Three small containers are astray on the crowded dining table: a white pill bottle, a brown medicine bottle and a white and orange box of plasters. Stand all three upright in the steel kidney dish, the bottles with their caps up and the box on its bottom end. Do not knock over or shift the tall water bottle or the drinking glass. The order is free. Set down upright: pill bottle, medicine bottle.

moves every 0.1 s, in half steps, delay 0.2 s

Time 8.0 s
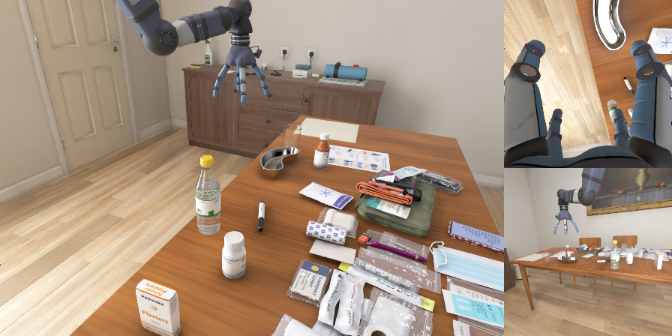C526 R495559512503600501511500401150t500414647i586500647m500586647r414500647e441516473

hold
R508502489t500504500i496500500m500496500r504500500
R522508473500498498500t500507500i493500500m500493500r507500500
R537514453501498496500t500510500i490500500m500490500r510500500
R545516438501498494500t500510500i490500500m500490500r510500500
R547518422499496494500t500509500i490500500m500490500r510500500
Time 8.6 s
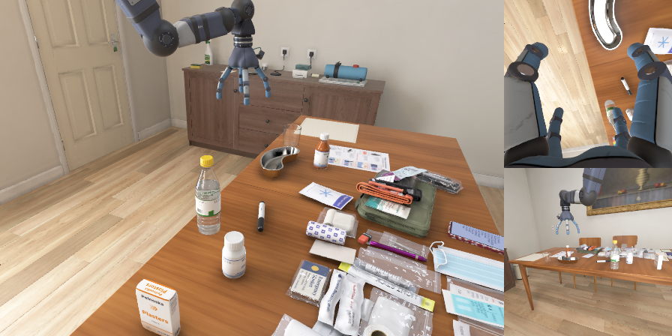C526 R499561506505600501512501401141t500421647i578500647m500578647r422500647e443516470

R549522412499496494500t500506500i490500500m500490500r510500500
R547522408499496494500t500505500i489500500m500489500r511500500
R542522405499496494500t500505500i489500500m500489500r511500500
R536522402497496494500t500507500i489500500m500489500r511500500
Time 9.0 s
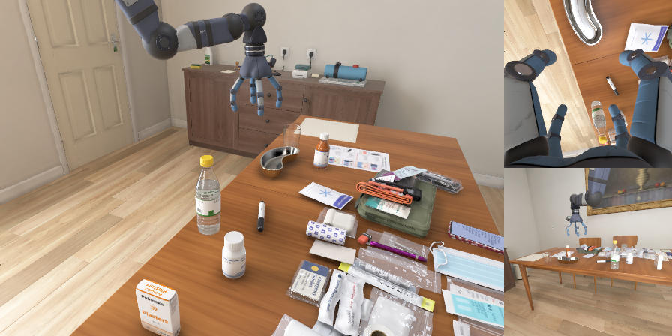C526 R510566487509600501515500401119t500431647i566500647m500566647r434500647e444518461

R530522399497496494500t500508500i489500500m500489500r511500500
R525522396497496494500t500508500i489500500m500489500r511500500
R519522396497496492500t500508500i489500500m500489500r511500500
R513520395495496491500t500508500i490500500m500490500r510500500
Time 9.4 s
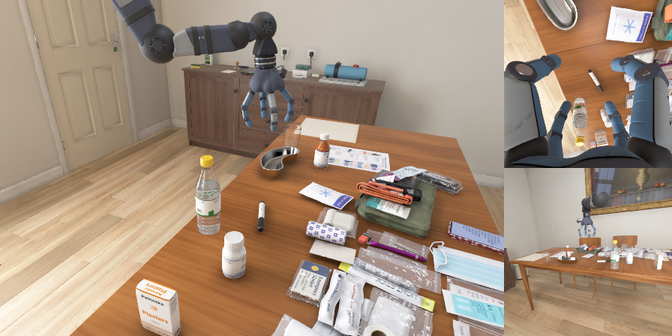C526 R518571461514599500519497402094t500442647i551500647m500551647r449500647e444519453

R506520396495496493500t500508500i495500500m500495500r505500500
R503520395495496495500t500509500i496500500m500496500r504500500
R495520394495496495500t500510500
R487520393495496493500t500505499i490500498m500490498r510500498
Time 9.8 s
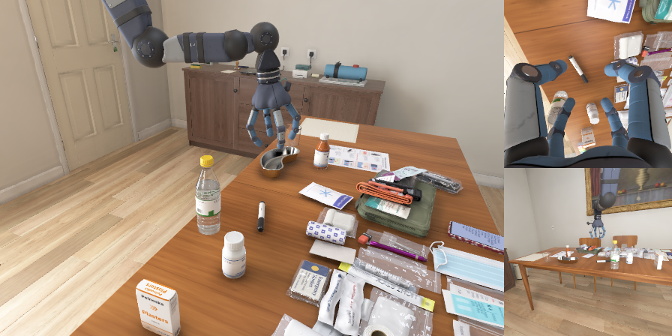C526 R520576438518598497522493403076t500452647i544500647m500544647r456500647e442520444

R480520396495496493500t500515496i475500493m500475493r525500493
R476516396495498495500t500502500i499500500m500499500r501500500
R470516397493498495500i508500502m500508502r492500502
R464518398493496495500
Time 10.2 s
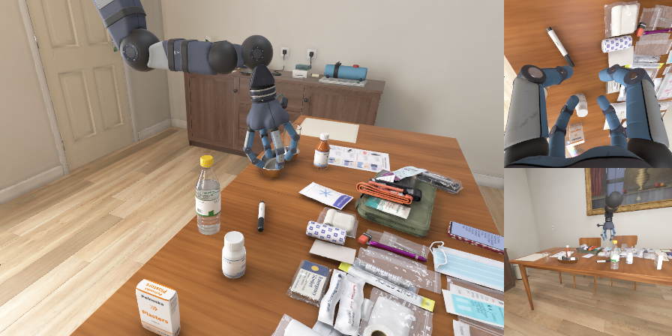C526 R517581418522597495524490403049t500463645i528500644m500528644r472500644e438521437

R457518401493496495500i507500501m500507501r493500501
R453516403493496495500
R446518408492496497500
R442520411490498497500
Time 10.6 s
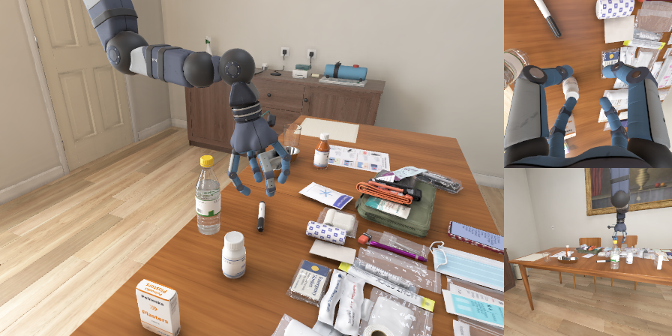C526 R508585395526596491527484405067t500458647i542500647m500542647r459500647e432522431

R437520414490498497500
R432520420490496497500
R430518422488496496500
R423520429488498496500
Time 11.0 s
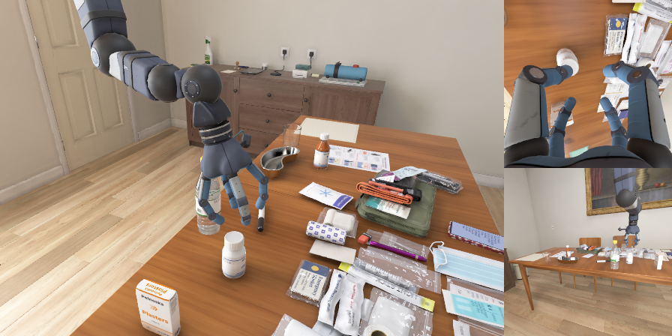C526 R494590376529595486529477407068t500458647i542500647m500542647r458500647e426523427

R419518432488498496500
R418516438488498498500
R421516447488500498500
R427514456490500499500
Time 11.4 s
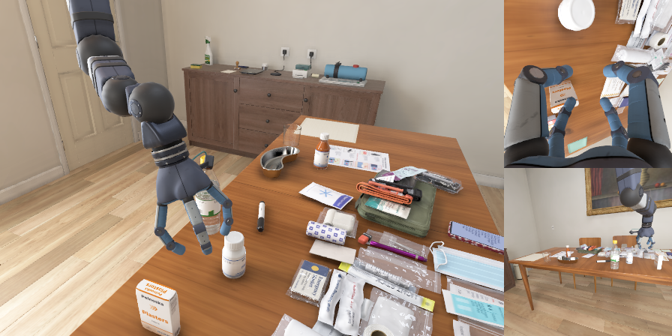C526 R476594360532592479530469410068t500458647i542500647m500542647r458500647e419524426

R436512465492500501500
R449510473492500501500
R458508482494500499500
R473504488496500499500
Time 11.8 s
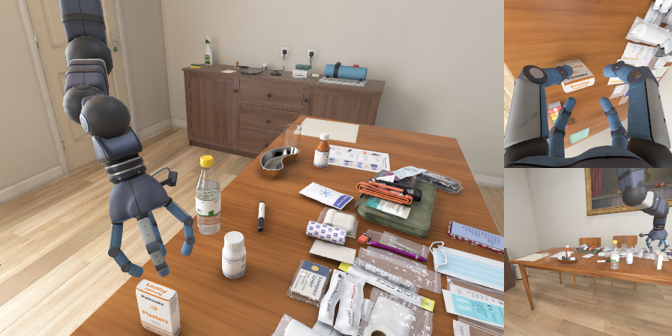C526 R462596352533590473530463412068t500458647i542500647m500542647r458500647e414525426

hold
R500500500
hold
Rt500501500i499500500m500499500r501500500
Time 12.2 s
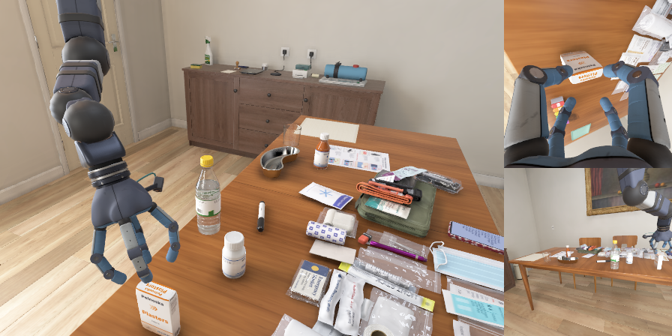C526 R459597350533590471530461413068t500458647i542500647m500542647r458500647e413525426

R507510495t500502499i497500499m500497499r503500499
R516528486t500506499i492500498m500492498r508500498
R519542482t500502500i498500500m500498500r502500500
R514550488t500504499i494500499m500494499r506500499
R509548495t500500501i500500501m500500501r500500501
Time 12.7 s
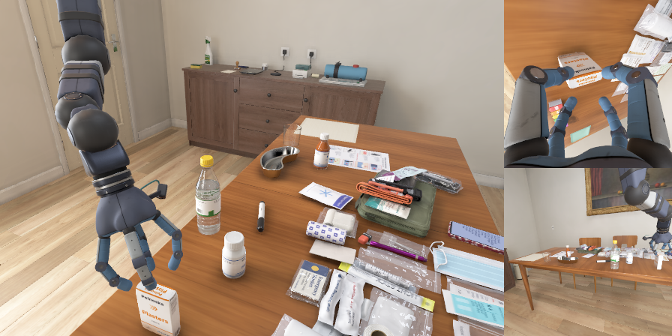C526 R461603347533590471530461413059t500462646i537500646m500537646r463500646e415523422

R502538498t500501500i498500500m500498500r502500500
R500524500t500505499i494500499m500494499r506500499
R500510500t500501500i499500500m500499500r501500500
Ri502500501m500502501r498500501
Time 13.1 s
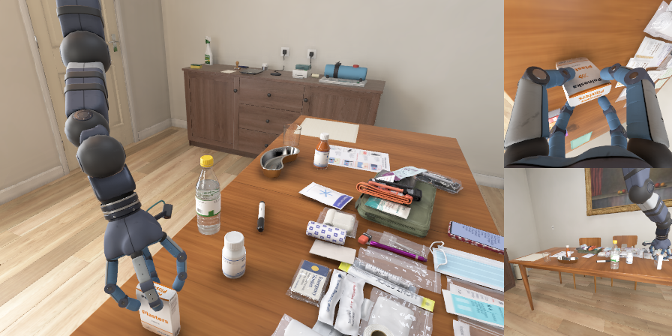C526 R462611347533590471530461413055t500464646i535500646m500535646r465500646e418521417

Ri502500501m500502501r498500501
Rt500503500i497500500m500497500r503500500
Rt500504500i495500500m500495500r505500500
Rt500504500i495500500m500495500r505500500
Rt500504500i496500500m500495500r504500500
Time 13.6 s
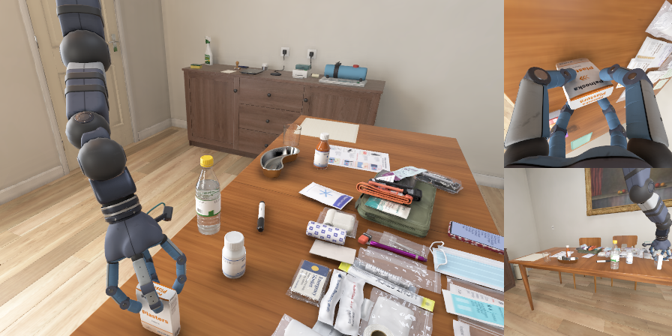C526 R462612347533590471530461413049t500468646i532500646m500532646r468500646e418521417

Rt500504500i495500500m500495500r505500500
Rt500504500i495500500m500495500r505500500
Rt500504500i499500500m500499500r505500500
Rt500502500i497500499m500497499r503500499
Rt500504498i492500497m501492497r507499497
Rt500505497i490501496m501489496r509499496
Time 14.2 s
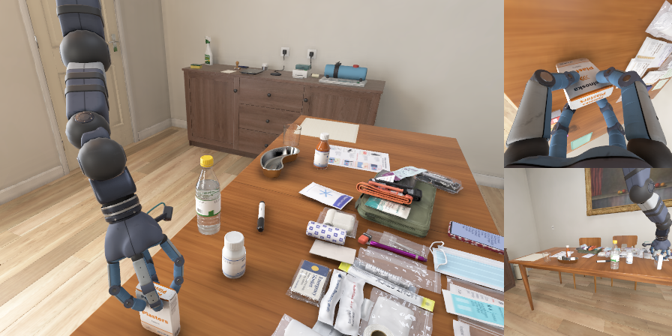C526 R462611347533590471530461413041t500472647i528500647m500528647r473501647e418521417

Rm501491496
Rt500505498m501493497r507498497
hold
Ri493503498m502494498
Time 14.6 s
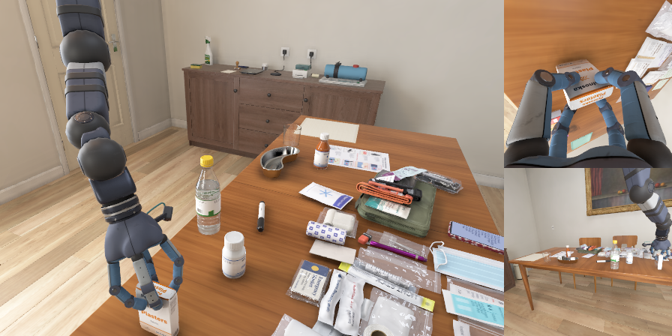C526 R462612347533590471530461413037t500473646i526498646m499525645r475501646e418521417

Rr506497498
R500488500
R500468502500502500500
R496452518500508500500
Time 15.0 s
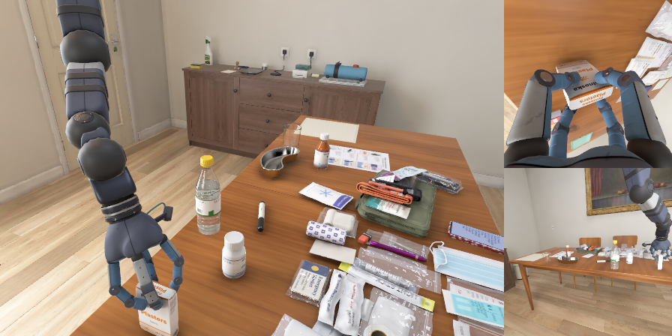C526 R462609347533590471530461413037t500473646i526499646m499525646r475501646e418521417

R489442537500512500500
R481448564500514500500i493504497m504494498r506496498
R474462585500514500500
R471478603502514498500
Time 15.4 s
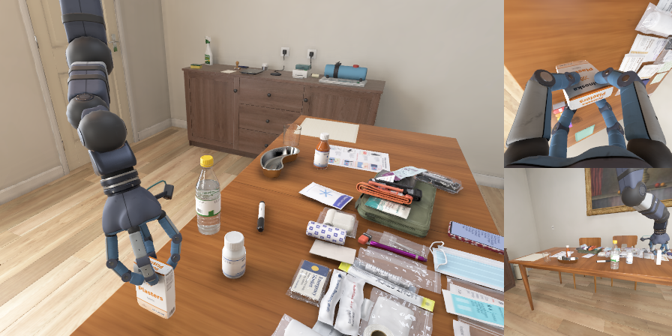C526 R459598357530590468522461411037t500473646i526499646m499525646r475501646e413526432

R469488605500514498500
R469496605500514500500
R469500607500512500500
R469500605i493504497r506495497
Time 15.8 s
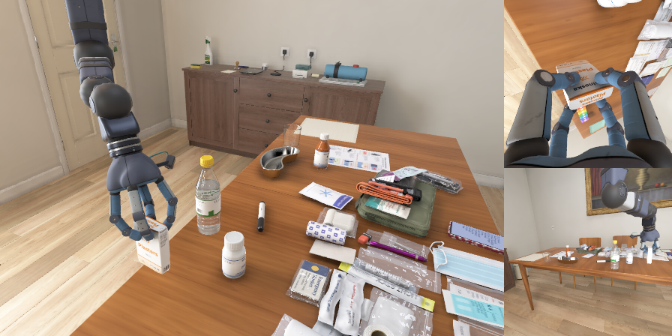C526 R452595381527590466512462408037t500473646i526499646m499525646r475501646e403527456

R467502604502498498500
R469502603502490498500
R473500603500482500500
R480500600500472500500
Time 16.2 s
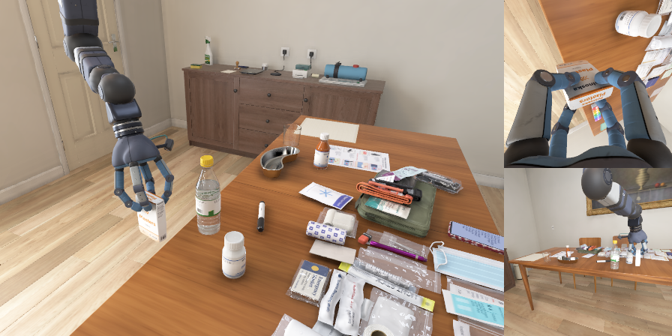C526 R446595401528590467514462408037t500473646i526499646m499525646r475500645e387522472

R489502591502466500500
R501502583502462498500i493505497m505494498r506495498
R504500569500462498500e450482483
R511500564500462500500e451488461
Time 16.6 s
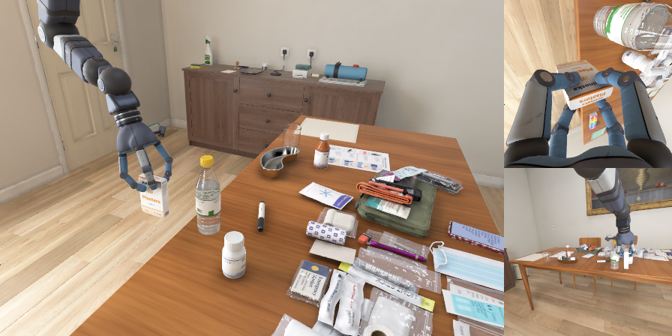C526 R443595423536590476538462416037t500473646i526499646m499525646r474500645e372515475

R513500554502462500500e464494455
R519500555502462500500e471496447
R519500553502462500500e477500434
R525500554502462498500e485506419
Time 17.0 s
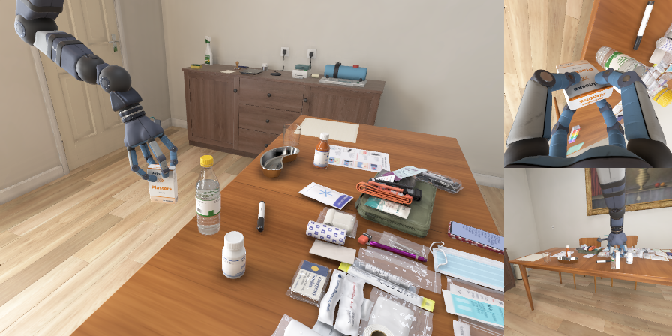C526 R446595436541590488562463431037t500473646i526499646m499525646r474500645e363513465

R527500554502462498500e499510419
R534500557502462500500e517516424
R544500563502462500500
R557500571502464500500
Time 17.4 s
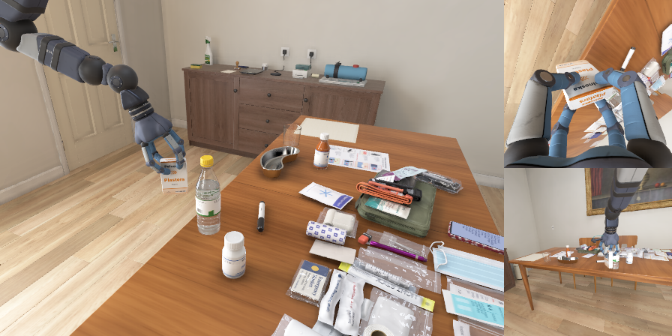C526 R452595447543590499577463448037t500473646i526499646m499525646r474500645e362515447

R566500578502470500500
R572500579502476500500
R571498583502482500500
R573498583502486500500
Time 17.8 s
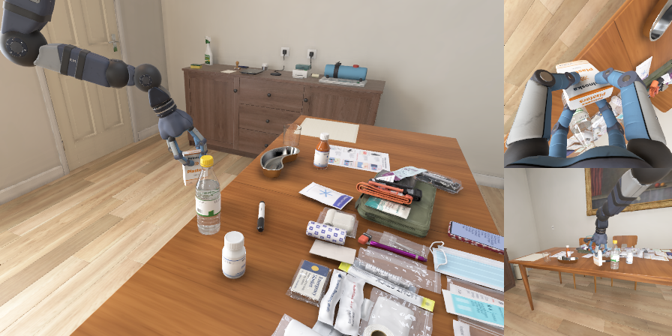C526 R466596463542590510587463467037t500473646i526499646m499525646r474500645e378522437

R574498581502490502500
R570498576502494502500
R567500572
R558500565500498500500
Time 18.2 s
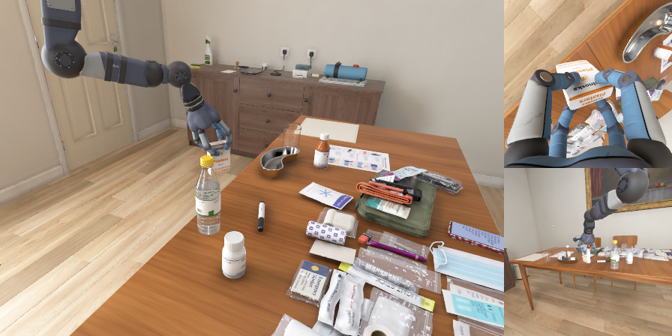C526 R482595481540590514590464474037t500473646i526499646m499525646r474500645e398527442

R549498553
R539500542
R532500535
R519498523
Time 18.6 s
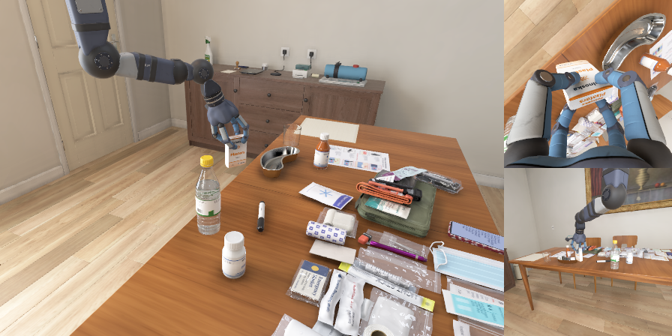C526 R493596494540591514590464474037t500473646i526499646m499525646r474500645e412527451

hold
R500500500
hold
hold
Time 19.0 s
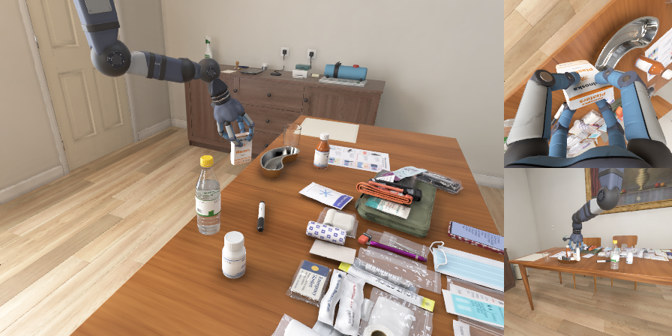C526 R496595497540591514590464474037t500473646i526499646m499525646r474500645e415527453

B501504500
B505513500
B510525500
B515536501
B518545501
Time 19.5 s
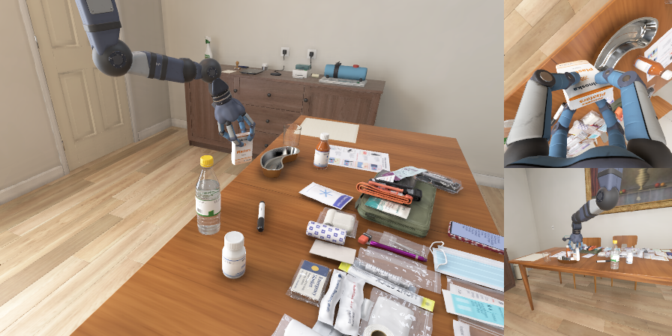C526 R500595500540590514590464474037t500473646i526499646m499525646r474500645e419527457

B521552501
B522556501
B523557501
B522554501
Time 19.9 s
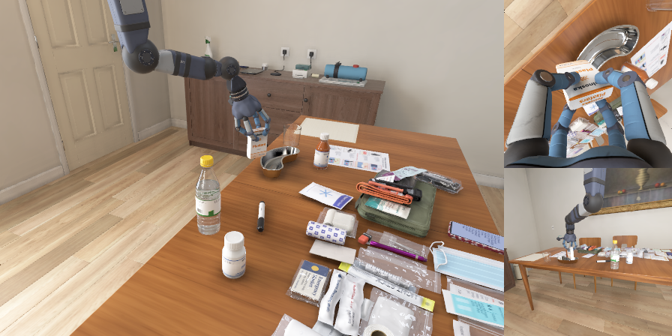C526 R515595515540590515590464475037t500473646i526499646m499525646r474500645e436527474

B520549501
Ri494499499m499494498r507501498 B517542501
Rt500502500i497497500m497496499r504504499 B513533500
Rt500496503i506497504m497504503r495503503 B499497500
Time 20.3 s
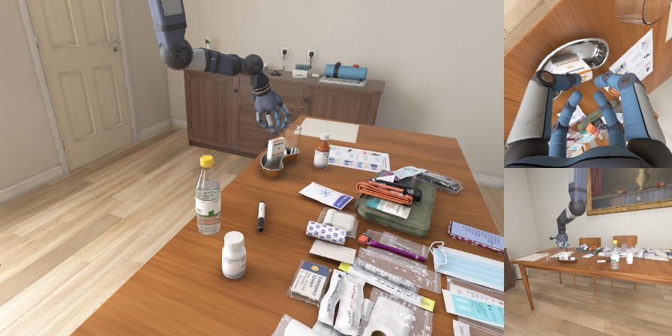C526 R535595535540590515590464475027t500477644i519503643m503520644r480497644e454527491

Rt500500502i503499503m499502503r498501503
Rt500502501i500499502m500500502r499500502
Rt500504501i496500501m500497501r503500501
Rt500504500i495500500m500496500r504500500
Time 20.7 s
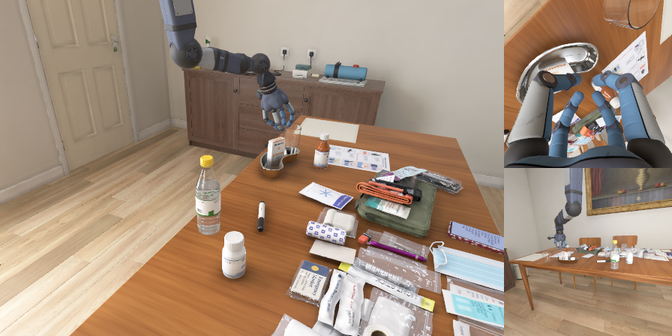C526 R532596533539591514590465475030t500476646i522500646m500521646r478500646e453527490

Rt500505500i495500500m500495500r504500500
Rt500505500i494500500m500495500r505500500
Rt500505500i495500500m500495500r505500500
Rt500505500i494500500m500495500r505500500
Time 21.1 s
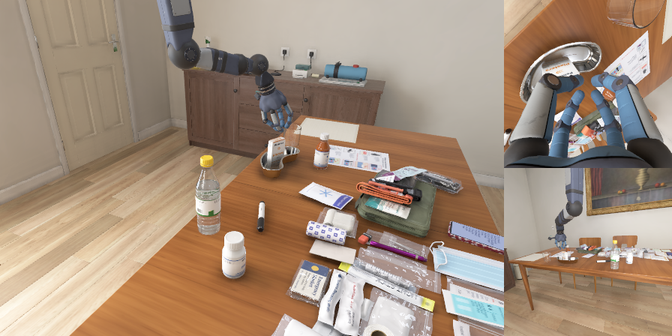C526 R534595534540590515590464475018t500482647i516500647m500516647r483500646e453527490

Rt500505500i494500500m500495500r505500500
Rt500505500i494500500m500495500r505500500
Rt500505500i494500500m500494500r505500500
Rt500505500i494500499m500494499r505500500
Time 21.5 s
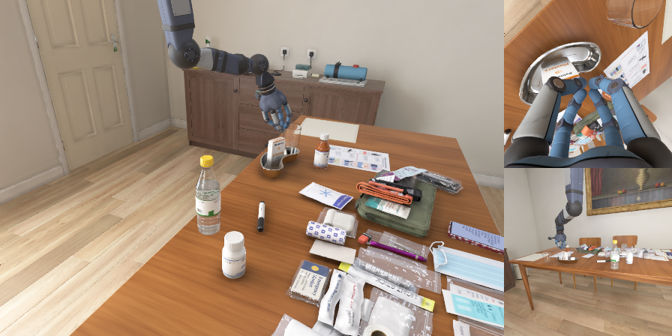C526 R534595534540590515590464475006t500488647i510500647m500511647r488500647e453527490

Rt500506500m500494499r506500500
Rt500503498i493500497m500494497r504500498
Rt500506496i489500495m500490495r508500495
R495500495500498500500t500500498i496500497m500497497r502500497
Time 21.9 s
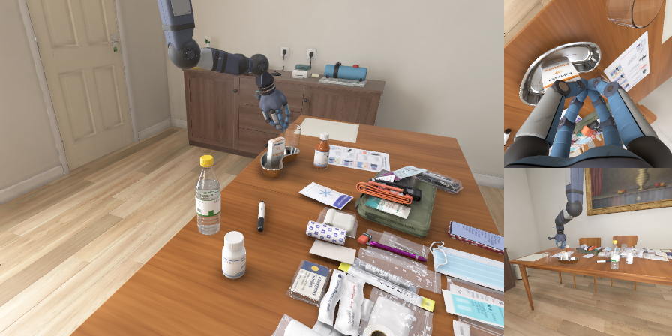C526 R534595534540590515590464475003t500491648i509500649m500509649r490500648e453527490

R489500488500496500500t500485500i513500499m500514499r486500499
R486502484502496500500t500476500i527500499m501527499r474500500
R486502486502494500500t500475499i528500499m501527499r473500500
R486500486500494500500t500484499m500519500
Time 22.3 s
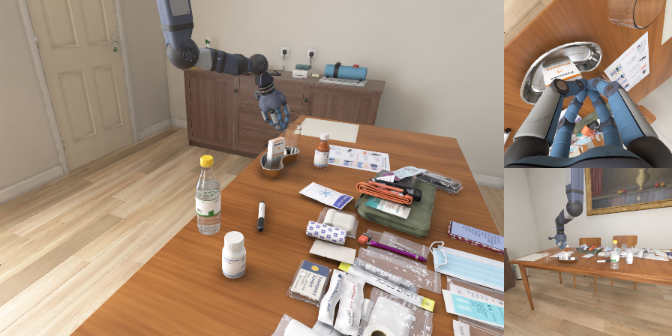C526 R532595533540590516590464477015t500483647i513500647m499514647r485500646e451527488

R486500486500494500500
R486500484502496500500m500504500
R486502484502496500500
R486500486500494500500
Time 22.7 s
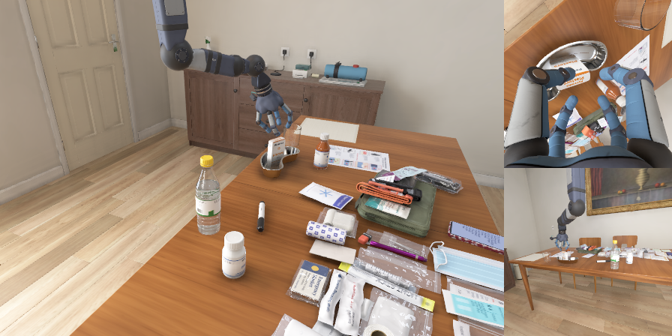C526 R529595529539590518591465480059t500462646i537500647m500537647r462500647e447528485

R486500486500494502500
R486500486502496502500
R488502486502496500500t500499500i502500500m500501500r499500500
R491502491t500496500i504500500m500504500r496500500
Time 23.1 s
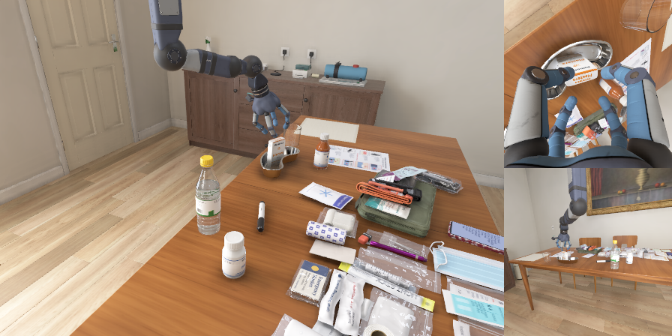C526 R526595526537591520592465484060t500462646i538500647m500538647r462500647e443528483

Ri504500500
hold
hold
hold
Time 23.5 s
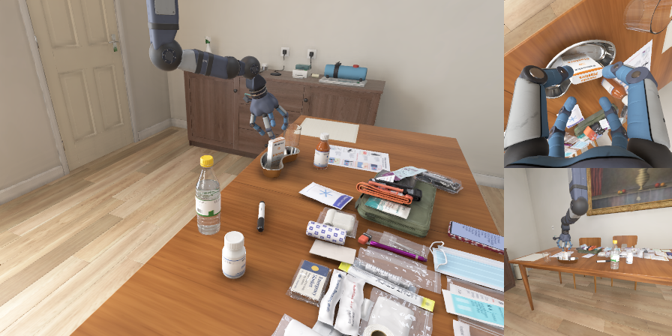C526 R524596525537590521593465485068t500458646i541500647m500542647r458500647e442528483

R511516506t500501500i499500500m500499500r501500500
R523536511500498500500i498500500m500498500r502500500
R525548512t500505499i493500498m500493498r507500498
R513554506t500502500i497500500m500497500r503500500
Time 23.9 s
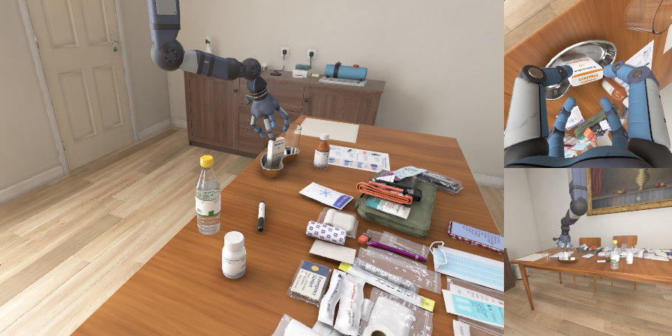C526 R527600526537590521593465485067t500459646i541500647m500541647r458500647e445528484

R506546503500498500500t500500501i499500500m500499500r500501500
R502534502t500503500i496500500m500496500r504500500
R500518500t500501500i500500501m500500501r501500500
Rt500502500i499500500m500499500r501500500
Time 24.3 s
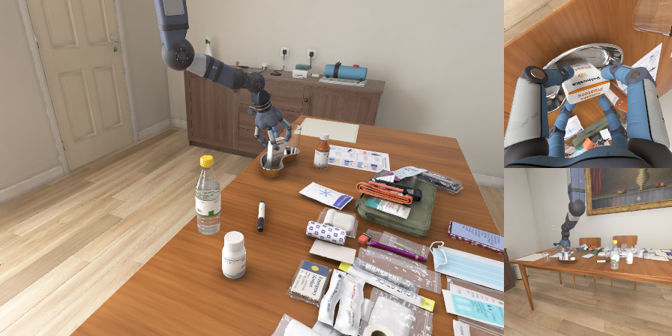C526 R529610527537590522593465486059t500462647i536500646m500536646r463500646e450527487

Rt500505499i494500499m500494499r506500499
Rt500503500i498500500m500498500r502500500
Rt500505500i496500500m500496500r504500500
Rt500504501i497500501m500497501r503500501
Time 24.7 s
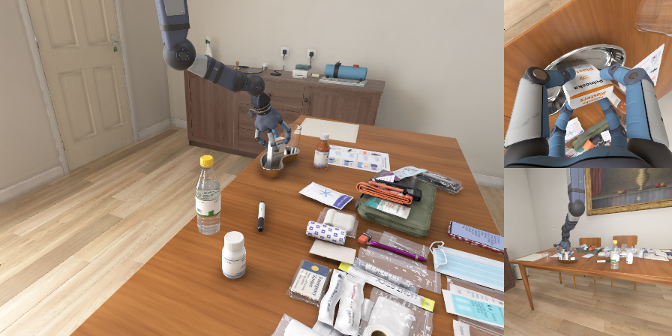C526 R529610527537590522593465486052t500466646i533500646m500533646r466500646e450527487

Rt500504500i496500500m500496500
Rt500505500i495500500m500496500r504500500
Rt500505500i495500500m500495500r505500500
Rt500505500i495500500m500495500r505500500
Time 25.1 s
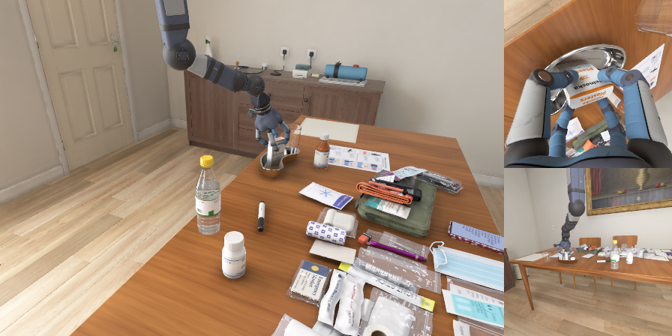C526 R529610527537590522593465486043t500471647i529500646m500530646r470500646e450527487

Rt500500499i495500500m500495500r500501500
Rt500503498i496500498m500496498r504500498
Rt500506497i492501496m501492496r509499496
Rt500507498i492502496m501492496r510499496
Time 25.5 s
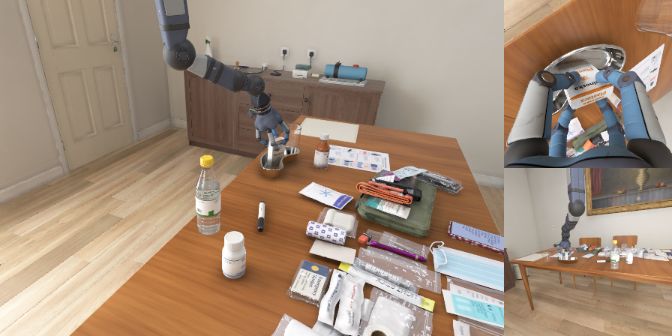C526 R529610527537590522593465486038t500473646i526499646m499527646r472501646e450527487

Rr508498497
R500500500
Rm502493498
hold
R500498500r507497498
R500482500
R500462500500502500500
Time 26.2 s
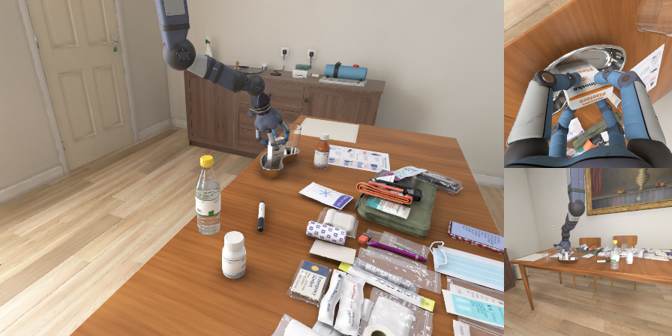C526 R529610527537590522593466486036t500475646i525499645m499526646r473501646e450527487

R503440505500506500500
R509428511502510500500i493503498m503493497r508496497
R521432525502508502500
R533446537502506502500
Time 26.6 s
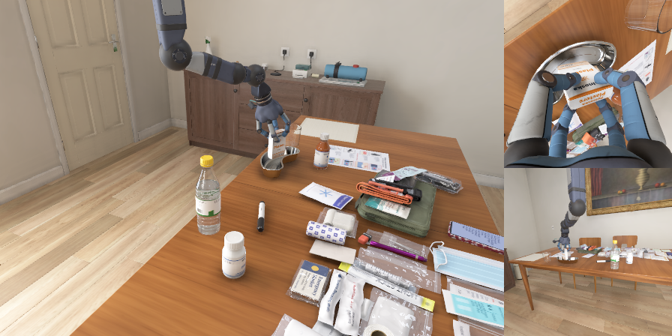C526 R530598528538590521592466482036t500474646i525499646m499526646r473501646e448528486

R540474546
R536502543500504500500
R526518530500504500500
R514524516500504500500i493504497m504494498r507495497
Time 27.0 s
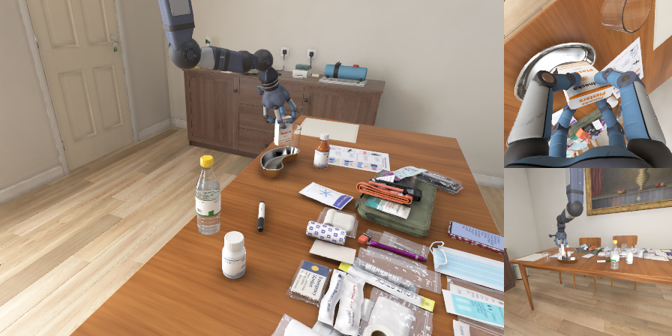C526 R537592537538591520592467478036t500474646i525499646m499526645r473500646e456527491

R503518505
R502504502
hold
hold
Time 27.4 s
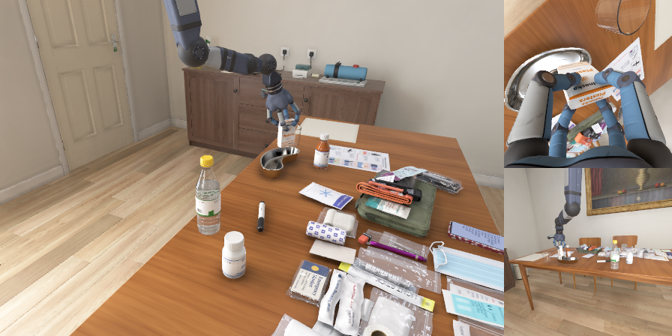C526 R539595539538591519591467477036t500474646i525499646m499526646r473500646e459526493

R500516500
R500534500
R500544500
R500548500500498502500
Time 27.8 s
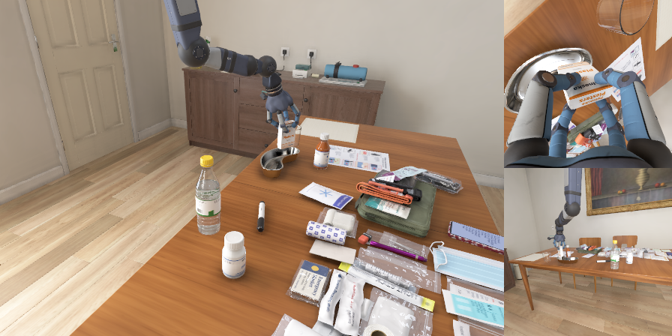C526 R539599539538591519591467477036t500474646i525499646m499526646r473500646e460526494

R502542500
R500534500500500500500
R498526500m505494498r507495498
R500516500
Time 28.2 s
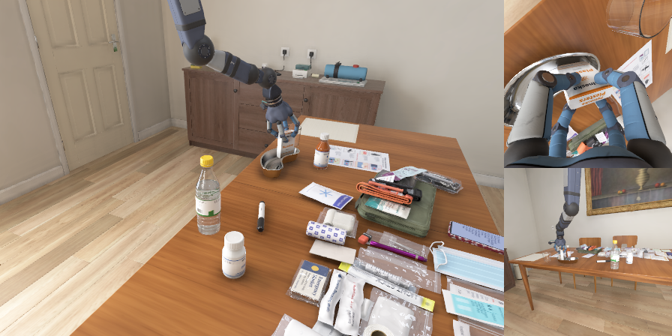C526 R539609539537591519592467477036t500474646i525499646m499526646r473500646e463525496

R500508500
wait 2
Rt500503499i497502499m503497499r504497499
Rt500499500i499500500m500499500r501500500
Ri501500500m500501500r499500500
Rt500499500
Rt500499500i501501500m501501500r499499500
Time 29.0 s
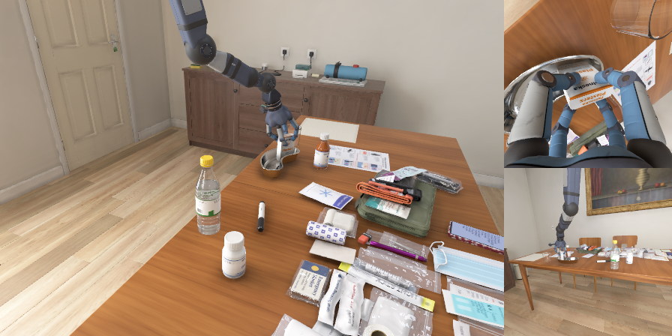C526 R539611539537591519592467477039t500473646i527499646m499527646r472501646e464525496

Rt500499500i501501500m501501500r498499500
Rt500494500i506501500m501505500r494499500
Rt500491500i510501500m501509500r491499500
Ri508501500
Rt500497500m500504500r497500500
hold
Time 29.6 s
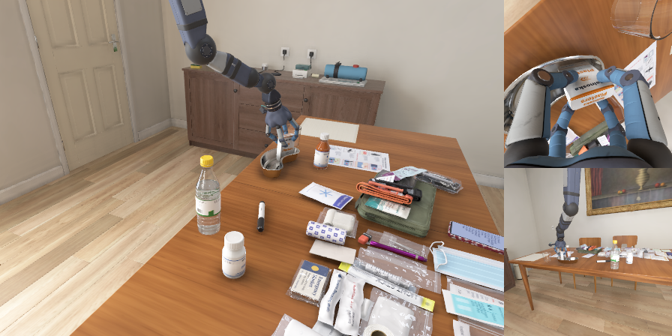C526 R539611539537591519592467477052t500466646i534500646m500533646r466500646e464525496

hold
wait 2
R500478500t500495500i504500500m500505500r496500500
R500456498i505500500r495500500
R501438494500502500500
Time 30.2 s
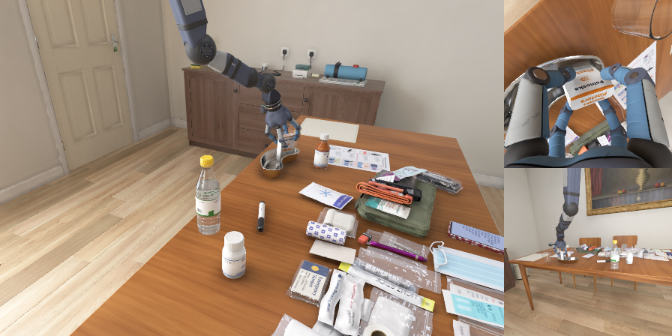C526 R539610539537591519592467477056t500464646i536500646m500536646r464500646e463525496

R504424484500506500500
R510424457500512500500
R516432430500520500500
R519450410500526500500
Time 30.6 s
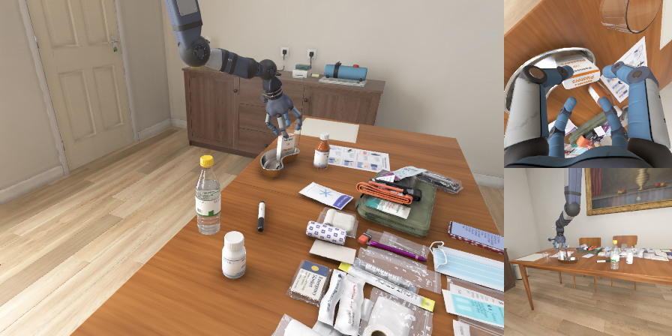C526 R540595536538591518591467474066t500459646i541500646m500541646r459500646e458526492

R520470400502528500500
R523486394500530500500
R523494394500532500500
R523498394500532500500
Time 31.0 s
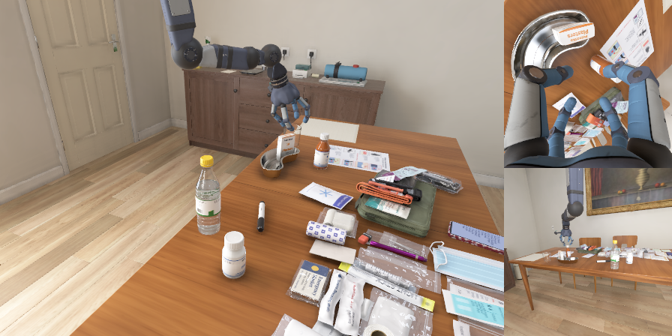C526 R545585513541591510583468454066t500459646i541500646m500541646r459500646e455527488

R521500392500532500500
R523500394500532500500
R521500394500530500500
R517500393498530500500
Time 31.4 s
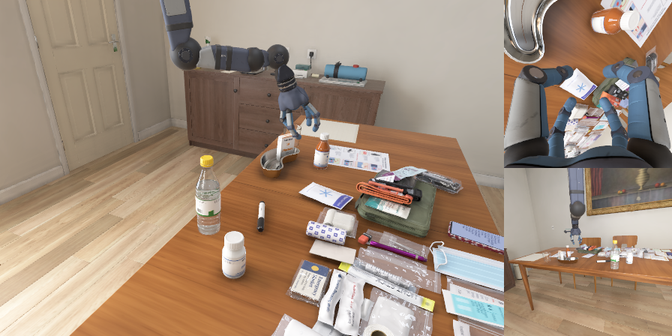C526 R549585492542591502571469437066t500459646i541500646m500541646r459500646e457527485

R509500392498530500500
R501500393500530500500
R489500391500530500500
R476500396500530500500
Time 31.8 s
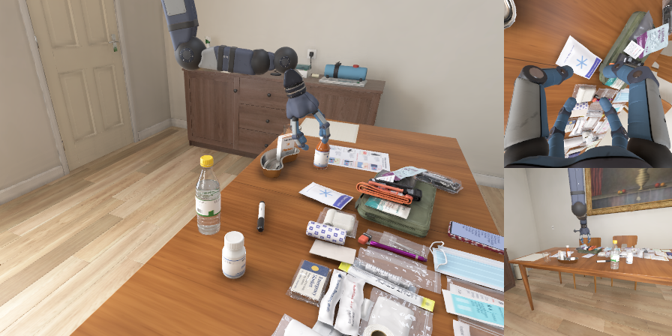C526 R552585468542591493555469423066t500459646i541500646m500541646r459500646e460526482

R463500400500530500500
R451500404498530500500
R442500409498530500500
R433500418500530500500
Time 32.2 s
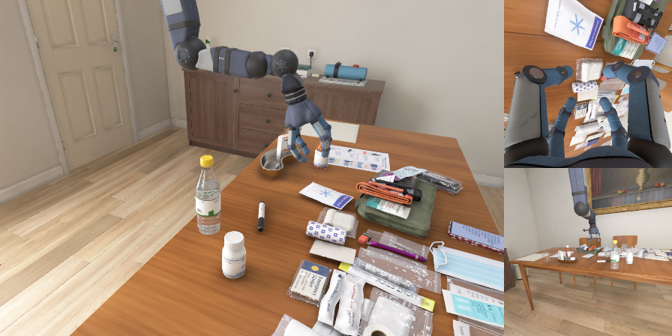C526 R546585445539591484536469412066t500459646i541500646m500541646r459500646e458526479

R424500423500530500500
R421500426500532500500
R421502426500532500500
R421502426498532500500
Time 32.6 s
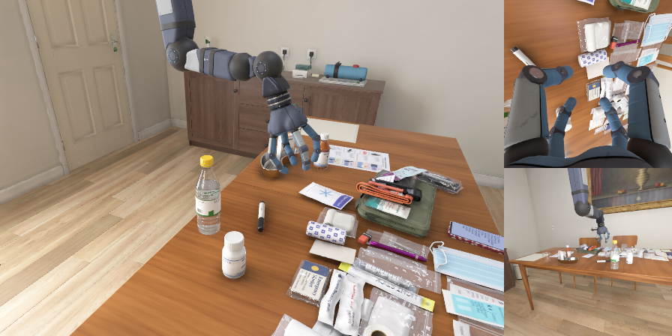C526 R528585424534591475512470405066t500459646i541500646m500541646r459500646e453527479

R419502428498532500500
R419502426500532500500
R421506426500532500500
R429514431500530502500
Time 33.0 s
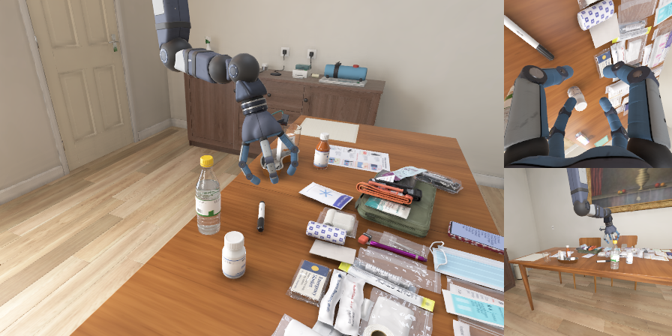C526 R510585408528591468488470405066t500459646i541500646m500541646r459500646e450527479

R436522437500526502500
R451528447498520500500
R463534459498516500500
R478536473500510500500
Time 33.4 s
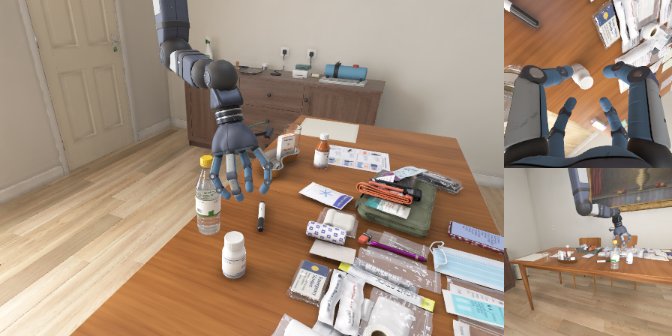C526 R496590393521591463470470409066t500459646i541500646m500541646r459500646e450527475

R490532482500506500500
R497520494
hold
hold
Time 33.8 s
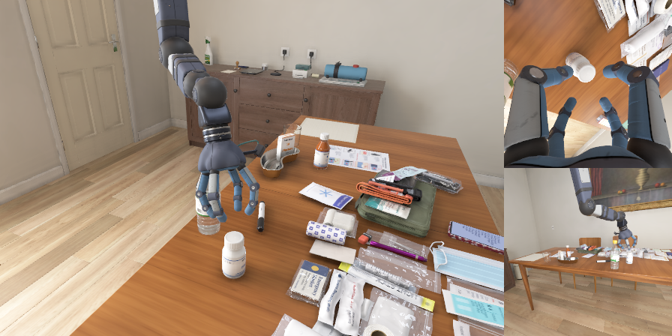C526 R492597389519591462465471411066t500459646i541500646m500541646r459500646e452526472

hold
R506516489t500501500i499500500m500499500r501500500
R511534477
R511544477t500504499i494500499m500494499r506500499
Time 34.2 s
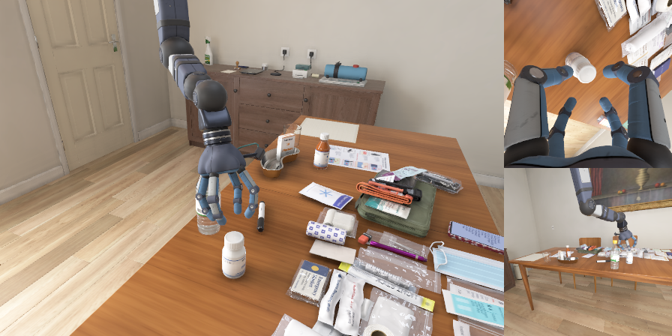C526 R493600387519591462465470411065t500460646i541500646m500541646r459500646e452526470

R508548487t500502500i498500500m500498500r502500500
R503542494t500504501i496500501m500496501r504500501
R500532498t500502500i497500500m500497500r503500500
R500518500t500500501i500500501m500500501r500500501
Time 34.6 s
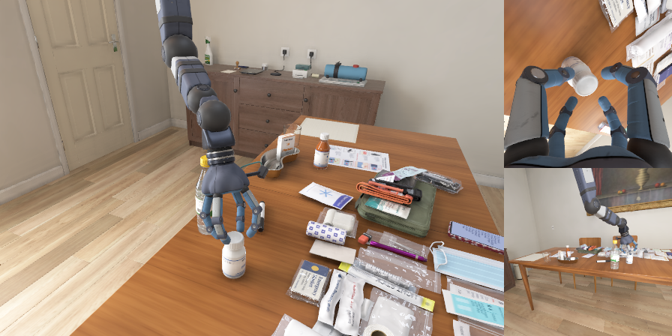C526 R495608385519591462465470411059t500462646i538500646m500538646r462500646e456524463

Rt500501500i499500500m500499500r501500500
hold
Rt500502500i498500500m500498500r502500500
Rt500505500i495500500m500495500r505500500
Rt500505500i495500500m500495500r505500500
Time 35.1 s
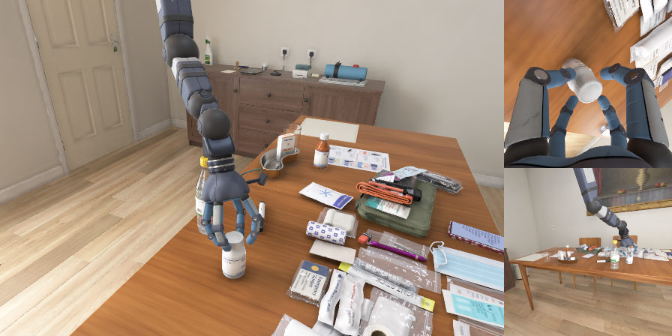C526 R495611385519591462465470411055t500465647i536500647m500536647r464500647e456524462

Rt500505500i495500500m500495500r505500500
Rt500505500i495500500m500495500r505500500
Rt500505500i495500500m500495500r505500500
Rt500501500i495500500m500499500r505500500
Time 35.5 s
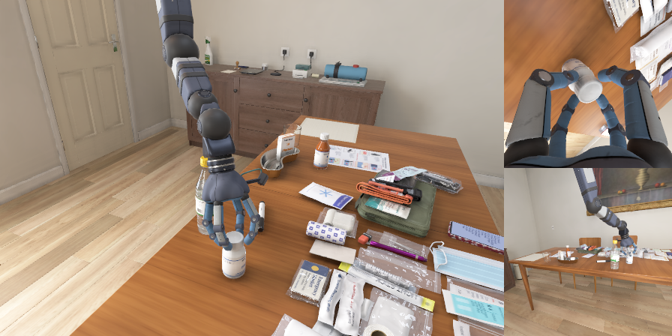C526 R495611385519591462465470411043t500471647i530500647m500530647r470500647e456524462

Rt500503499i496500499m500496499r503500499
Rt500506498i492500497m500491497r508500497
R500502500t500510496i487500495m500486495r512500495
Ri487500495r513500495
Rm501487495
Ri488500495
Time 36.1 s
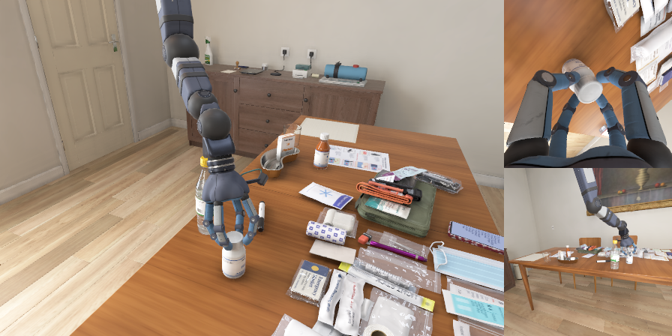C526 R495611385519591462465470411040t500473646i528500647m500528647r472500646e456524462

hold
hold
R500482500
R500460500
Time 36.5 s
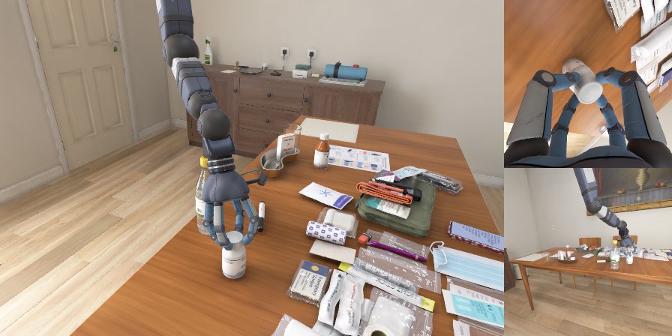C526 R495611385519591462465470411039t500473646i528500646m500528647r472500646e456524462

R501444504500498500500
R509432507
R522426519502492502500
R538430534502486502500
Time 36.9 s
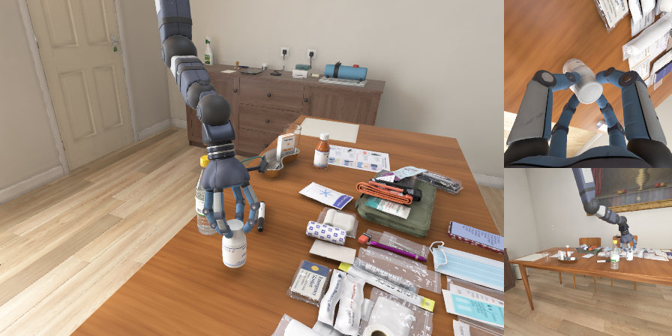C526 R496597386519591462466470411039t500473646i528500646m500528647r472500646e454525467

R551454552502482500500
R559480567504478501500
R551494580504476503500
R538498586502478502500
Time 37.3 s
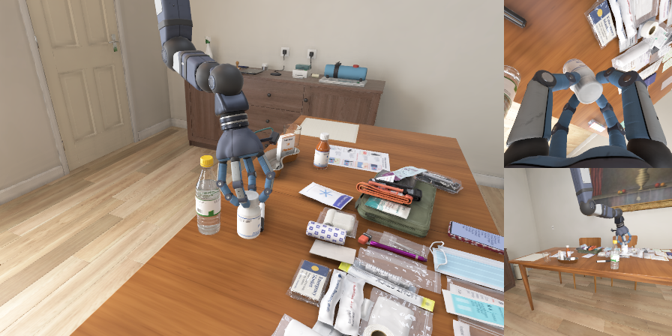C526 R506588397523591467478471407039t500473646i528500646m500528647r472500646e454526473

R522500586502480500500
R514500577502482500500
R507500566502484500500
R504500557502486500500
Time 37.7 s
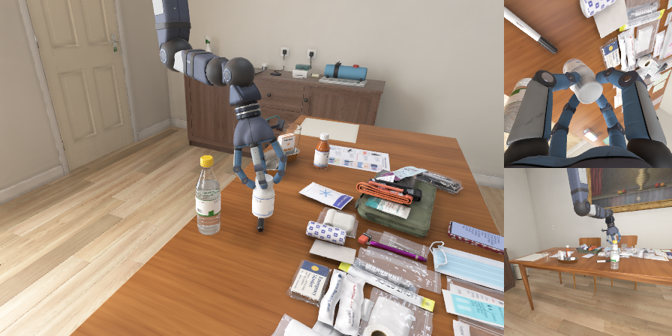C526 R512588415526592472493472404039t500473646i528500646m500528647r472500646e449527481

R502500545502488500500
R502500533502492500500
R501500518500496500500i488501496m500487495r512498495
hold
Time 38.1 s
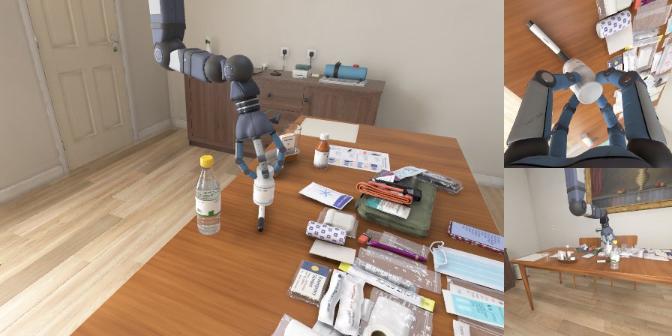C526 R512588426528593475502473404039t500473646i528500646m500528647r472500646e444528486

hold
hold
B499502500
B497510500
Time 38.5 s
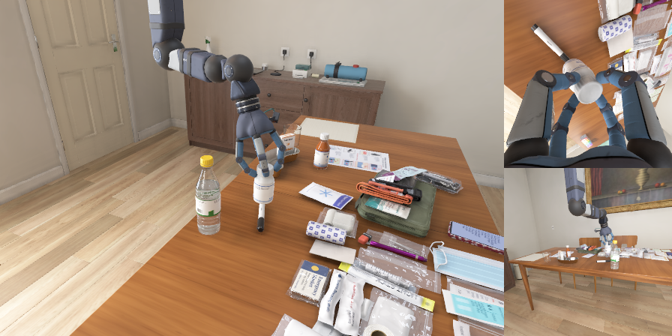C526 R512588427529592475503473404039t500473646i528500646m499528646r472500646e444528486

B495520500
B492531500
Rm502488495r512500495 B489540500
B487548500
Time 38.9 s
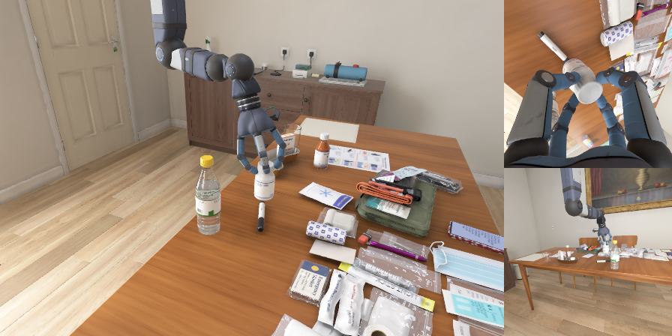C526 R514588437529592475502473404039t500473646i528500646m499528646r472500646e445528494

B486554500
B485559500
B484562500
B483563500
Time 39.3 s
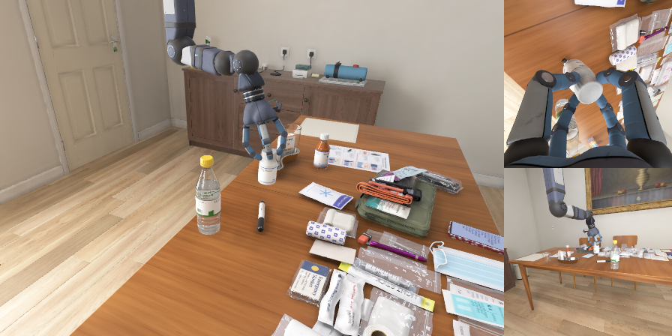C526 R517588459529592475502473404039t500473646i528500646m500528646r472500646e449528518

B483561500
B484558500
B486554500
Ri488500496r512500496 B488548500
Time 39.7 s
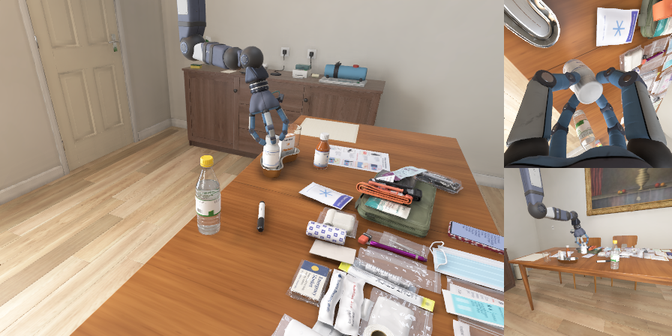C526 R521588487529592475503473404039t500473646i528500646m500528646r472500646e453528547

B489541500
B491532500
B494522500
B497511500
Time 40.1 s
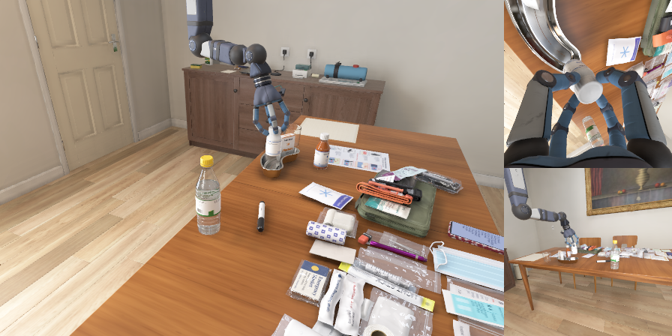C526 R524588507529593475503473404039t500473646i528500646m500528646r472500646e456528566

hold
hold
hold
hold
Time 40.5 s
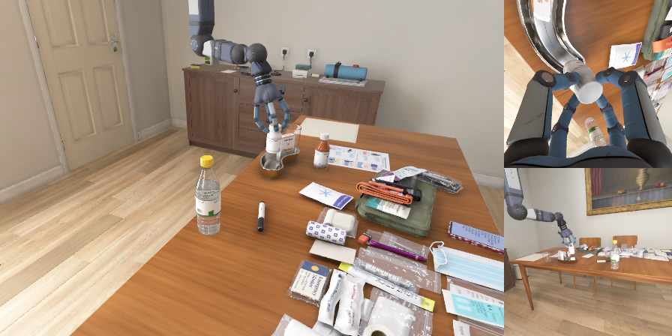C526 R525588509529592475502473404039t500473646i528500646m500528646r472500646e456528569

hold
R497514495500502500500
R495532493500504500500
R497546495502504498500
R498554498502506498500
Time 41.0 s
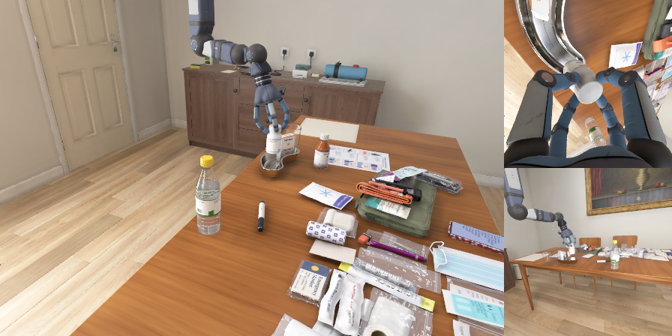C526 R524591509528592475501473404039t500473646i528500647m500528646r472500646e456528568

R498554498500506498500
R500550498500504498500
R498542500
R500532500i488501495m500488496r512498496
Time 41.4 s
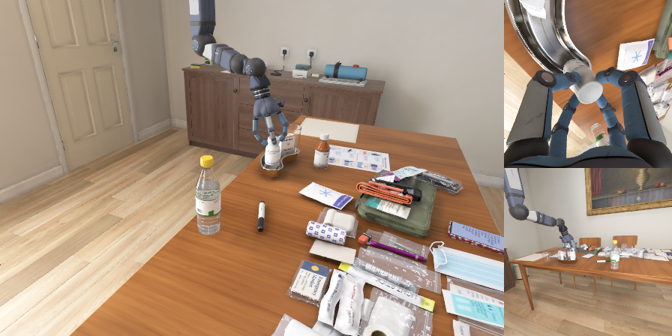C526 R524603508528592475497474403039t500473646i528500647m500528646r472500646e458528567

R500524500
R500516500
hold
hold
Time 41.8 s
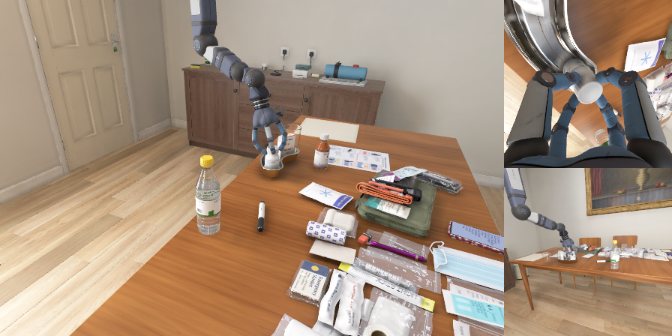C526 R524610508528592475497474403039t500473646i528500646m499528646r472500646e460528566

R500502500t500507498i491500497m501491497r509500497
Rt500502499i497500499m500497499r503500499
Rt500499500i501500500m500501500r499500500
hold
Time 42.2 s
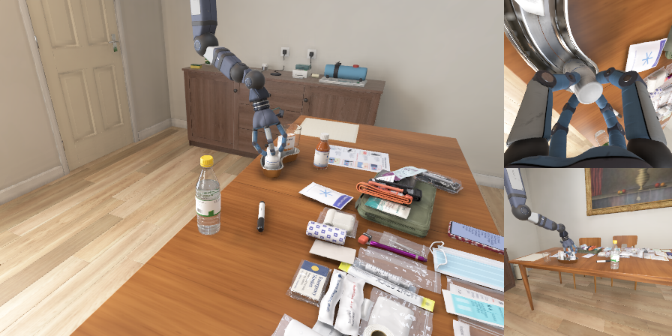C526 R524610508528592474497474403041t500472647i529500646m499529646r471500646e460528566

Rt500499500r499500500
Rt500499500i501500500m500501500r499500500
Rt500497500i503500500m500503500r497500500
Rt500493500i507500500m500507500r494500500
Ri506500500m501505500
Ri504500500
hold
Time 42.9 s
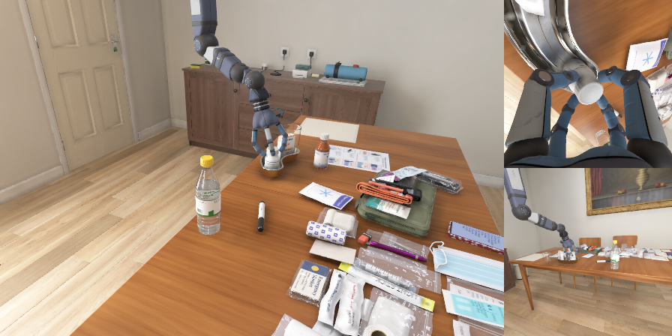C526 R524610508528592475497474403054t500465647i535500646m499535647r466500647e460528566

hold
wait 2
R500480500
R500458500
R502438502
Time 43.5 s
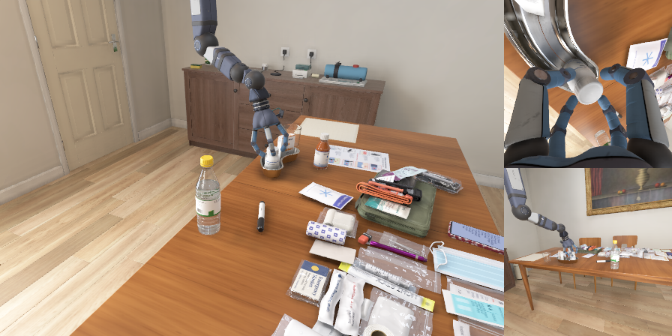C526 R524608508529592475497474403056t500464647i536500646m500535647r464500647e459528566

R509424505500496500500
R527418512498490500500
R548420521496484497500
R570440532496476497500
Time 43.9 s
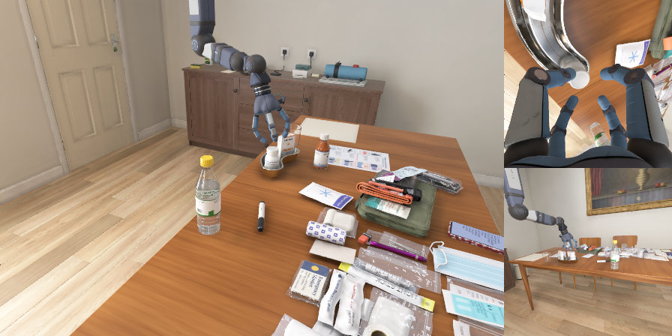C526 R527592509530592475500474404056t500464647i536500646m500535647r464500647e457528568

R584462538498472498500
R593480541498472498500
R593494543498474498500
R589502543498476498500
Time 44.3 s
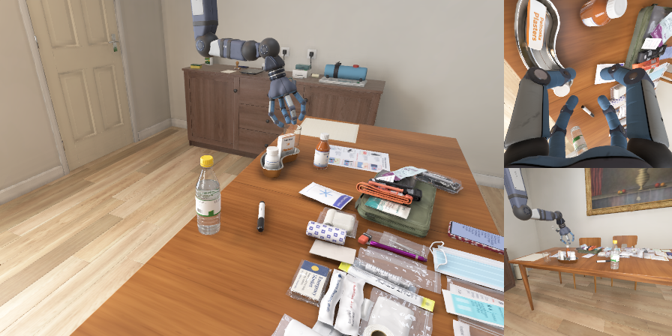C526 R547583519536591480521471407056t500464647i536500646m500535647r464500647e464527564

R580506537498480498500
R569510530498484498500
R557514522501488496500
R540518514501492496500
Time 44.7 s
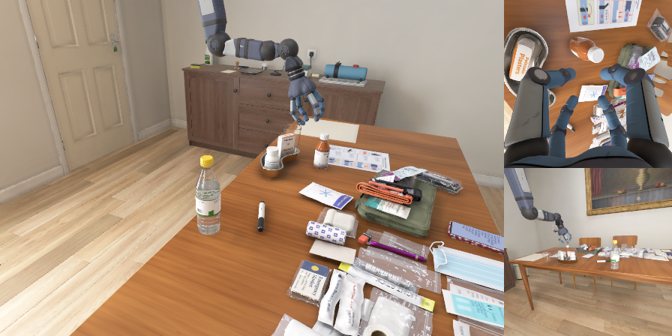C526 R564584526540590484533469411056t500464647i536500646m500535647r464500647e475526561

R525520508500494498500
R512514504
R504504501
hold
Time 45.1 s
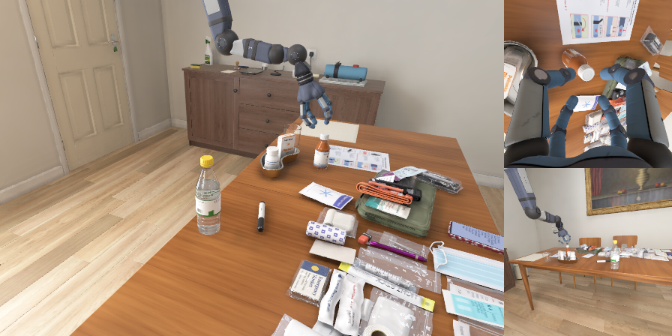C526 R569588528542590485536469412056t500464647i536500646m500535647r464500647e480524559

hold
hold
hold
R500500498
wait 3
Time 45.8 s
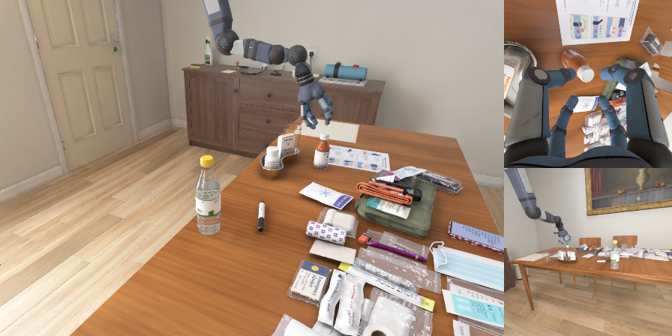C526 R569588528542590485536469412056t500464647i536500646m500535647r464500647e480524559

R511516495t500503500i497500500m500498500r503500500
R523532491t500504499i495500499m500495499r505500499
R523544493t500501500i499500500m500499500r501500500
R515550496t500502500i497500500m500497500r502500500
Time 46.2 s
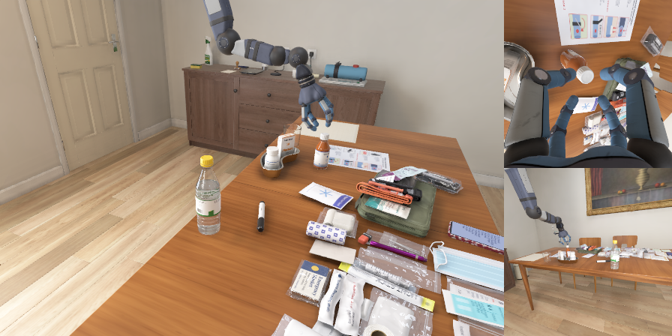C526 R572591527542590485536469412052t500466646i534500646m500534646r467500646e483523558

R504544499t500501500i499500500
R500532498t500505499i493500498m500493498r507500498
R498518500t500502500i498500500m500498500r502500500
Rt500502499i497500499m500497499r503500499
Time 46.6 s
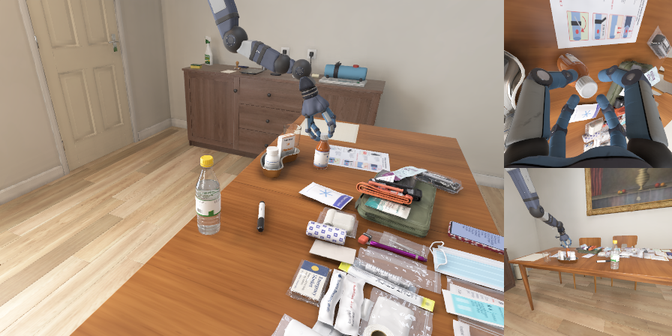C526 R573601526542590485536469412046t500469646i531500646m500530646r469500646e488521556

Rt500506498i492500498m500492498r508500498
Rt500502501i499500501m500499501r501500501
Rt500502501i499500501m500498501r502500501
Rt500501502i504500502m500504502r501500502
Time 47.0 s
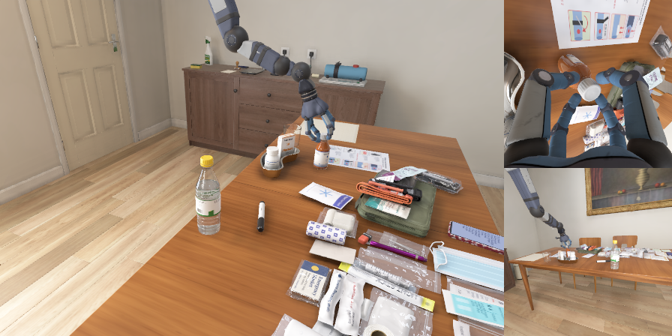C526 R573601526542590485536469412037t500473646i527500646m500526646r474500646e488521556

Rt500504501r503500501
Rt500505500r504500500
Rt500506500m500501500r505500500
Rt500501500r506500500
Rt500501500i499500500m500499500r501500500
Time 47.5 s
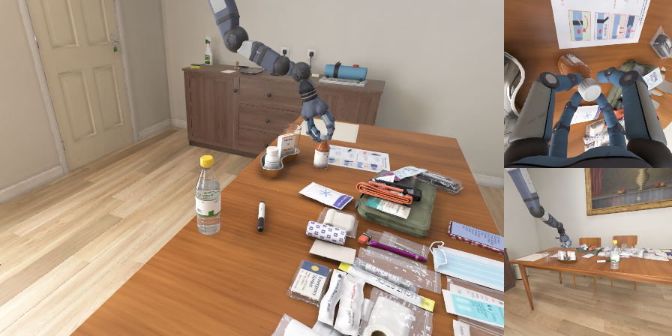C526 R573601526542590485536469412036t500477647i529500647m500529647r477500647e488521556

Rt500504498i494500498m500493498r505500497
Rt500506497i492500497m500491497r506500496
hold
R502498500t500506498i493500498r507500497
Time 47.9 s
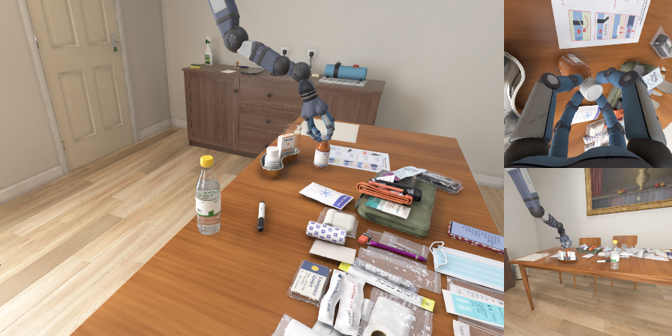C526 R573602526542590485536469412031t500479647i527500646m500525646r480500646e488521556

Rt500506497i491500497m500492497r509500496
Rt500507497m500491497
hold
hold
hold
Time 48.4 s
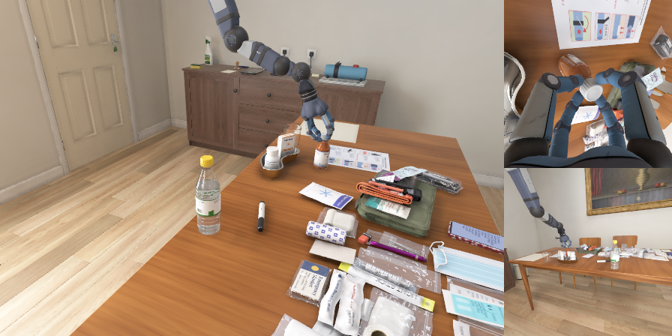C526 R573602526542590485536469412029t500480646i526500646m499525646r480500646e488521556

hold
R502496500
hold
hold
hold
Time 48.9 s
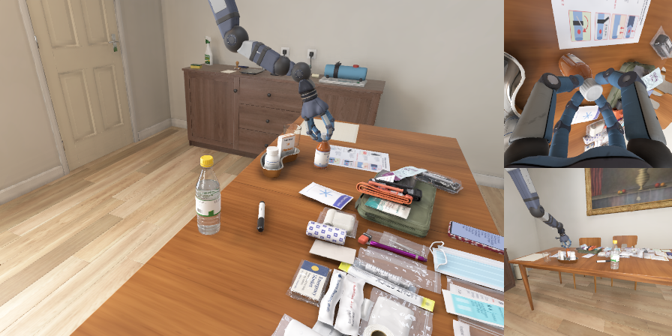C526 R573601526542590485536469412029t500480646i526500646m499525646r480500646e488521556

R500480498
R500458498498500500500
R498440500497500495500
R494424501497500492500t500508497i489499496m501490496r510499496
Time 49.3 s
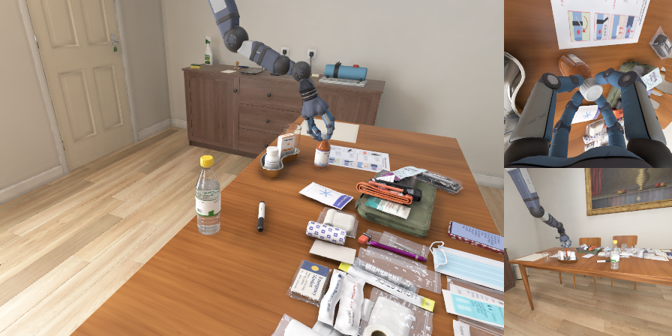C526 R573597526542590485536468412029t500480646i526500646m499525646r480500646e487522557

R484412502497502490500t500509496i488499495m501488495r512499495
R476406501496502487500t500510495i486500494m501487494r513500494
R458410500495504489500
R441420500497506492500
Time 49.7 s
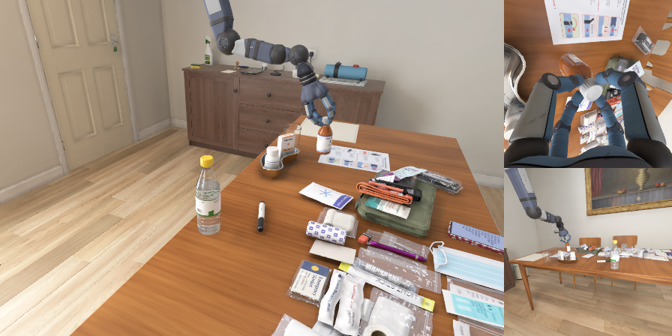C526 R571581526548586483533464413029t500480646i526500646m499524646r480500646e477525560

R423440501499508496500i487500495
R409460501500510498500
R403482503500510500500
R401496500501512504500
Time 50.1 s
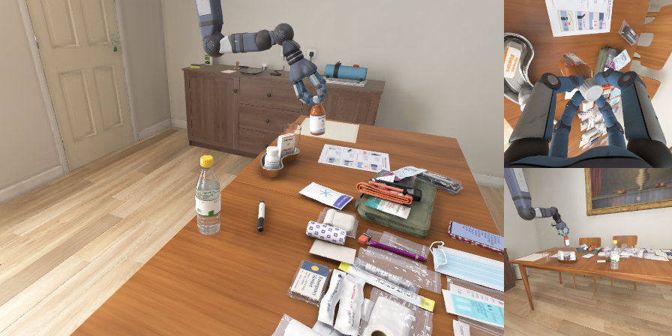C526 R557565527551583479527461412028t500480646i526500646m499524645r481500646e462528566

R407502501501512504500
R415506500501512504500
R428512498501512504500
R442514498501510504500
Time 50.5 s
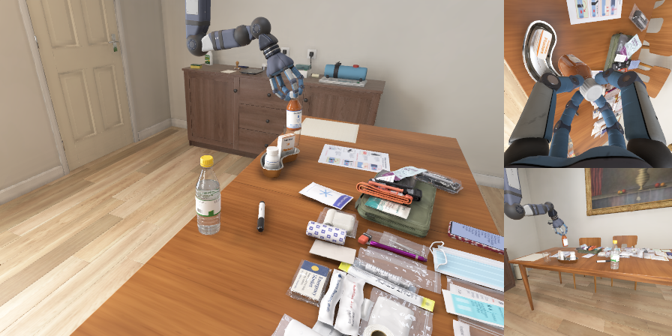C526 R536564527548584476520462410028t500480646i526500646m499524646r481500646e446527573

R458518498503508505500
R474520498503506505500
R488512498
hold
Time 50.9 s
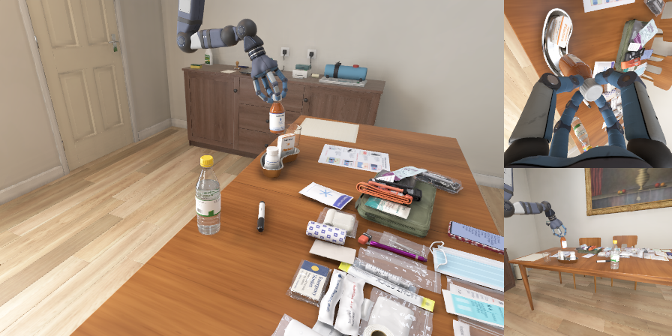C526 R524568527542587474514465407028t500480646i526500646m499524646r481500646e440525577

R498500498
hold
R500498500500500500500
hold
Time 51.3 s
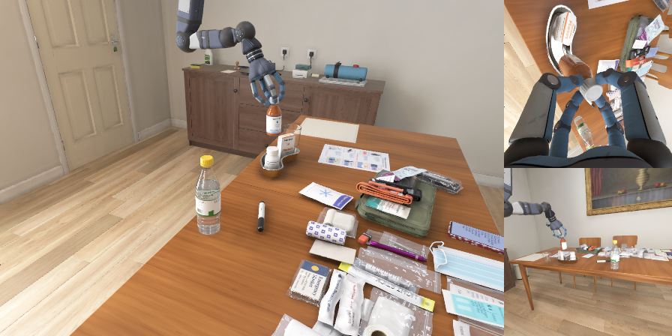C526 R523569527542587474514465407028t500480646i526500646m499524645r481500646e440525578

hold
hold
R500500500
hold
Rt499510496i486499494m502487494r512499495
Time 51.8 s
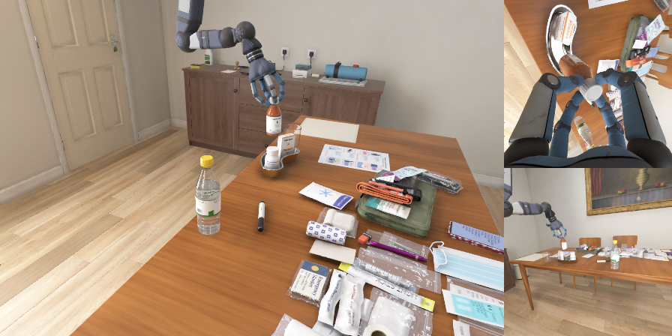C526 R523569527542587474514465407028t500480646i526500646m499524646r481500646e440525578

hold
hold
hold
hold
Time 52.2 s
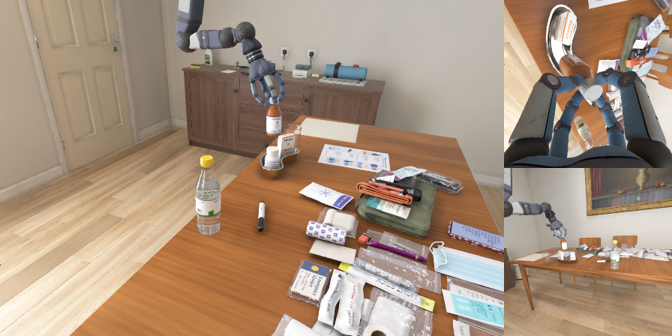C526 R523569527542587474514465407029t500479647i526499646m500524645r481499646e440525578

R500514498502500502500
R503532494
R505548493502502502500
R505558495503502505500
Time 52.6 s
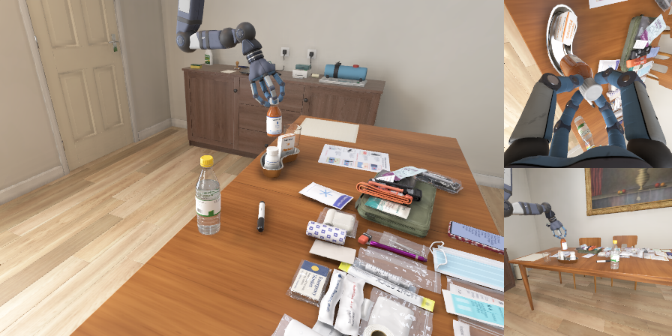C526 R523572527541588475515466407029t500479647i526499646m500524645r481499646e441525578

R507562495505502505500
R507564495505502505500
R506558497503502505500
R504550499
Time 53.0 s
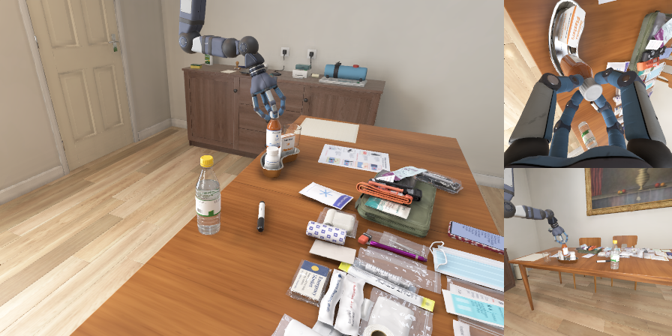C526 R524586525538590477514470406028t500479647i526499646m500524645r481499646e445526576

R502540500502500502500
R500532500
R498524500
R498516500
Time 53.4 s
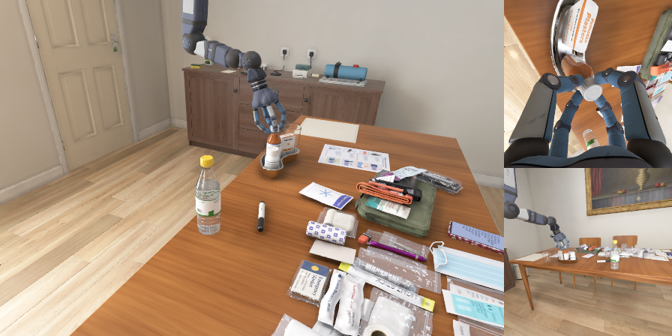C526 R525597525535591478514472405028t500479647i526499646m500523645r481499646e448527574

Rt499511494i486501494m502489495
hold
hold
R500502500t500505498i493500498m501494498r506500498
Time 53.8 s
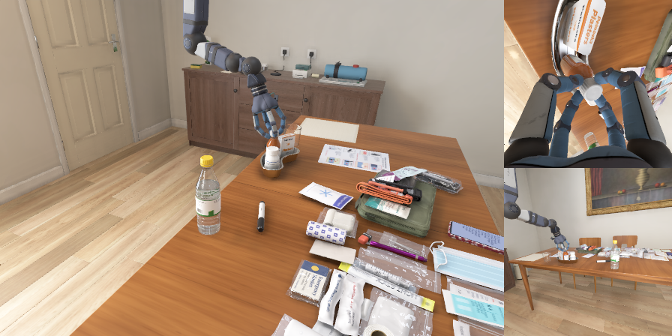C526 R525600525535591478514471405028t500480646i526500645m500524645r481500646e448527574

Rt500500501i500499500m500499500r500499500
Rt500499501m500500499r499500500
Rt500499500i500499500m500500499
Ri501500500m500501500r499500500
Rt500499499
Rt500495500i505500500m500505501r495500500
Rt500491500i507500500m500508501r491500500
Ri506501500r491500500
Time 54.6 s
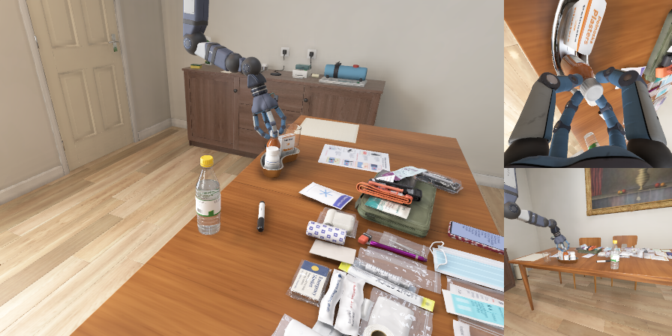C526 R525600525535591478514472405035t500477646i529499646m500527646r478500646e448527574

Ri503501500m500504500
Ri500501500m500500501
Ri499500500m500498500
R500488500t500496500i502500500m500502500r495500500
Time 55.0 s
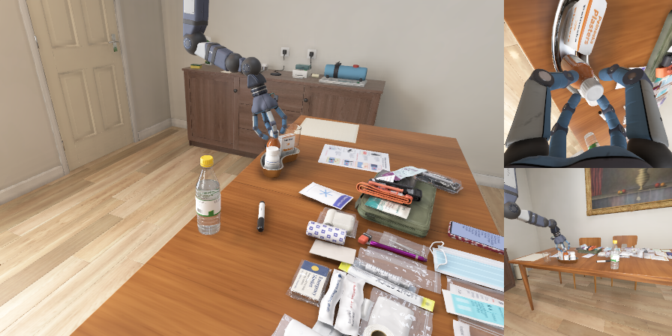C526 R525600525535591478514472405049t500469647i534500646m500533646r470500646e448527574

R500470500m500502500
R500450500i501500500
R500430502
R487424508498500498500
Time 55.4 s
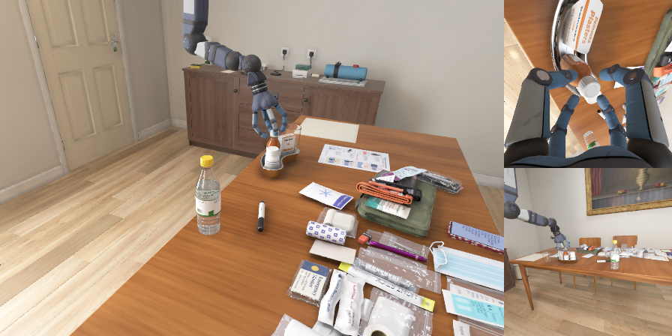C526 R525593525535591478514471405053t500465647i536500646m500534647r465500646e447527574

R467430522
R451446530
R449466531
R453482530498500498500
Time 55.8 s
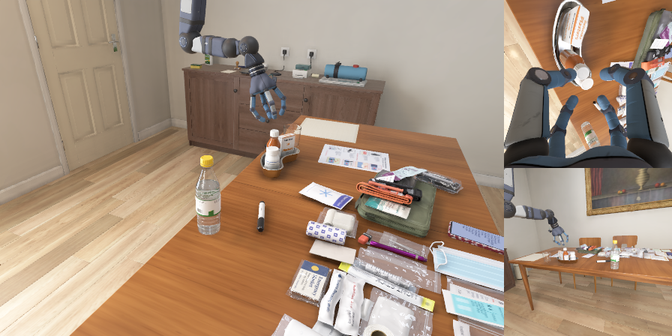C526 R519578529536590477514470405054t500465647i535500646m500534647r465500646e439525579

R462488523
R476492515500500500500
hold
hold
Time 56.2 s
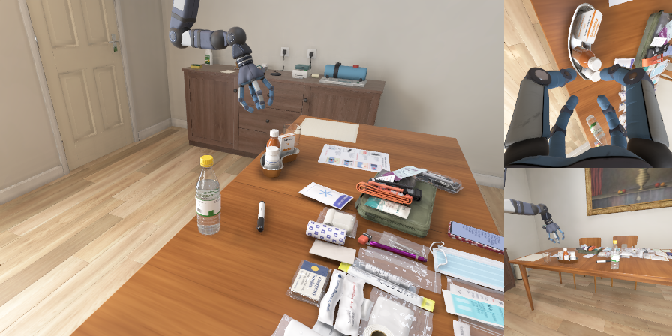C526 R510575534537590477514470406054t500465647i535500646m500534647r465500646e431521585

hold
hold
hold
hold
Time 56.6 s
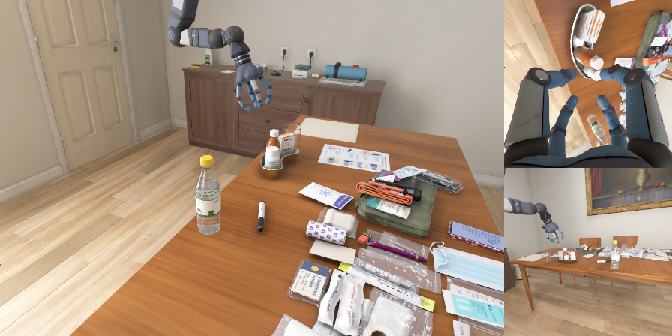C526 R510575534537590477514470406054t500465647i535500646m500534647r465500646e431521585

hold
hold
hold
hold
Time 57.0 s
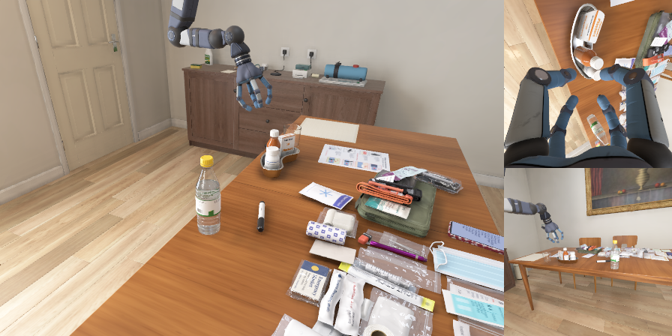C526 R510575534537590477514470406054t500465647i535500646m500534647r465500646e431521585

hold
hold
hold
hold
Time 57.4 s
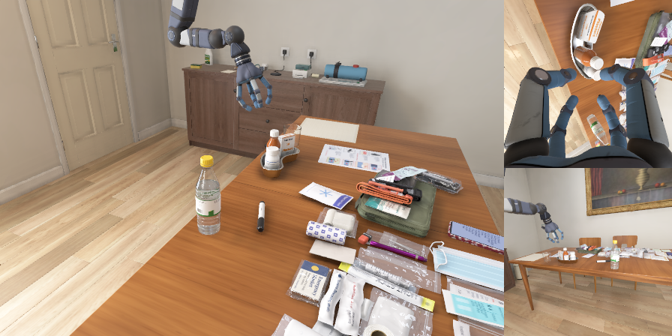C526 R510575534537590477514470406054t500465647i535500646m500534647r465500646e431521585

done
